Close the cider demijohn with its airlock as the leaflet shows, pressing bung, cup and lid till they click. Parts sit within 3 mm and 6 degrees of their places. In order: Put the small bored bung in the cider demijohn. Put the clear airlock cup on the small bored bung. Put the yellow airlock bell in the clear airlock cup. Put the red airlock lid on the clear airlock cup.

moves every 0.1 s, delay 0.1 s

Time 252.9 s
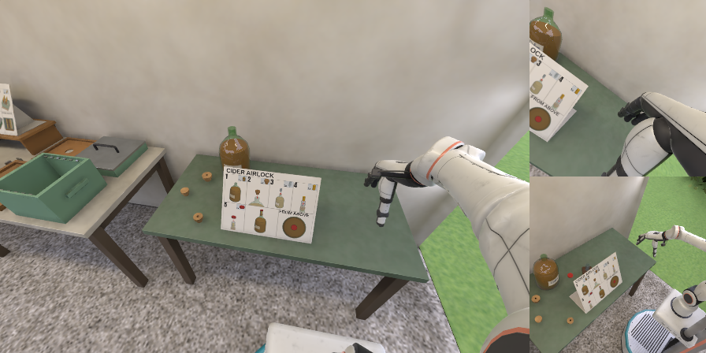C543 R586628360500600501518500598136t521485675i530648677m506649678r482650673l460647646e535535241

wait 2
Ri501500500m501500500r500485502l500497502
Ri503500500m502500500r501441491l502469509
Rm503500500r502416458l509424494
Ri503501500r503428424l511413455
Rr501466433l506444432
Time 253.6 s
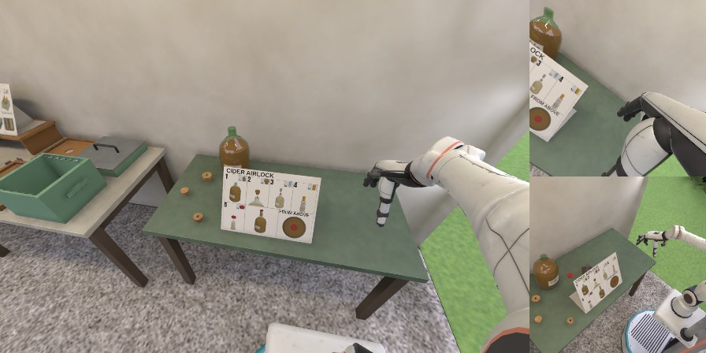C543 R586628360500600500518500598136t521485675i533649677m508649678r484563631l468571639e535535241

Rr501494464l502484451
R500500500l501501481
Rr501500498l501502494
Rr501500499 B502502500
Rl500501496 B509507500
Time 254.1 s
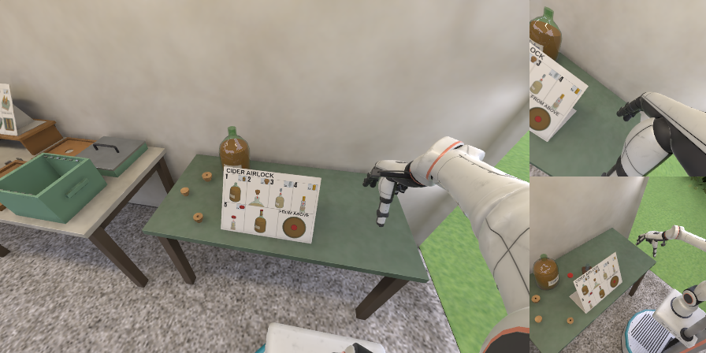C543 R586628360500600501518499598136t521484675i534648677m509649678r486557595l470555587e535535241

B518515500
B527523500
B535529499
R499500501 B540533499
B545537500
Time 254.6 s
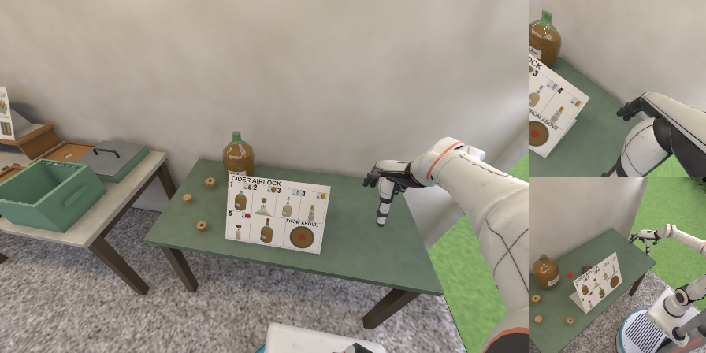C543 R586628360500600501518499598136t521484675i534648677m509649678r486557594l470556585e535535241

B549541500
B551543499
B550542499
B549541499
B546538500
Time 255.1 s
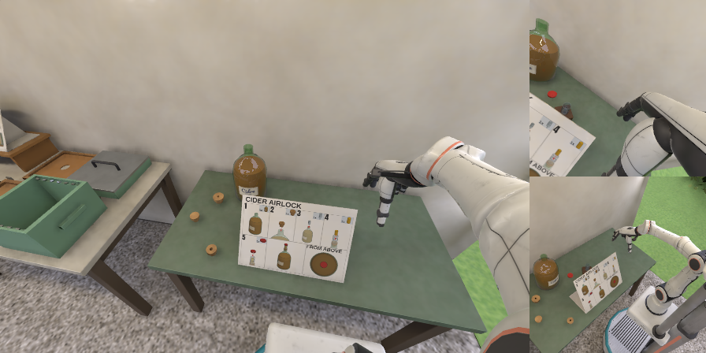C543 R586628360500600500518500598136t521484675i534648677m509649678r486557594l470556585e535535241

B542535500
B536529500
B527522499
B519516499
B510509500
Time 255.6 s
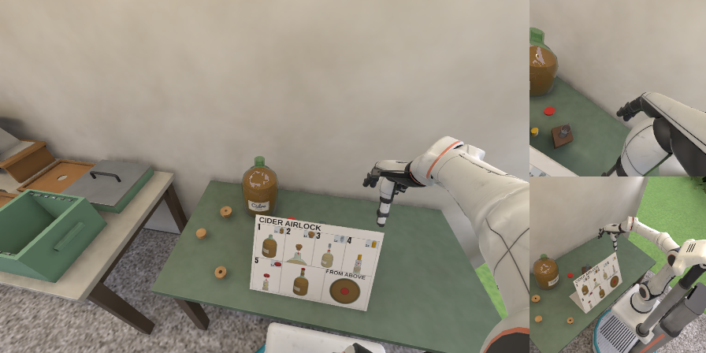C543 R586628360500600500518500598136t521484675i534648677m509649678r486557594l470556585e536535241

hold
hold
hold
hold
R486501498500501499500t500503501i500497501m500497500
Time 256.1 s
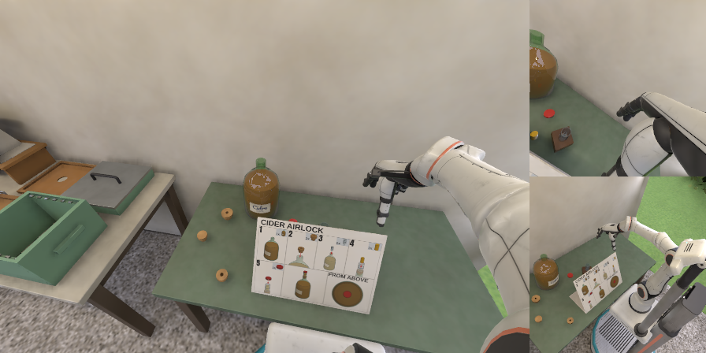C543 R586628360500600500518500598136t521484675i534648677m509649678r486557594l470556585e535535241

R471502495499501498500t500508502i500491501m500492500
R457502492499501497500t500511501i500488500m500488500
R449502491499502496500t500511501i500490500m500488500
R444503491499502496500t500510499i500491499m500488500
R445503491499501497500t500510500i500488500m500488500
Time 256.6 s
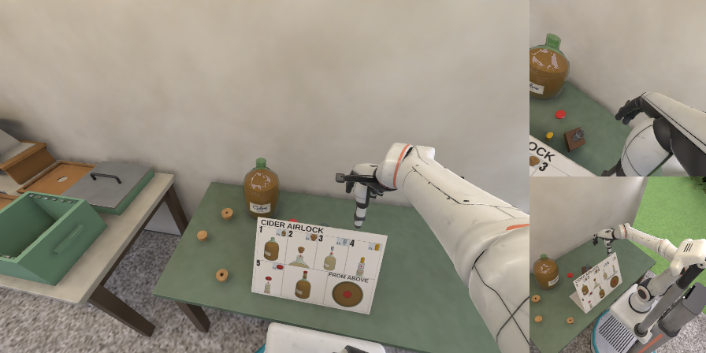C543 R564630356506600499521500598114t522498677i534633678m509634678r486557594l470556585e535538227

R446504490499501498500t500511500i500489500m500488500
R446504489499502498500t500512500i500488500m500488500
R445504488499502498500t500511500i500488500m500488500
R446504486499501499500t500510500i500488500m500488500
R448505484498500500500t500510500i500489500m500488500
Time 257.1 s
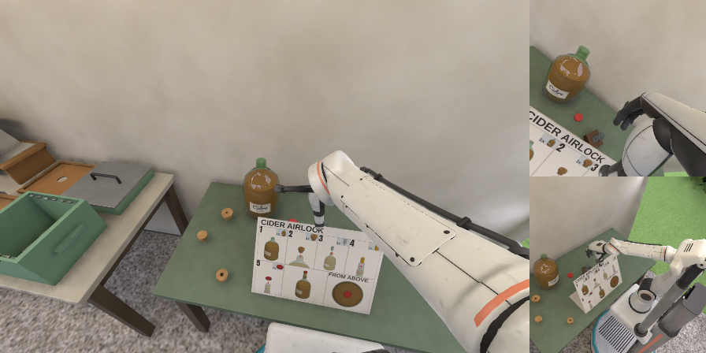C543 R532632350513599499524498597074t522517677i534612678m509613678r486557594l470556585e547539222

R448505481t500510500i500495500m500495500
R449506478t500509500i500496500m500495500
R451508475499499502500t500507499i500494499m500495499r500500498l501500498
R454512476499499503500t500499500i500498500m500498500r500500499l500500499
R454517477498499503500t500503500i500498500m500498500
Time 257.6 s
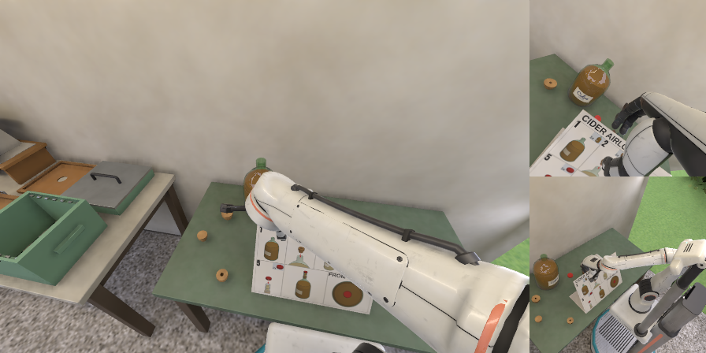C543 R508635339512599500523497597056t522527676i534604678m509605677r486557593l470556584e556539228

R455523481498498503500t500499500i500502500m500501500l500500501
R457528485498498504500t500501500i500501500
R459534488498499504500
R460537491498499504500
R464539496499499504500
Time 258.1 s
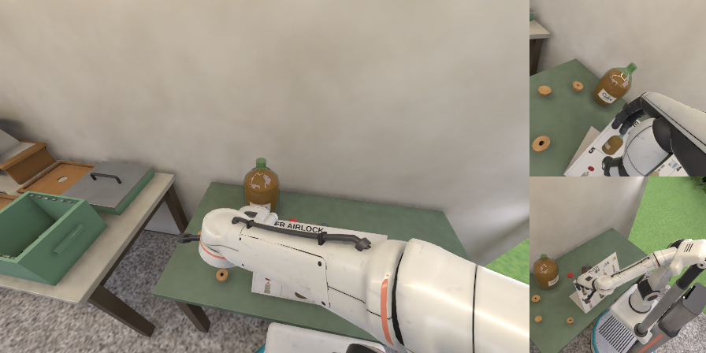C543 R484651331509600499521499598058t522527677i534606678m509606677r486557593l470556585e547535244

R467542500499499504500
R470545503499499504500
R471546505500499504500
R474546507
R476546507500500504500
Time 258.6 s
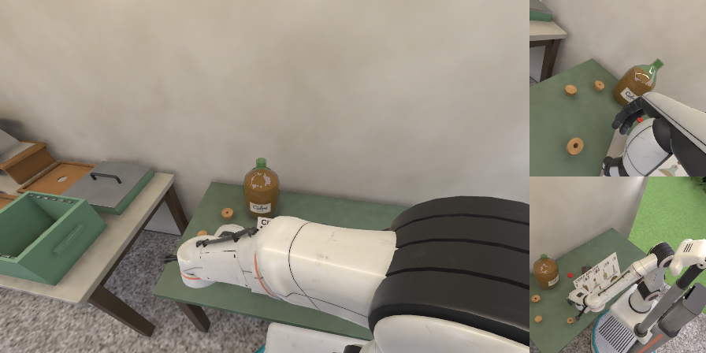C543 R465677334504600499519500598058t522527677i534606678m509606677r486557593l470556585e523537261

R480544507
R485538506501500503500
R489530504
R494523503501500502500
R498512502
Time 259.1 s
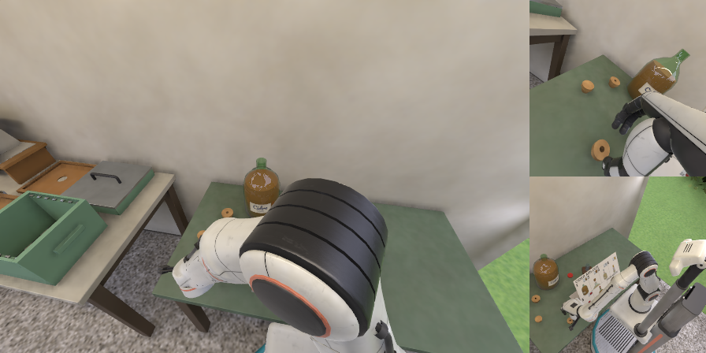C543 R457694336501600500518500598058t522527677i534606678m509606677r486557593l470556585e506545271

hold
hold
R502500500
hold
R500502497
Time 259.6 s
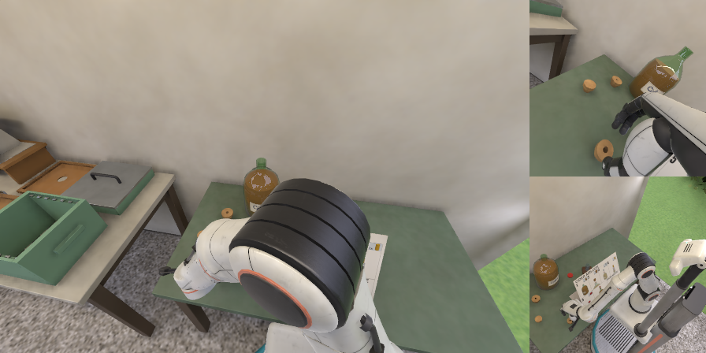C543 R457695336500600500518500598058t522527677i534606678m509606677r486557593l470556585e505545272

R499505495
R499510496
R500515498t500503500i500498500m500498500
R501517499t500505500i500495500m500496500
R501516499
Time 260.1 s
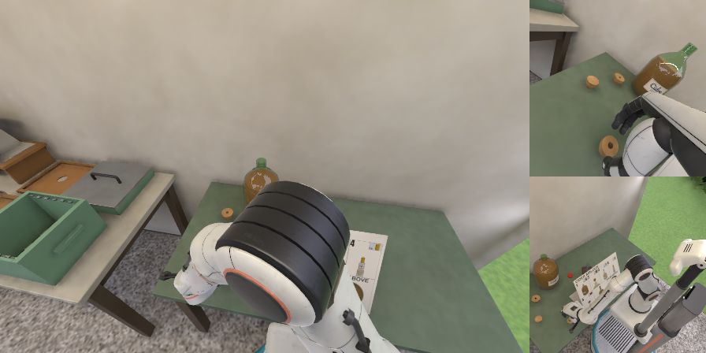C543 R457701335501600500518500598053t522529677i534604678m509604677r486557593l470556585e501548274

R501511500t500504500i500495500m500496500
R501507500t500504500i500495500m500496500
Ri500495500m500496500
Rt500504500i500495500m500496500
Rt499504500i500495500m500496500
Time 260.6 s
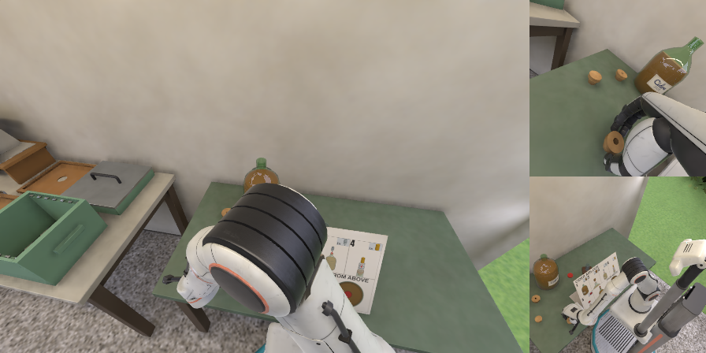C543 R457705335500600500518500598041t522535677i534596678m509598677r486557593l470556585e498550276

Rt499504500i500495500m500496500
Rt500499500i500501500m500496501
Ri500501500m500496501
Rt501502500i500498500m501500500
Rt501518496i499490498m500495497r500501498l501500498
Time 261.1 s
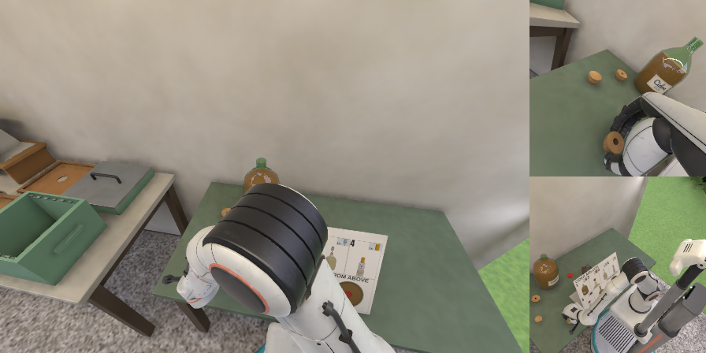C543 R457705335500600500518500598038t522535677i534594678m509593678r486557593l470556585e498550276

Rt502530492i498485496m500490495r500500496l501500496
Rt502527493i498487496r500500496
Rt502529492i498485496m499488496r500500496l501501496
Rt503529491i498484495m499488495r500500496l501501496
Rt503530491m499487495r500500496
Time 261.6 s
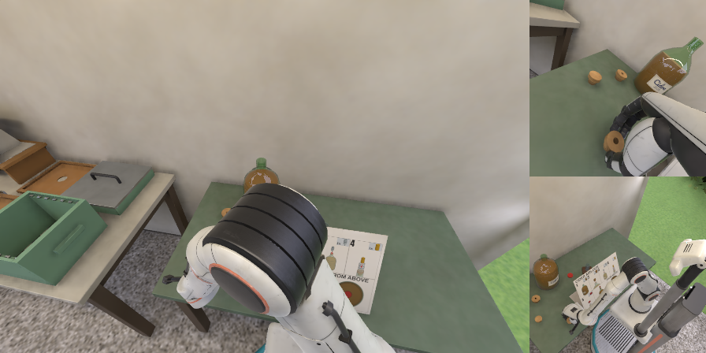C543 R457705335500600500518500598034t521538676i534594678m508593677r486557587l470557578e498550276

Ri497483495r500501496l500501497
R501495500t503531490m500487495r499501496l500501497
R501487500t503532490i497482495r499501496l500501497
R502477503t503533490m500486495r499501497l500501497
R504468509t503534489r500502497l500501497
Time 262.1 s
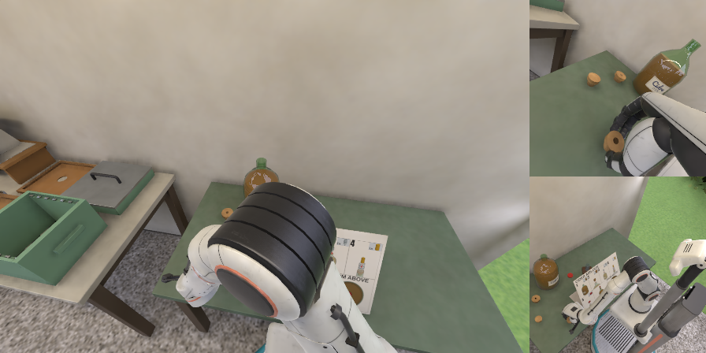C543 R457700335500600500518499598034t521538676i534594678m509593677r486558582l469558574e502547274

R506462518499499500500t504536488i497480494m499485494l500501498
R508459527t504538486i497479493m499483493r500502499
R509458533500498500500t504539486i497478493r499502499
R510460535
R511461537500499500500
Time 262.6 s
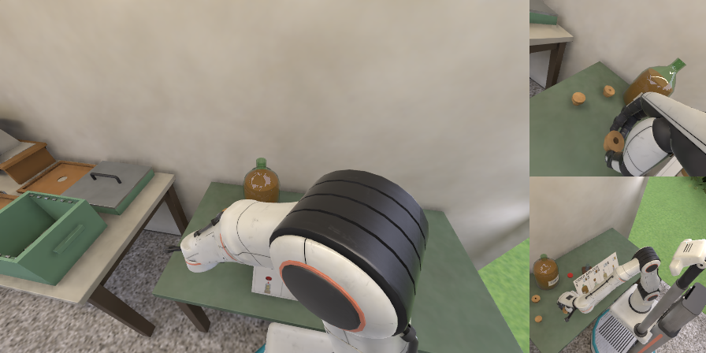C543 R461678350500600500516500599033t521539676i534594678m508593677r486561580l469559572e517540270

R512463538500499500500
R513463539501498500500
R514464538501498499500
R514464538501498499500
R515465538
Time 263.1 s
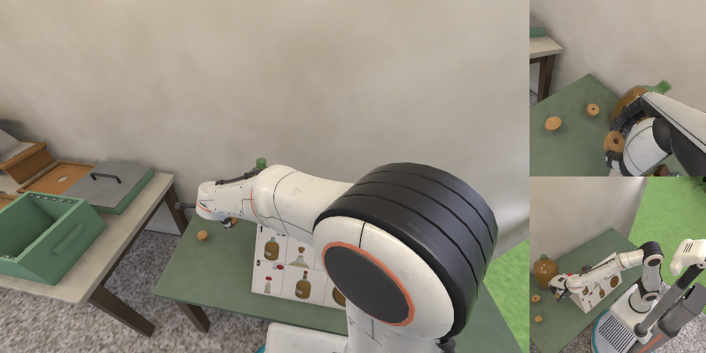C543 R468659371500600499513501599033t521539676i534594678m508593677r485561580l469559572e524539270

R517464539501499500500
R518465537501498500500
R519465538
R519465538501499500500
R520466538501499500500
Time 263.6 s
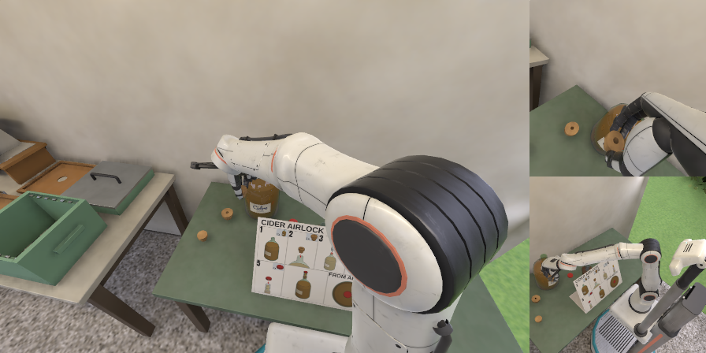C543 R478640392500600499510501600033t521539676i534594678m508593677r485561580l469559572e527539274

R521468538501498500500
R522470538
R524471541501498500500
R524477539
R523484535501499500500
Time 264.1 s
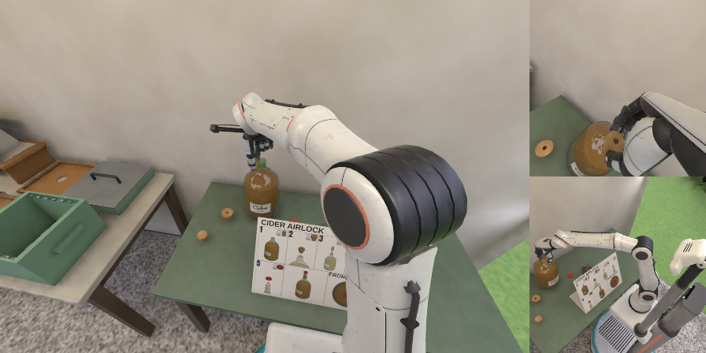C543 R491624415500600499506501600033t521539676i534594678m508593677r485561580l469559572e528543285

R519491530501499500500
R515498523
R510501514
hold
R501499499
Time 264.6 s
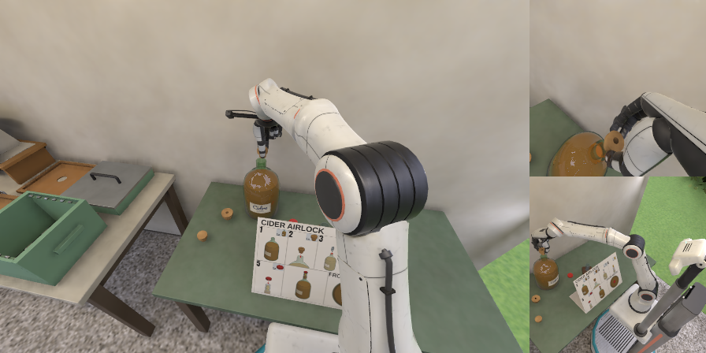C543 R496623424500600499505501600033t521539676i534594678m508593677r485561580l469559572e528547293

hold
hold
R500500496501500501500
R498501494502500502500
R498501493502500502500
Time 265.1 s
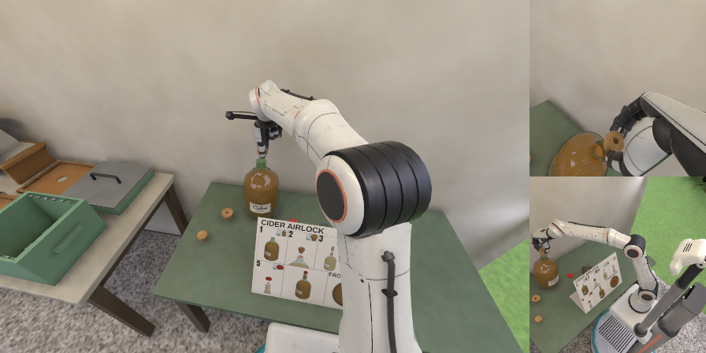C543 R495624423499600501506499600033t521539676i534594678m508593677r485561580l469559572e529546291

R498501493502500502500
R499501495
R500503497
R501505499
R501507499
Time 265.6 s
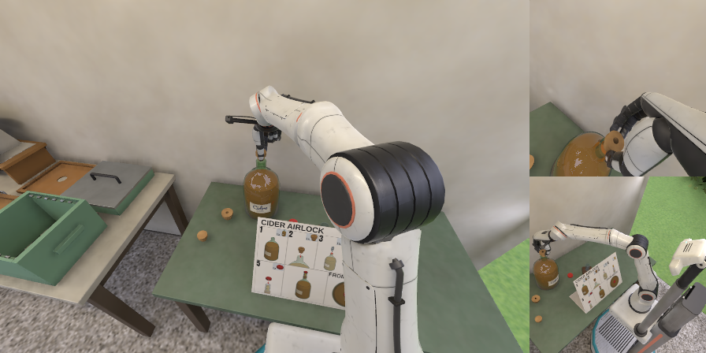C543 R494626422497600502506498600033t521539676i534594678m508593677r485561580l469559572e529545289

R501509498
R501510498
R501511498
R501511499
R501512498t503538486
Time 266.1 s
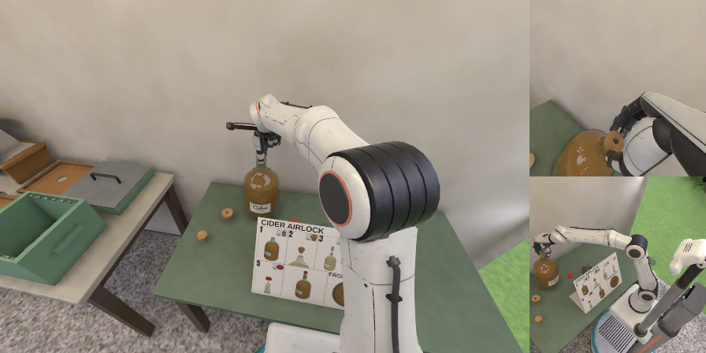C543 R494632422497600502506498600033t521539676i534594678m508593677r485561580l469559572e529546290

R501510499
R501513499
R501515499
R501517498t505540486i497480494
R501517499
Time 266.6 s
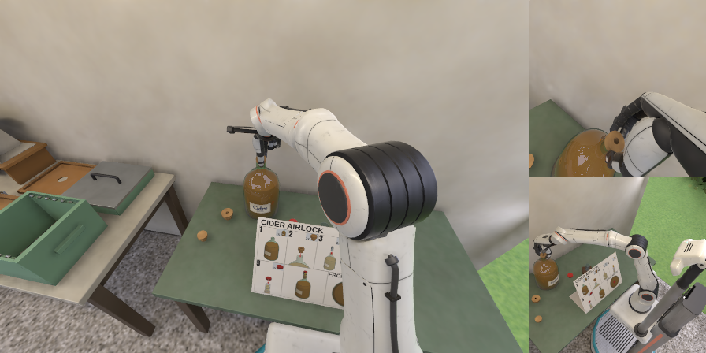C543 R494633423497600504506496600033t520538676i534593678m508592676r485561580l469559572e528546291

hold
R500516499
R500511499
R501505499
R501501499
R501497499
R501496499
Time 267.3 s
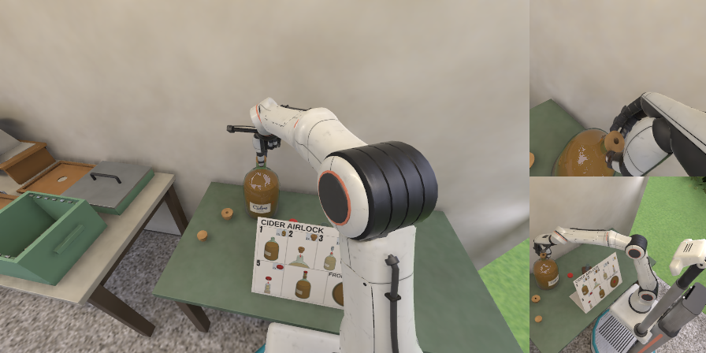C543 R494633422497600503506498600033t520538676i534593678m508592677r485561580l469559572e529546291

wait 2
R501499499t502521495i498489497m500491497
R501500499t500501500i500499500m500499500
R501501498t500499500i500501500m500501500
R501501498t500499500i500502500m500502500
Rt500499500i500502500m500502500
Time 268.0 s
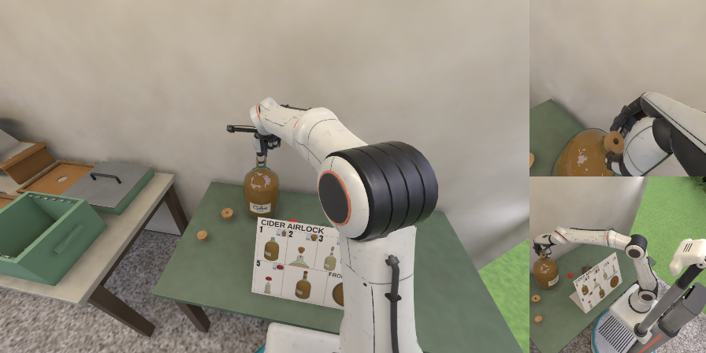C543 R495633422497600503506497600037t520536676i534595678m508594677r485561580l469559572e529546290

Rt500498500i500503500m500503500
Rt501494500i500507500m500508500r500500504l501498503
Rt501495500i500506500r500499506l501496505
R501498498t501497500i500503500m501504501r501495507l501497508
Rr500498508l500499504
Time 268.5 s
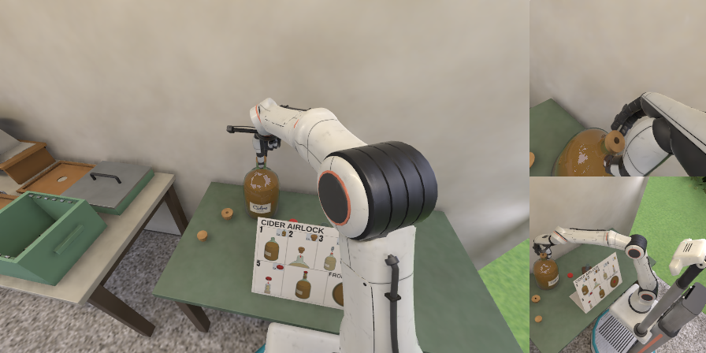C543 R495633422497600503506498600050t521530676i534602678m509602678r486557587l469555579e529546290

R501498498t500501500r500501505l501500503
Rr500501505l501500502
Rr500500503
Rl500500503
R501493499499500500500t500498500i500503500m500503500r500499502
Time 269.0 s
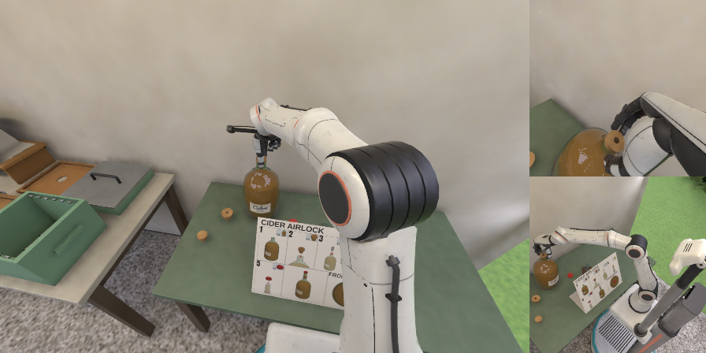C543 R495633421497600502506498600049t521531676i534602678m509601678r486558593l470555582e529546290

R501484499498500500500l500500503
R506477496498502500500
R516477490499505499500t500499500l501500501
R528487483500509498500i500499500m500499500
R537504477500513497500
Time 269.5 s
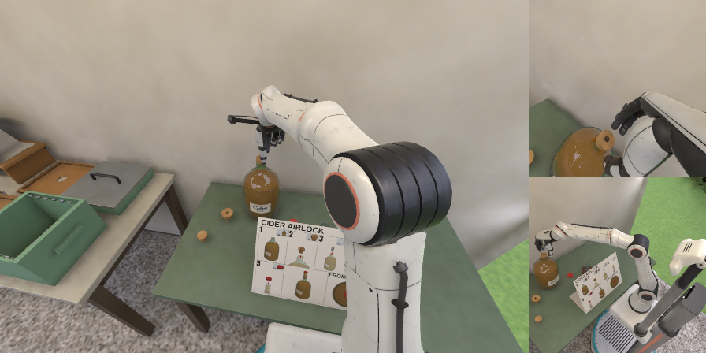C543 R503625416499600501515499599053t521529676i534604678m509604678r486557594l470556585e530543286

R539519475499515497500
R539526474498516496500
R538529474498515496500
R537530474498514496500
R536530475498514496500
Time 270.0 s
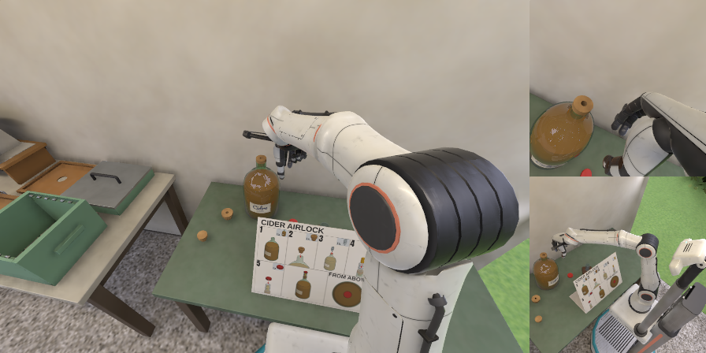C543 R521637405503600499540500592053t521529676i534603678m509603678r486557594l470556585e534540278

R537531474498515496500t500501500
R536532474498515496500
R535531475498514496500
R536532476497514496500
R536533476497514496500
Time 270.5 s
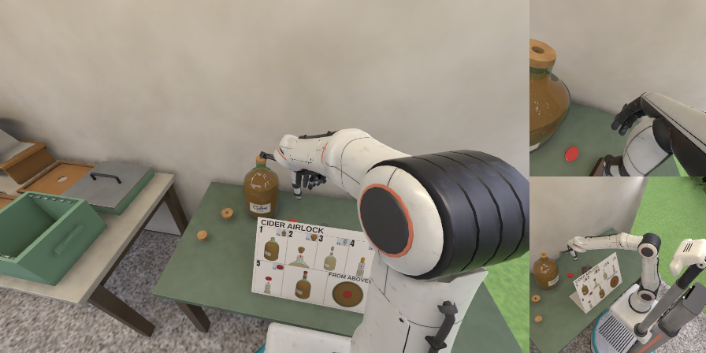C543 R540655391508599494563500578052t521530676i534603678m509603678r486557594l470556585e535540278

R535533476497513497500
R535535476497513497500
R532534478498513497500
R526532481498511497500
R520527486498508498500
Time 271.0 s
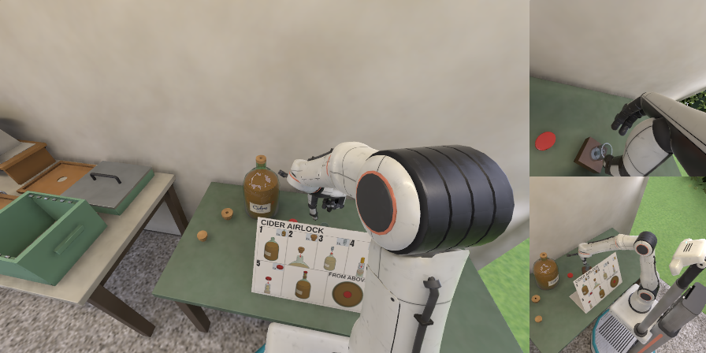C543 R557672380509599487579500561052t521530676i534603678m509603678r486557594l470556585e537542285

R514522490499505499500
R508514494500503499500
R503506496
hold
hold
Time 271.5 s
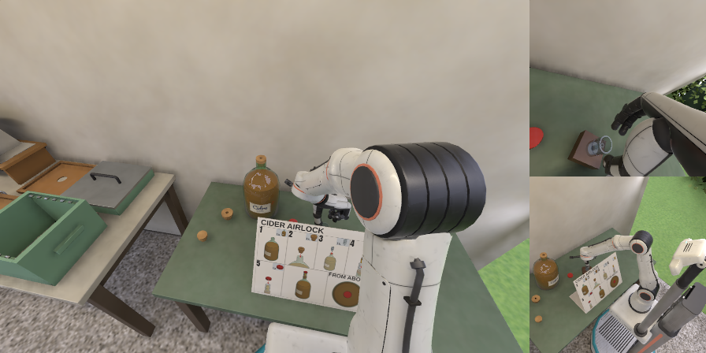C543 R561679377509599486582500557052t521530676i534603678m509603678r486557594l470556585e537544288

hold
R501511501
R500521502t500502500i500496500m500497500
R500524501t500504500i500494500m500494500
R500519501t500504500i500494500
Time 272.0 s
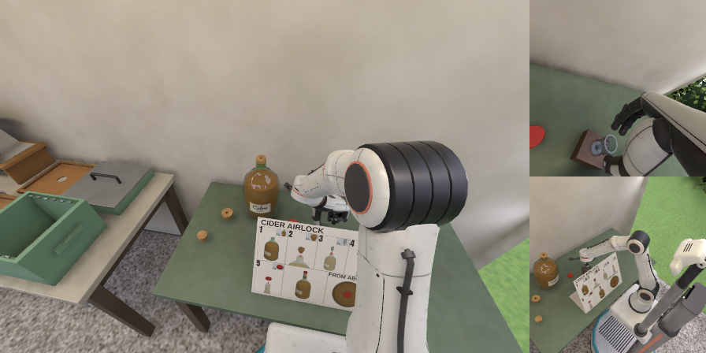C543 R561687377510598485582500557047t521532676i534600678m509600678r486557594l470556585e537547294

R501512500t500504500i500494500m500494500
R500507499t500504500i500494500m500494500
Rt500504500i500494500m500494500
R500500499t500504500i500493500m500494500
Rt500504500i500494500m500494500
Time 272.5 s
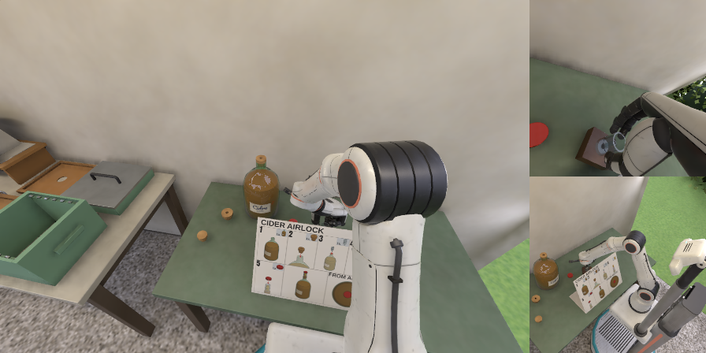C543 R561691378510598486582500557032t521537677i534590679m509591678r486557594l470556585e537549297

Rt500499500i500498500m500494500
Rt501515496i498493497m499494497r500500498l500500498
Rt503530491i497486495m499488494r500500496l500500496
Rt504543485i497481493m499483491r500500496l501500496
Rt504540486r500500496l501501496
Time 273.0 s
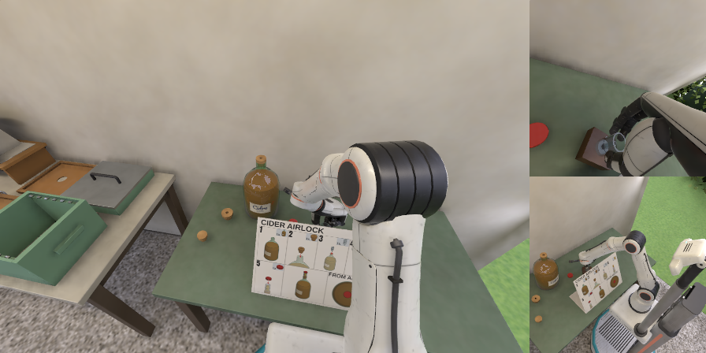C543 R561691378510599486582500557028t521539676i534588678m509589678r486557590l470556581e537549297

R501495499t504540486i497479493m499482492r500500496l501501496
R501487499r500500496
R500475499r500501496l500501497
R500465499r500501496l500501497
R496457502499498500500
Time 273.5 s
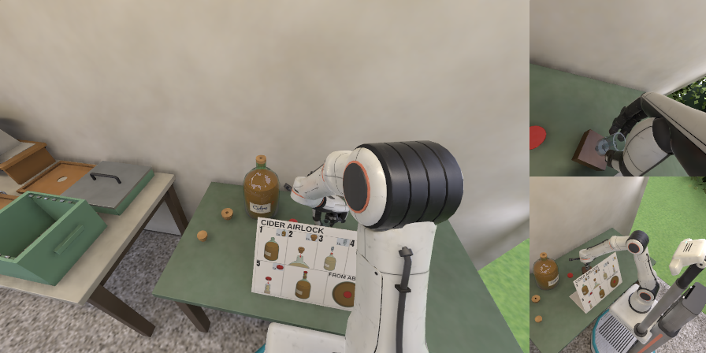C543 R561681378510599486582500557028t521539676i534588678m508588678r486557585l470557576e537545290

R488452508499494500500r499501496l500501497
R480450513500490500500
R475452516500487500500
R471455518499486500500r500502498l500501499
R469458519499485500500
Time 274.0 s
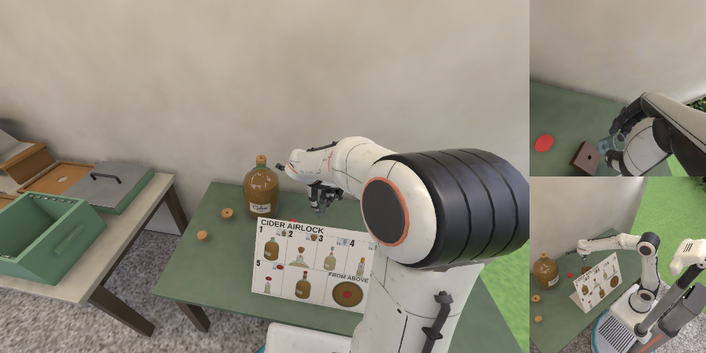C543 R550656385513598488570499571028t521539676i534588678m508588678r486559581l469559573e536540278

R467458521500484501500
R467459521500484501500r499502499
R467460521500484501500
R466461521500484501500
R466461522500484501500
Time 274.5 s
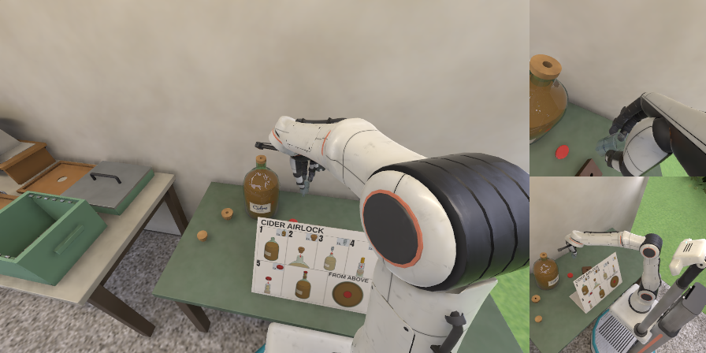C543 R532634397516598491546500589028t521539676i534588678m508588678r485561579l469559572e534539275

R465462522500484501500
R465463522500484501500
R464464523501485501500
R463464524501484501500
R462467524501484501500
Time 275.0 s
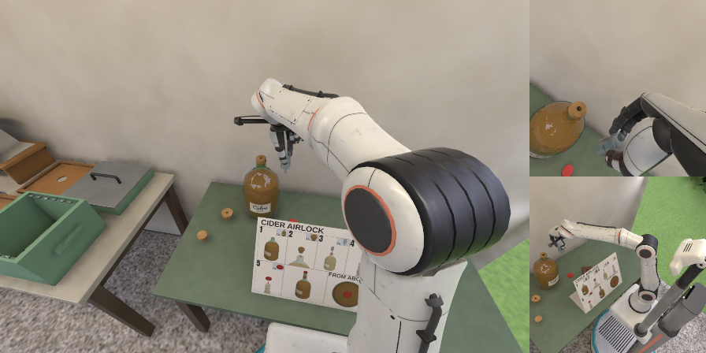C543 R513614410519598496518501598028t521539676i534588678m508588678r485561579l469559572e531541281

R464472523501485502500
R465478522501486502500
R471488519501488501500
R478498514501491501500
R487502509501495502500
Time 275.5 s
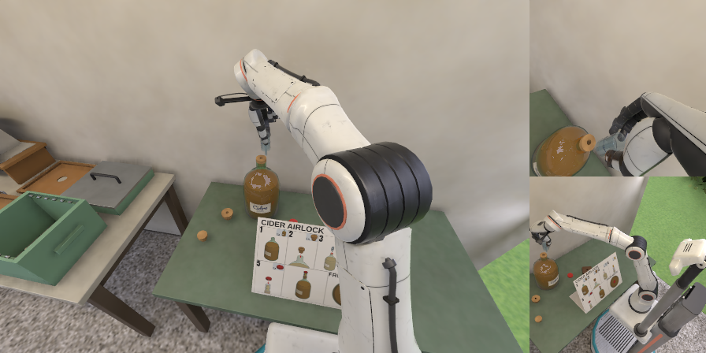C543 R495606421519598501493501600028t521539676i534588678m508588678r485561579l469559572e526547291

R495501504501498502500
hold
R502499499
hold
hold
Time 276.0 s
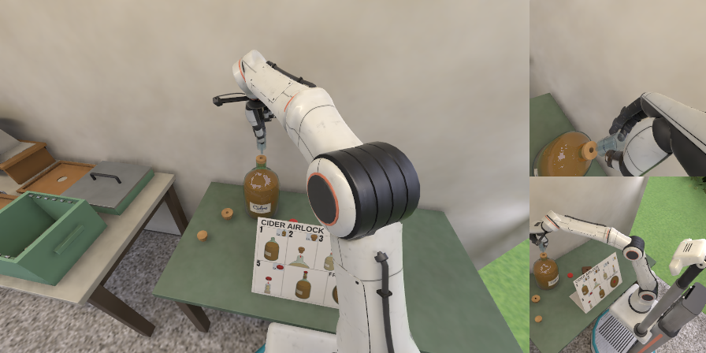C543 R494606422517598501492500600028t521539676i534588678m508588678r485561579l469559572e526547292

R501505498500500501500
R500510498500500502500
R501511498500500502500
R501509499
R501509499
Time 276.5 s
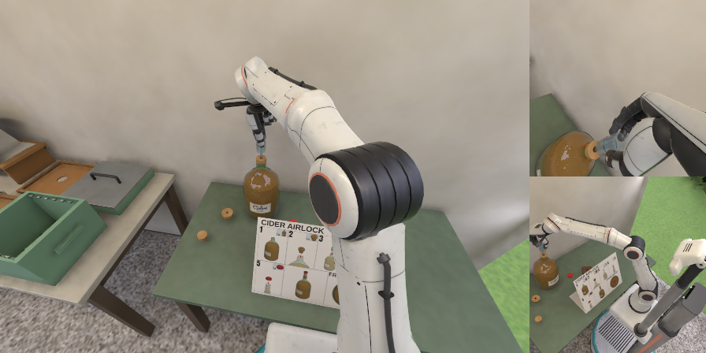C543 R494611422515599501492500600028t521539676i534588678m508588678r485561579l469559572e526547291

R501511499
R501512498
R501513498
R501514499
R501515499
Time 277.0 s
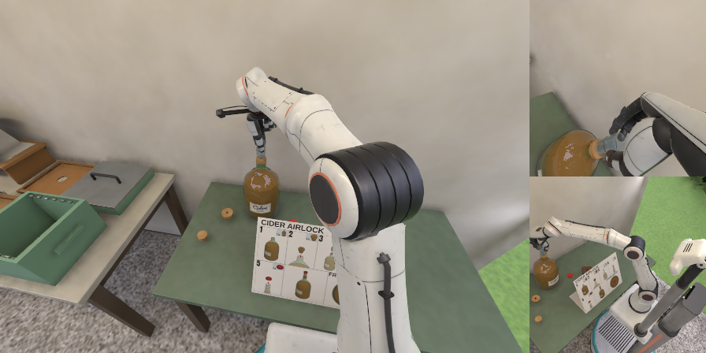C543 R494616423515599502492500600027t520539676i534588678m508589678r485561579l469559572e526547292

R502516498
R502517498
R502512499
R502511499
hold
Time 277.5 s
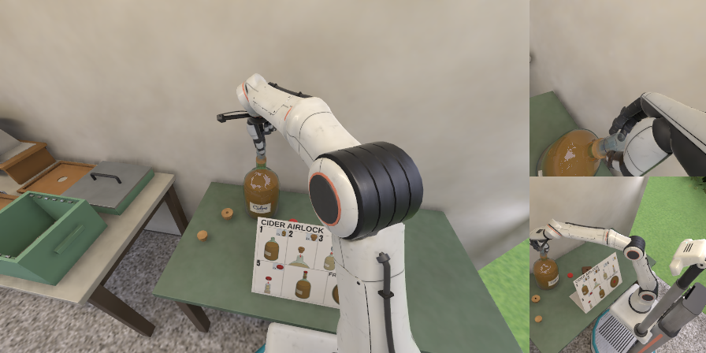C543 R494619423515599502492499600027t520539676i534588678m508588677r485561579l469559572e526547292

hold
R502507499
R501503499
R501500499
R501498499
R501497499
hold
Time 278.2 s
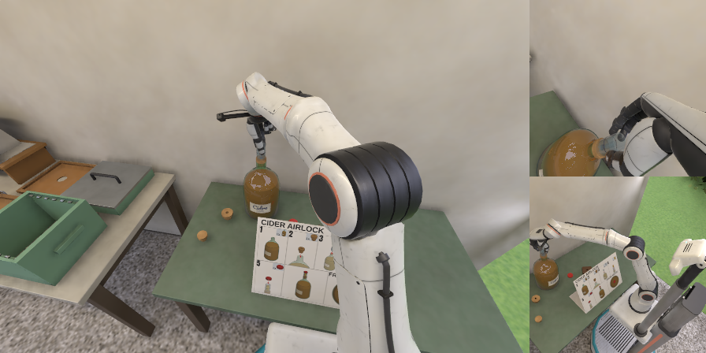C543 R494618422515599501492500600028t520539676i534588678m508588678r485561579l469559572e526547292

hold
R501499499t502521494i498490497m500490496
R501500499t499500500i500499500m500499500
Rt500499500i500501500m500501500
R501501498t500499500i500502500m500502500
Rt500499500i500502500m500502500
Rt500498500i500503500m500503500
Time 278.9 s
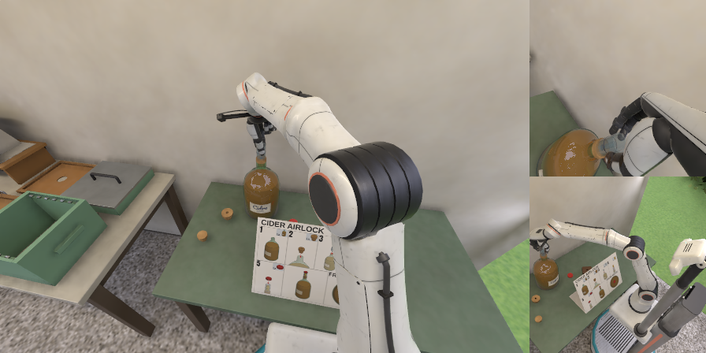C543 R494619422515599501492500600033t520536677i534590678m508591678r485561579l469559572e526547292

Rt501494500i500510500m500509500r500498505l501498503
R501499499t501496500i500508500m500508500l500498504
Rt501499500m501505500r500497510l501497508
Rt501502500r500500506l500499505
R501491499t501500500i499502500m501502500r500500505
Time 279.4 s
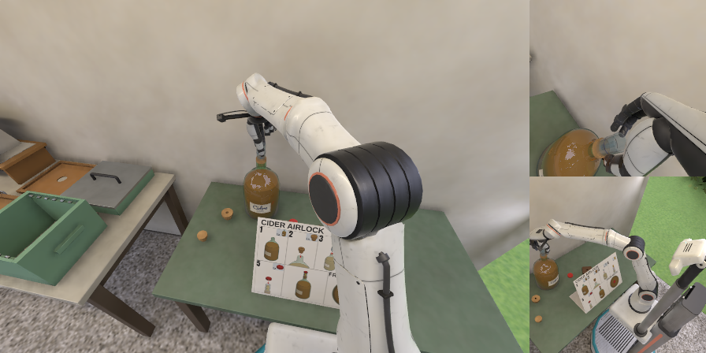C543 R494619422515599501492500600045t521533677i534599678m509599678r486558589l469556580e526547292

R501481499m500502500r500500503l501500502
R504471495500498501500r500500503l501500502
R508467490500495501500t500501500i500498500m500498500r500499504l501499504
R515474482500490502500t500502500m500499500
R521488473499485503500t501513497i500493498m500494498r500499499l501500500
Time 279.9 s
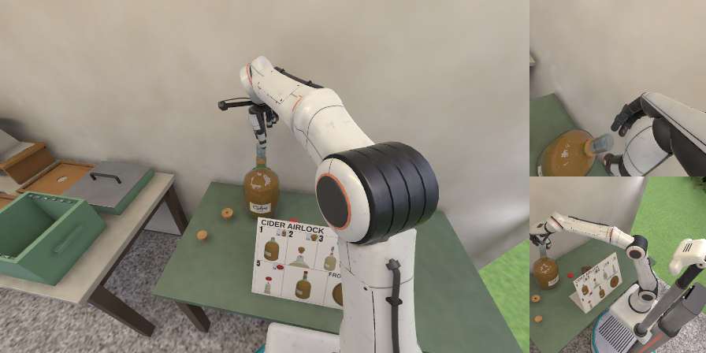C543 R498606417513599503481500598044t521534677i534598678m509599678r486557594l469555584e529544286

R525504469499483503500t500503500i500497500m500497500r500499500l501500501
R525512469499482503500t500508499i500495499m500495499r500500499l501500500
R523519472498483503500t499494502i500502501m500501501r500500501l500500501
R521524475498483503500t500502500i500498500m500498500
R521530477497482503500t500497501i500501501m500501501r500500501
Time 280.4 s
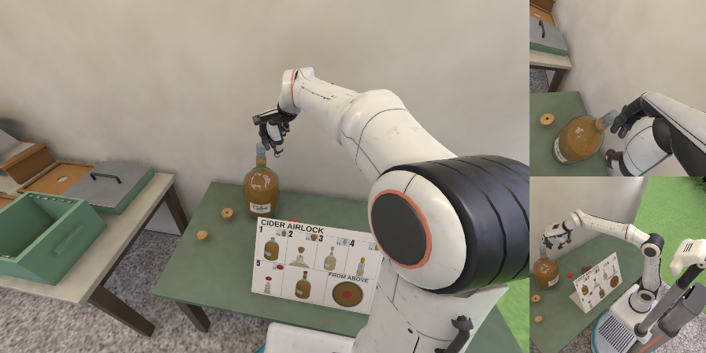C543 R508613404508600505453500588036t521538676i533595678m509596678r486557593l470556584e537538272

R520532479497482503500
R518533481497482503500i500501500
R517534482497483503500
R516536482497483503500
R515536483497482503500
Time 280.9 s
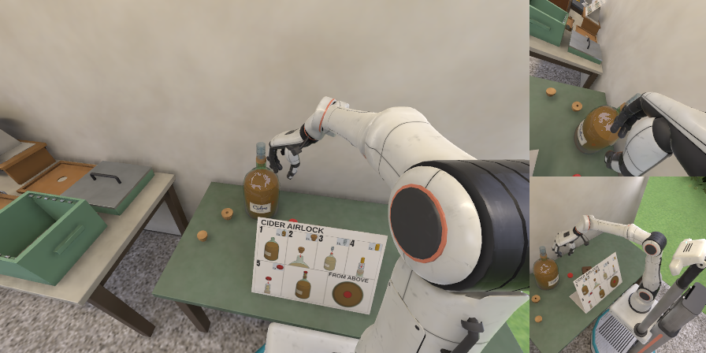C543 R517631394503600503426500568037t521538677i533595678m509596678r486557594l469556584e541538274

R515537484497482502500
R516538484497482502500
R515538484496483502500
R514537484496483501500
R514537485496482501500
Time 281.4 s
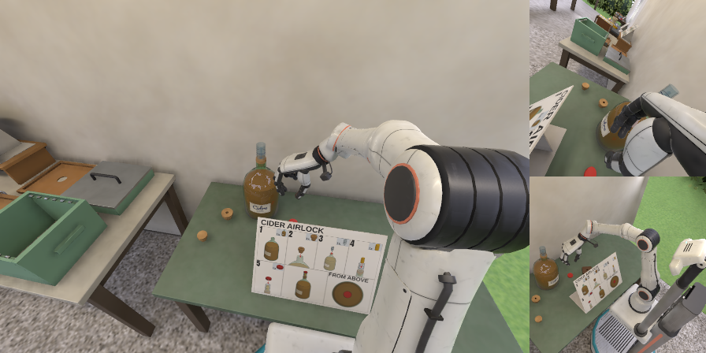C543 R524652386499600499408500539037t521538677i533595678m509596678r486557594l469556584e545543286

R514537485496482501500
R514538484496482501500
R514538484497482500500
R514539485497483500500
R513540485497483500500
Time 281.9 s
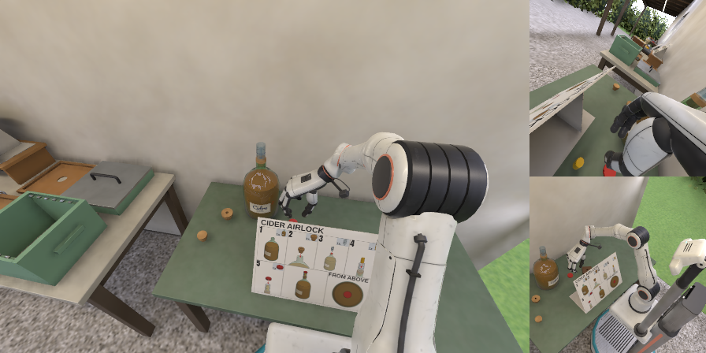C543 R532675377499600493400499503037t521538677i533595678m509596678r486557594l469556584e550552300

R512539486497484499500
R510537487497486499500
R508530491498489499500
R506524493498493500500
R503513496499497500500
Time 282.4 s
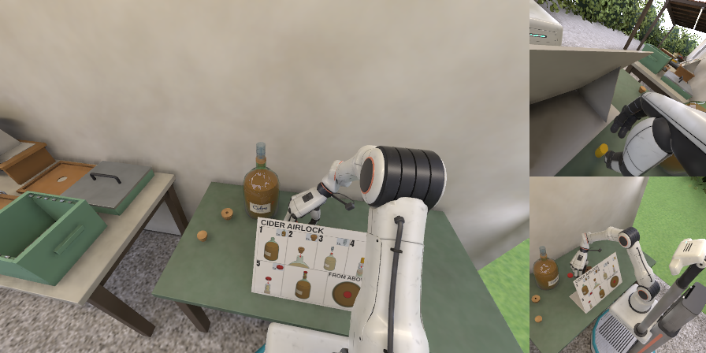C543 R536692371501599489402499482037t521538677i533595678m509596678r486557594l470556584e553562311

hold
R500500499
hold
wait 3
R500499500
hold
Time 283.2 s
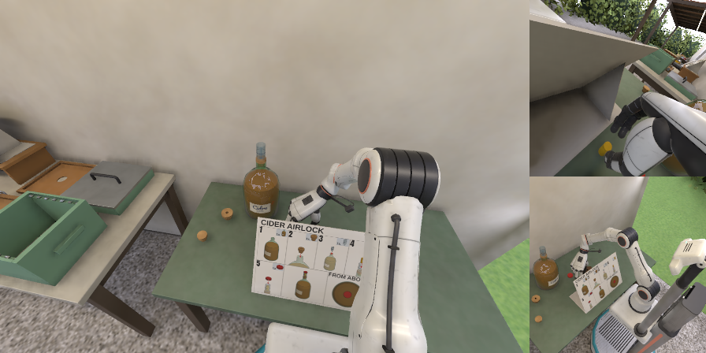C543 R536692371502599489402500482037t521538677i534595678m509596678r486557594l470556584e553563312

hold
R499510498
R499521497t500504500i500497500m500497500
R499523497t500506500i500495500m500495500
R499518499i500495500m500494500
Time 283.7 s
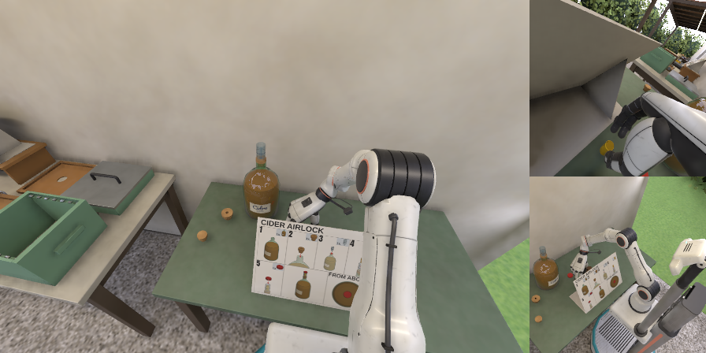C543 R536699371502599489402500482034t522539677i534594678m509594678r486557594l470556584e553566315

R499511499t500505500i500495500m500494500
R500507499501499500500t500505500i500495500m500494500
R501502499i500495500m500494500
Rt500505500i500495500m500494500
Rt500505500i500495500m500494500
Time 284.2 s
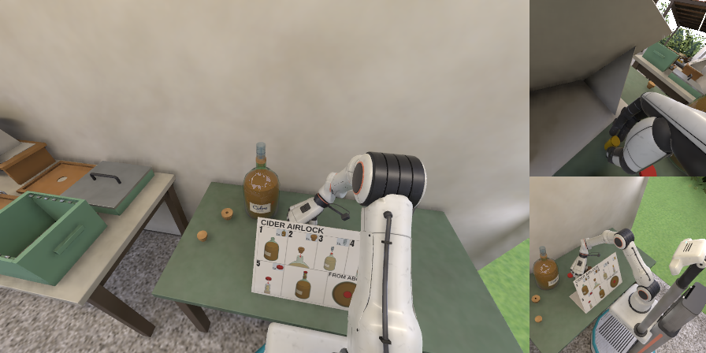C543 R536703371502599489402500481017t522547677i534585678m509584678r486557594l470556584e554568317

Rt499500500i500494500m500499500
Rt500505498i500498499m500497498r500500499
Rt501510496i499497498m499496497r500500496l501500497
R500499499t501511497i499499499l501501496
R500492499t501507498i499498499m500497499r500500496
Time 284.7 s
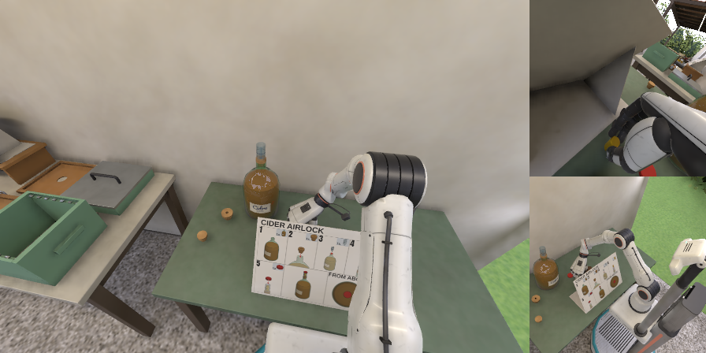C543 R536703371502599490402500481014t522548676i534584678m509583678r486557592l470556583e554568317

R500483500500501500500t500505499r500500496l501501496
R498471502500502500500t500504499m500498499r500500496
R495464505500504500500t500504499r500501496l500501497
R491456509500507500500l500501498
R488453511499510500500r500502498
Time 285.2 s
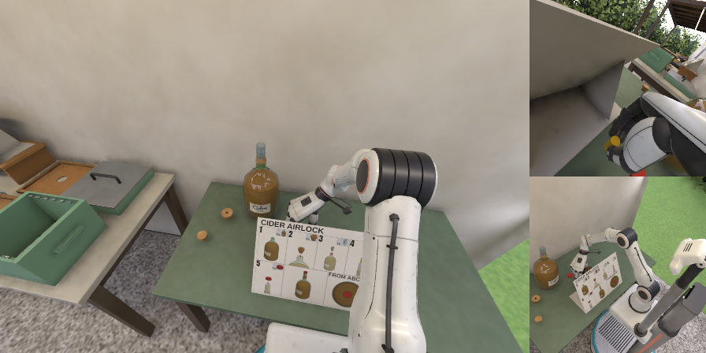C543 R534690373501599490401500486015t522548677i534584678m509583678r486557586l470557577e552560310

R486451513499512500500
R485451515500513500500
R484452516500514500500
R484452516500514500500
R484453516500514500500
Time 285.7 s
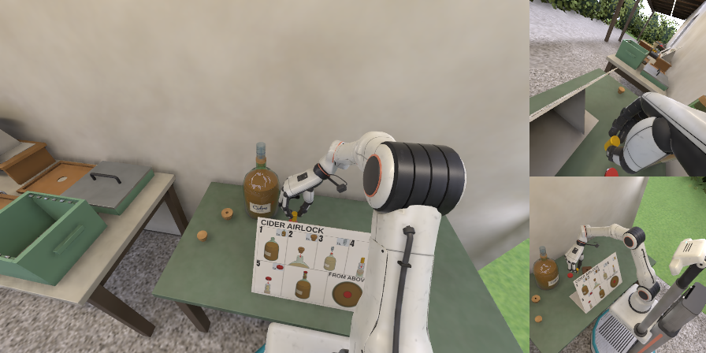C543 R526664381499599489401501510015t522548677i534584678m509583678r486559584l470558577e547551299

R485453516501514500500
R484452516501515501500t500504499r499500501l500499501
R484452516501515501500
R484453517501515500500
R484453519501514500500
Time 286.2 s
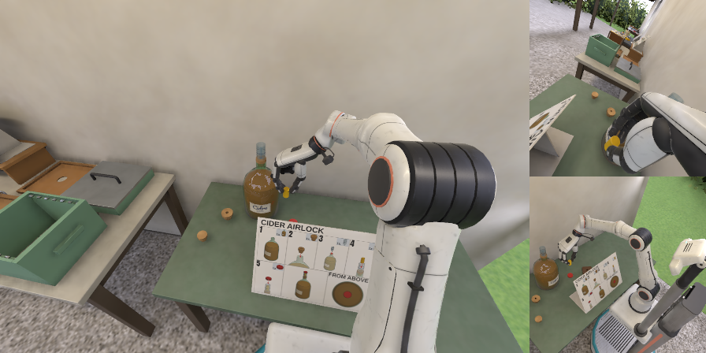C543 R517638390496599490407500537015t521548677i534584678m509583678r486559585l469557577e544545290

R484453519501514500500
R484454520501515500500
R483456522501515500500
R482459525501515500500
R480461529501515500500
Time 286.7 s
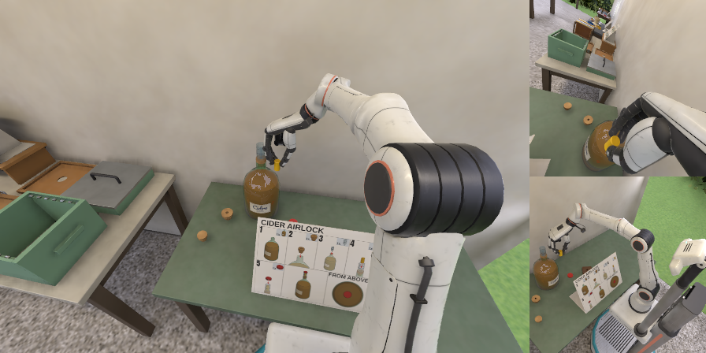C543 R507612404494599491423501563015t521548677i534584678m509583678r485559585l469557577e541545290

R479465531501516500500
R479475530501514501500
R480484528502512501500
R484495523502510500500
R488501517501507500500
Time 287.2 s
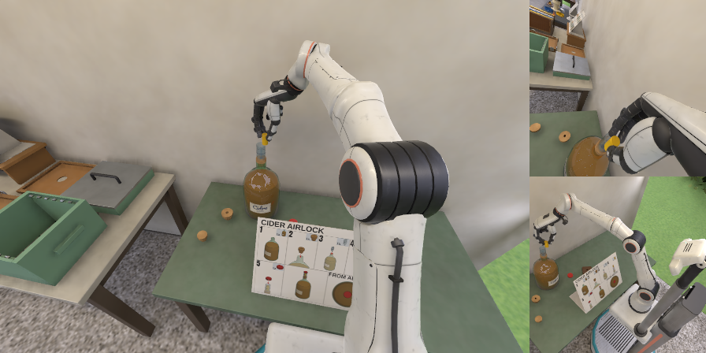C543 R496600420492599493441501581015t521548677i534584678m509583678r485559585l469557577e536550299

R495503509
R499501503501501500500
R501499499
hold
R502500498501500500500
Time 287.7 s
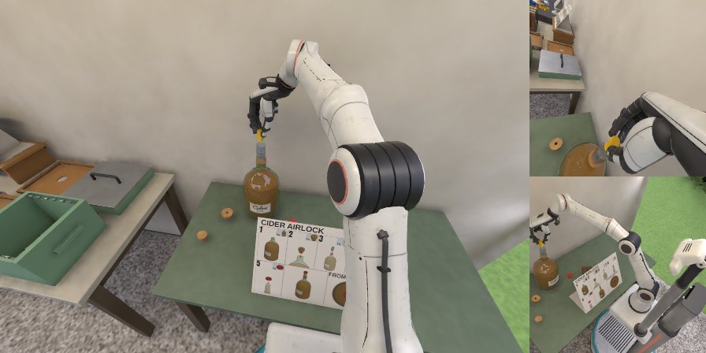C543 R494601423492599493443501582015t521548677i534584678m509583678r485559585l469557577e535552301

hold
R502502498501500501500
R502507497502500501500
R503510496502500501500
R502509497
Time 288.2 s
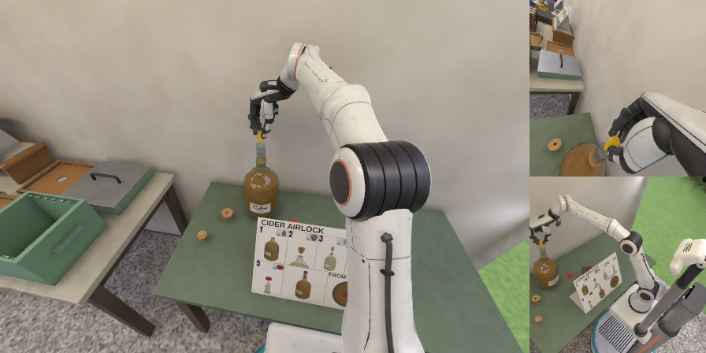C543 R495604422491599496443498582015t521548677i534584678m509583678r485559585l469557577e535550298

R501509498
R501510499
R501510499
R501509499
R501507498t500502500i500499500m500499500
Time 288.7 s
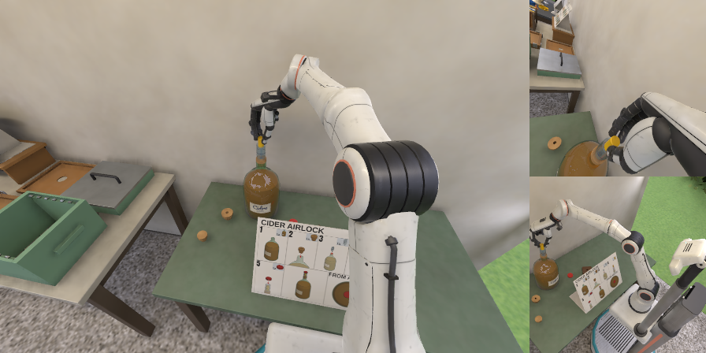C543 R495609422490599496443498582015t521548677i534584678m509583678r485559585l469557577e536550298

R501505498t501500500i500499500m500499500
Rt500499500i500501500m500501500
Rt500499500i500502500m500502500
Rt500498500i500503500m500504500
Rt500497500i500503500m500504501
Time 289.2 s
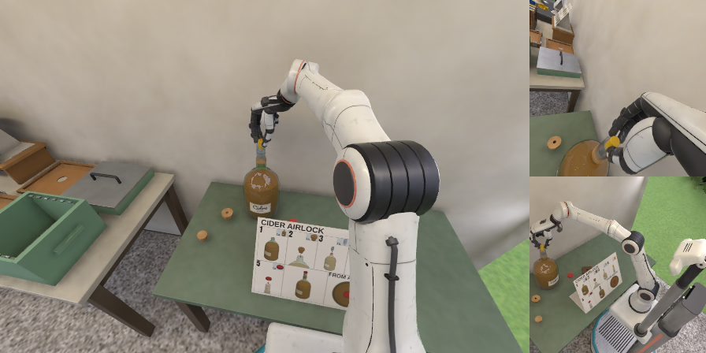C543 R495611422490599496443498582018t522546677i534586678m509584677r485559585l469557577e536549298

Rt500493500i500507500m500511501r500500503l500500502
Rt500495500m500512502r500498504
R500500499m500512501r500499506l500500504
Rm500504500r500498504
R502493498499500500500t500496500i500504500m500502500r500500503
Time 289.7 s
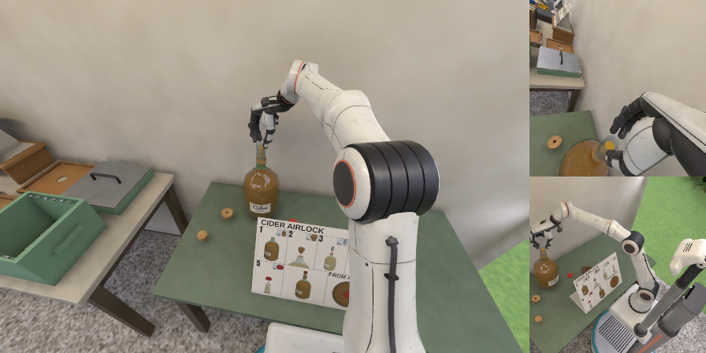C543 R495611422490599496443498582034t522540677i534593678m509597678r486557591l469557581e536549298

R504484497498500499500t500491500i500509500m500506500r500500502l501500502
R512481493499499499500t500488500i500512500m500509500r500501502
R524486486500497499500l501499501
R536497480500495500500i500505500l501499501
R542509476500495500500
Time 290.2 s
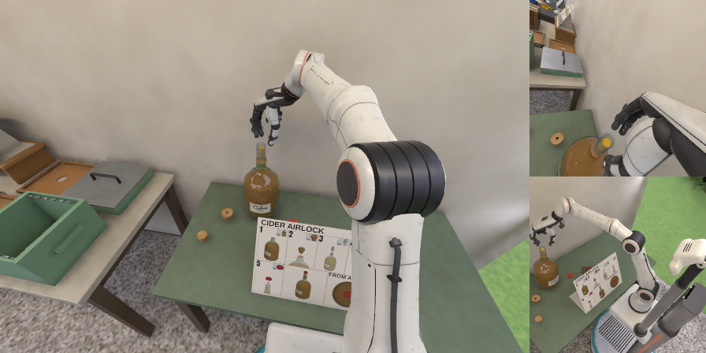C543 R504606417492600495440500580057t521528677i534605678m509606678r486557594l469556583e539547294

R541523476500495499500l501499501
R535533479500494499500
R530540482500494499500
R526544484500494499500
R522546485500494499500
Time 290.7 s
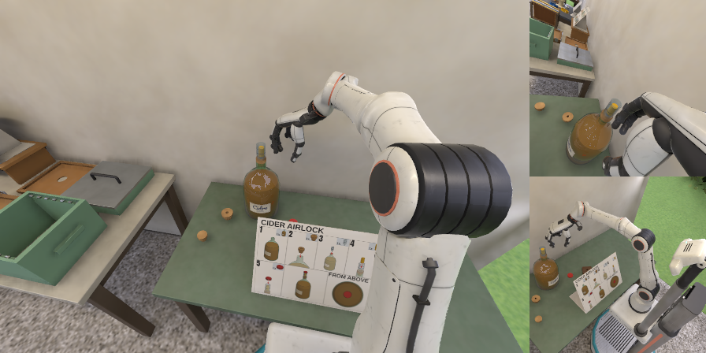C543 R520622407493600495433499574058t521527677i534606678m509606678r486557594l470555584e544544287

R518548486500495498500
R517549488500495498500
R515549488501494499500
R514549489501494499500
R513550489501495499500
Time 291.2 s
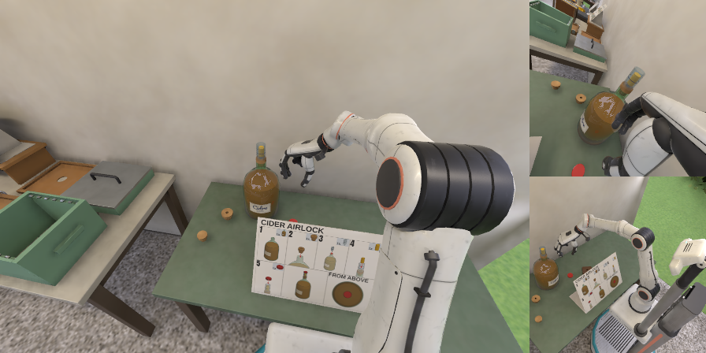C543 R530648401496600496425500566058t521527677i534606678m509606678r486557594l470555584e547546292

R512551491501495499500
R510551493502495499500
R505551495502495499500
R501553496502495499500
R498549499502496499500
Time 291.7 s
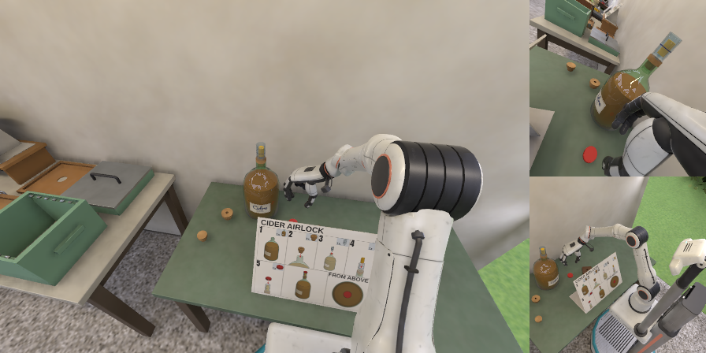C543 R534677398498600498419500558058t521527677i534606678m509606678r486557594l470555584e551554303

R496544500502497499500
R496535501502498499500
R497526500
R498515500501499499500
R499506500
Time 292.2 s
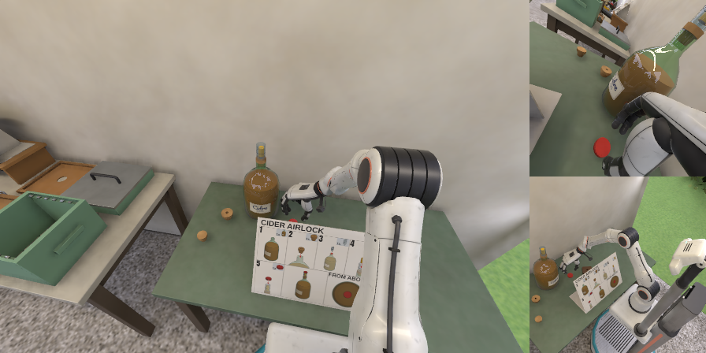C543 R533697398500600499416500555058t521527677i534606678m509606678r486557594l470555584e552562312

R500500500501500500500
hold
hold
R499510498t500506500i500495500m500495500
R497521498
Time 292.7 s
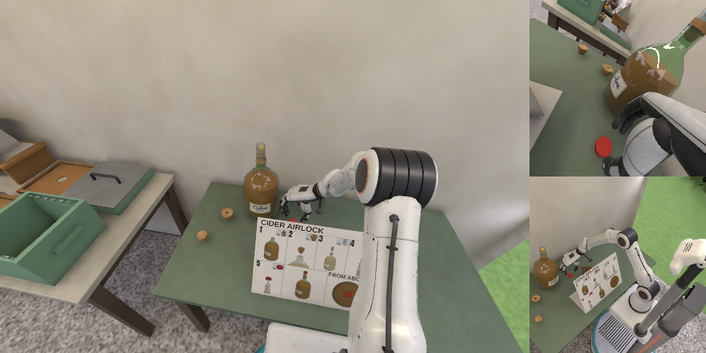C543 R533700399500600500416500554056t522528677i534605678m509605678r486557594l470555584e552563313

R497523498t500506500i500495500m500495500
R499518499t500505500i500495500m500495500
R500512498t500504500i500495500m500495500
R500507498t500504500i500495500m500495500
Rt500505500i500494500m500495500
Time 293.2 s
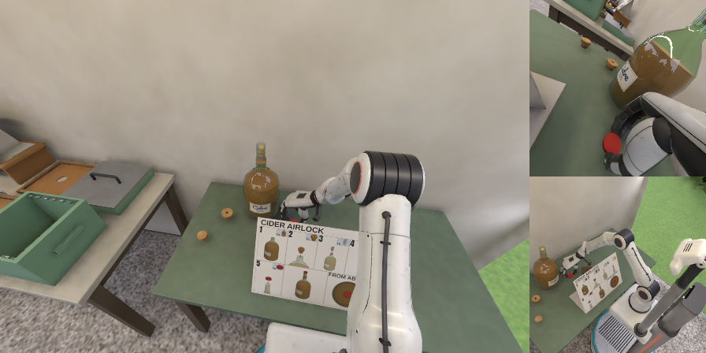C543 R532709398500600500416500554041t522535677i534597678m509597678r486557594l470555584e552568317

Rt500501500i500499500m500499500
Rt500504499i500498499m500499499r500500499l500500499
Rt500506498m500498499r500500496l501500496
Rt500508498i499496499m500496499
Rr500500496l501501496
R500500499r500500496l501501496
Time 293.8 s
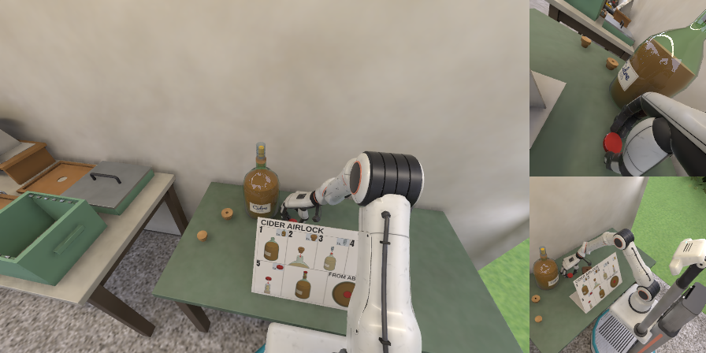C543 R532709398500600500416500554038t522536677i534596678m509595678r486557590l470556580e552568317

R501493499r500500496
R501484499r500501496l500501497
R503472499
R505462499499499501500
R507453498r500502498l500501498
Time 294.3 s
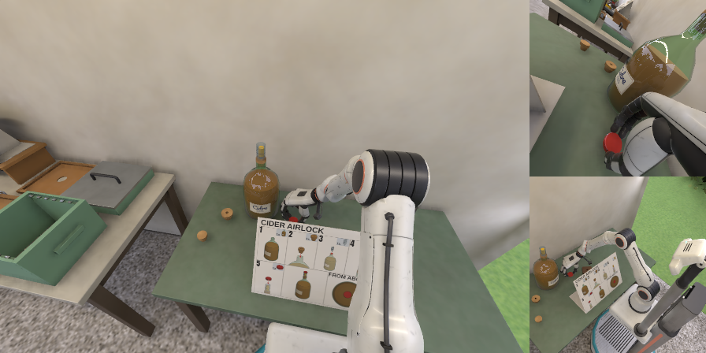C543 R533700398500600500416500554037t522537677i534596678m509595678r486558585l470557576e552562312

R506448498499499500500
R503447499
R500447500499499500500
R497446502
R493446504
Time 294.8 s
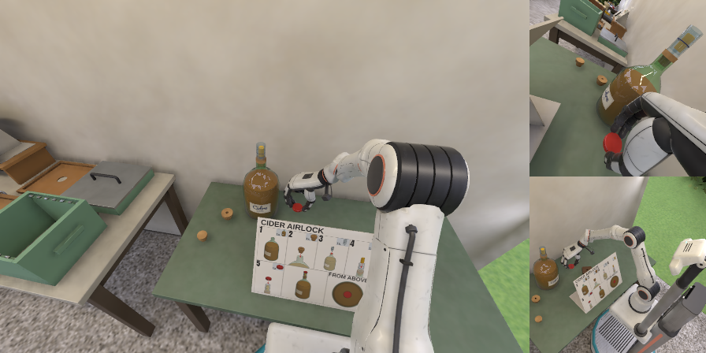C543 R534670398500600500415500553037t522537677i534595678m509595678r486559583l469558575e550551299

R490447506
R488448507500501500500
R487448508500502500500
R486447508500502500500
R486450508499503500500
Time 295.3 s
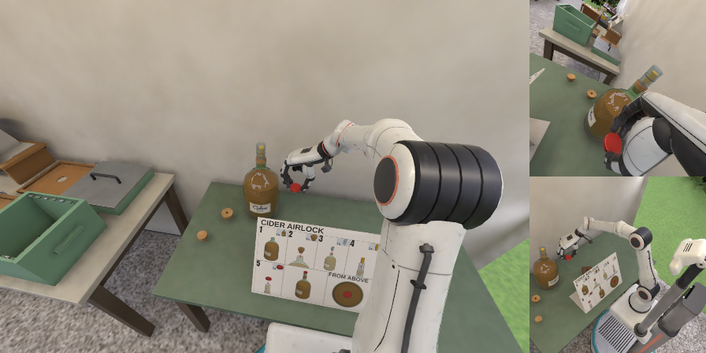C543 R528645402500600500416500554037t522537677i534595678m509595678r486559583l469558575e546546291

R485450508499504500500
R483451509500504500500
R481451510500505500500
R477453512500506500500
R474458514500506500500
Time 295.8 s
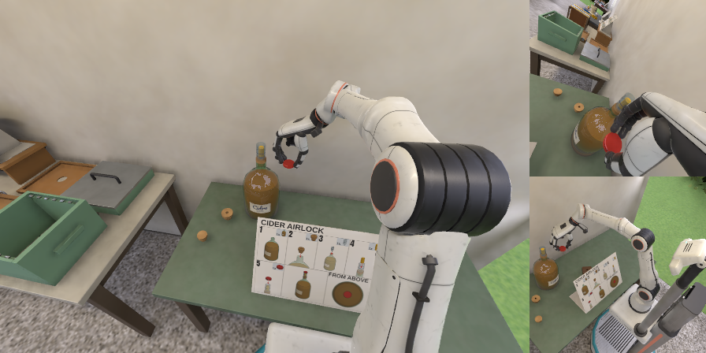C543 R519618407500600499421500561037t522537677i534595678m509595678r486559583l469558575e542544289

R468466518501507500500
R463473522501508500500
R463485522501507500500
R468496519501506500500
R475503515501505501500
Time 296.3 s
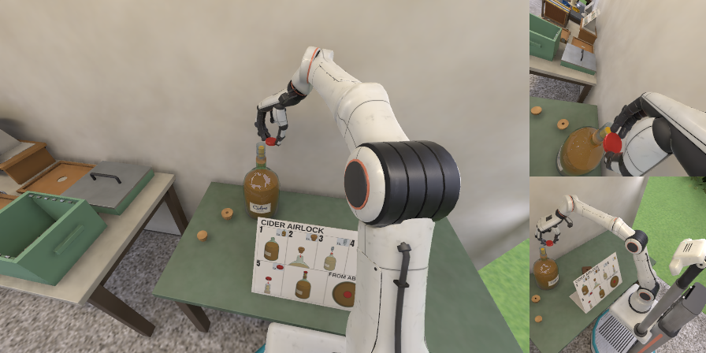C543 R501605418501600499430501571037t521537677i534595678m509595678r486559583l469558575e536549297

R482505510502504501500
R491504505
hold
hold
hold
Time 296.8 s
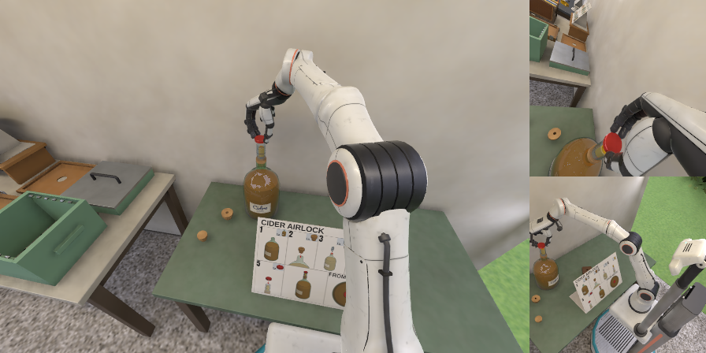C543 R494606422500600500433500574037t522537677i534595678m509595678r486559583l469558575e534551299

hold
hold
hold
R502498498
hold
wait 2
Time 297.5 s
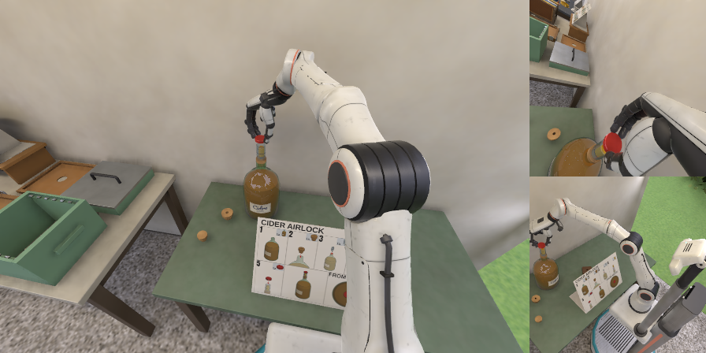C543 R494606422500600500433500574037t522537677i534595678m509595678r486559583l469558575e534550299

R501504497500500499500
R500508496
R500509497
R501508499
R501508499
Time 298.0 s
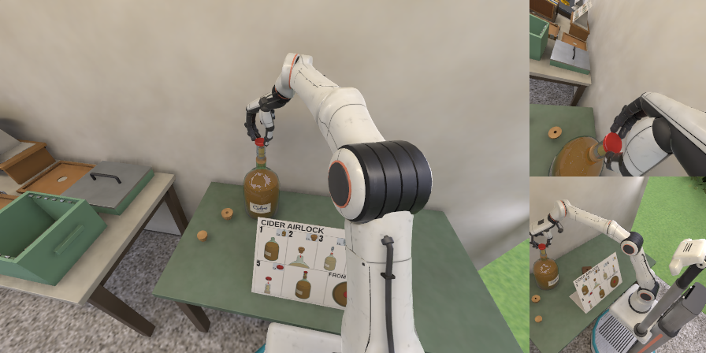C543 R494610422501600500433500574037t522537677i534595678m509595678r486559583l469558575e534550298

R501507499
R501506498
R501507498
R501507498
R501509499
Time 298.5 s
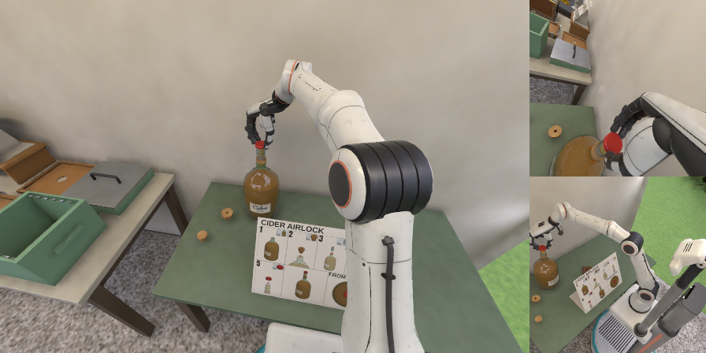C543 R494613422501600501433500574037t521537676i534595678m509595678r486559583l469558575e534550298

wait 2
Rt501507499m500497499r499501499
hold
Rt502510498i500495499m500495498l501500501
Rt503523495i499489498m500490497r500499501
R501504498t504536489i498483496m500483494
R501507498t504542485i497480494m499481492r500500498l500500499
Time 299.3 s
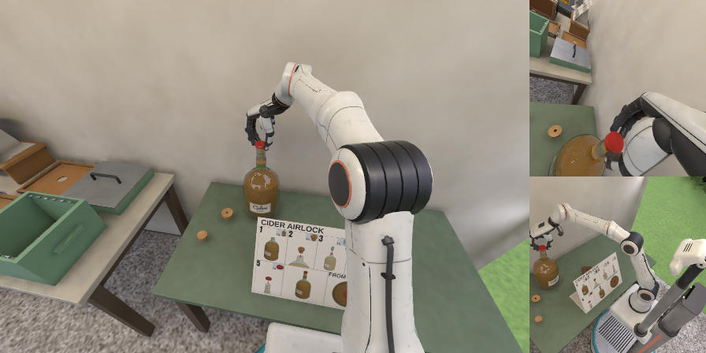C543 R494614422501600501433500574035t522538676i534594678m509594677r486559584l470558575e534550298

R501510499r500501497l500501498
R501511499r500501497
R501511499m500481493r500501498l500501498
Rt505540486r500501498
Rt504541485i497480494
R500507499
R500503499
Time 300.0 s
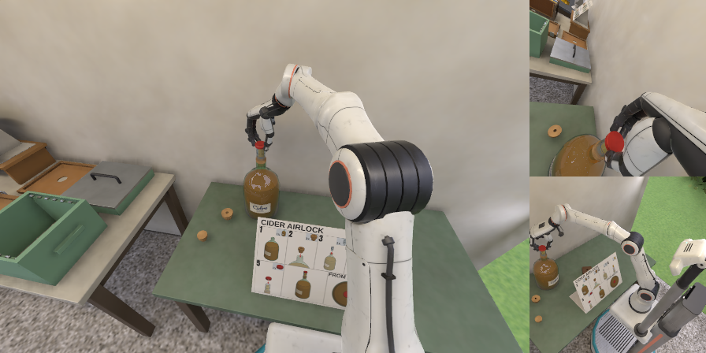C543 R494615422500600501433500574035t522538676i534594678m508594677r486561580l469559572e534550299

R500500499
R501498499
R501498499
hold
hold
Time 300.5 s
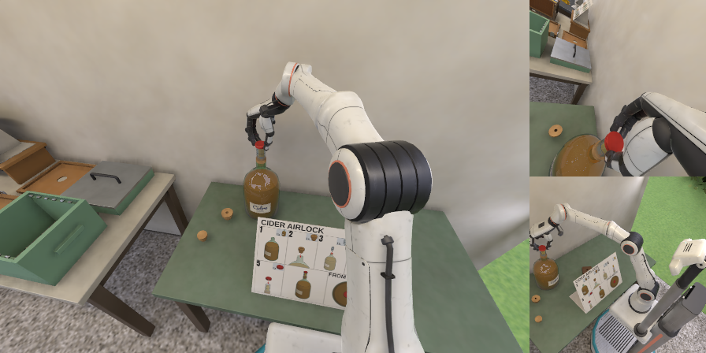C543 R494614422501600500433500574035t522538676i534594678m508594677r486561580l469559572e534550298

R500499498t502521495i498490498m500490497
R500500499t500499500i500499500m500499500
Ri500501500m500501500
R501501499t500499500i500502500m500502500
Rt500499500i500502500m500502500
Rt500499500i500503500m500503500
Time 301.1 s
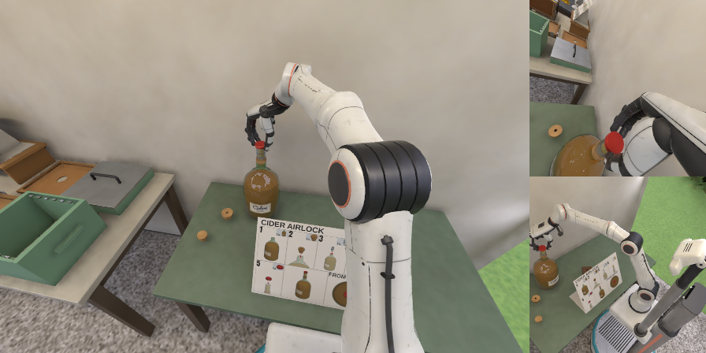C543 R494615422501600500433500574040t521535677i534597678m508596678r486561580l469559572e534550298

Rt500494500i500506500m500507500r500499502l501498504
Ri500505500m500506500r500497509l500498504
Rt500497500m501503500r500499507l501497508
R501497498t500499500i500501500m501501500r500499504l500499505
R501488498t500495500i500506500m501506500r500500503l501500505
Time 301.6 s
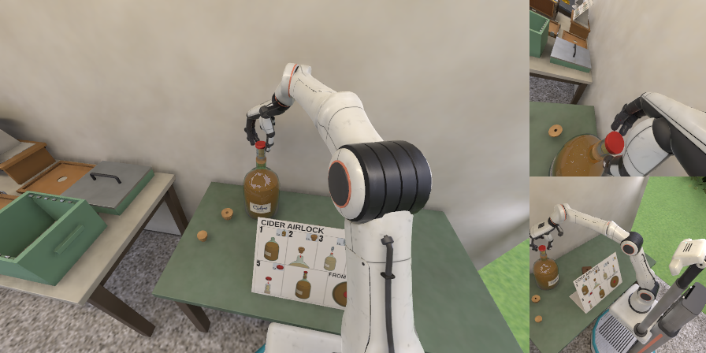C543 R494615422501600500433500574051t521530677i534602678m509602678r486559587l469556579e534550298

R502478497t500491500i500510500m500510500l501500502
R508471492r500500503l501500502
R515469484r500500503l500500502
R526472473l500500502
R534480465r500500503
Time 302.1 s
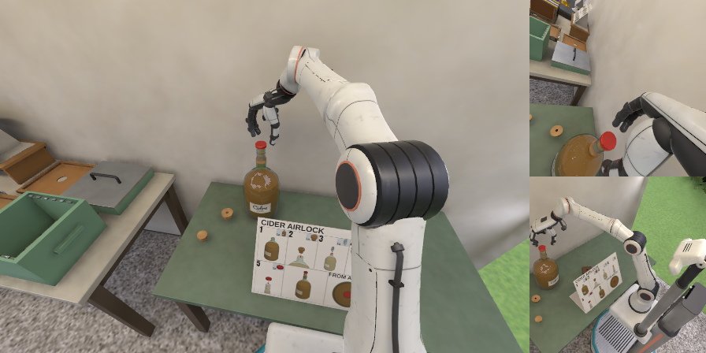C543 R502600413501600501433500574070t521521677i534612678m509612678r486558592l469556583e537546291

R538487460r500499502l501499501
R537492461l501499501
R531495467
R525496474
R514498485
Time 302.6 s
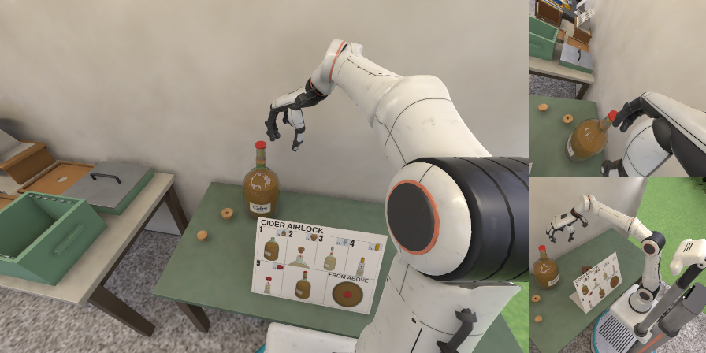C543 R517597398500600502433499574070t521521677i534612678m509612678r486557593l470555584e541538273

hold
hold
R500500499
hold
hold
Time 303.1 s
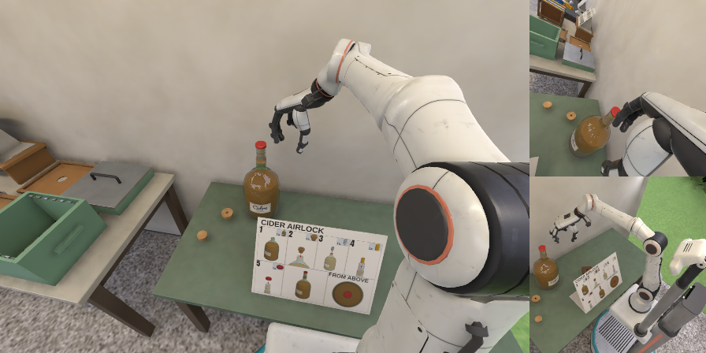C543 R518597396501600500433500574070t521521677i534612678m509612678r486557593l470555584e541538272

hold
hold
hold
hold
hold
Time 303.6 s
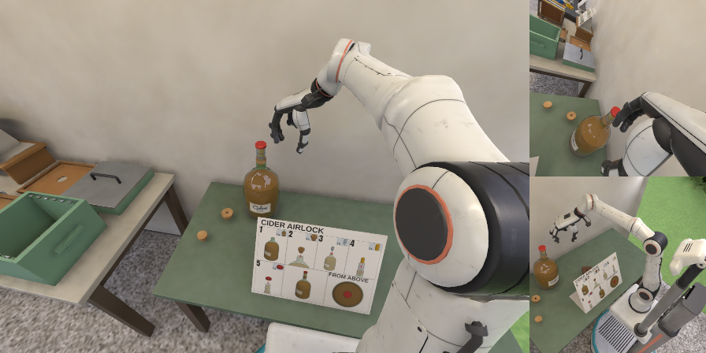C543 R518597396501600500433500574070t521521677i534612678m509612678r486557593l470555584e541538272

hold
hold
hold
hold
hold
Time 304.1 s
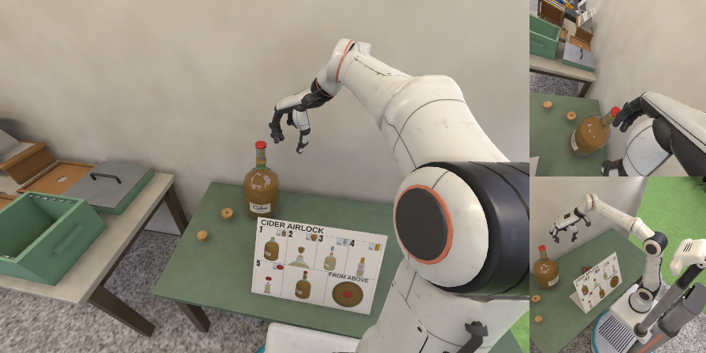C543 R518597396501600500433500574070t521521677i534612678m509612678r486557593l470555584e541538272

done
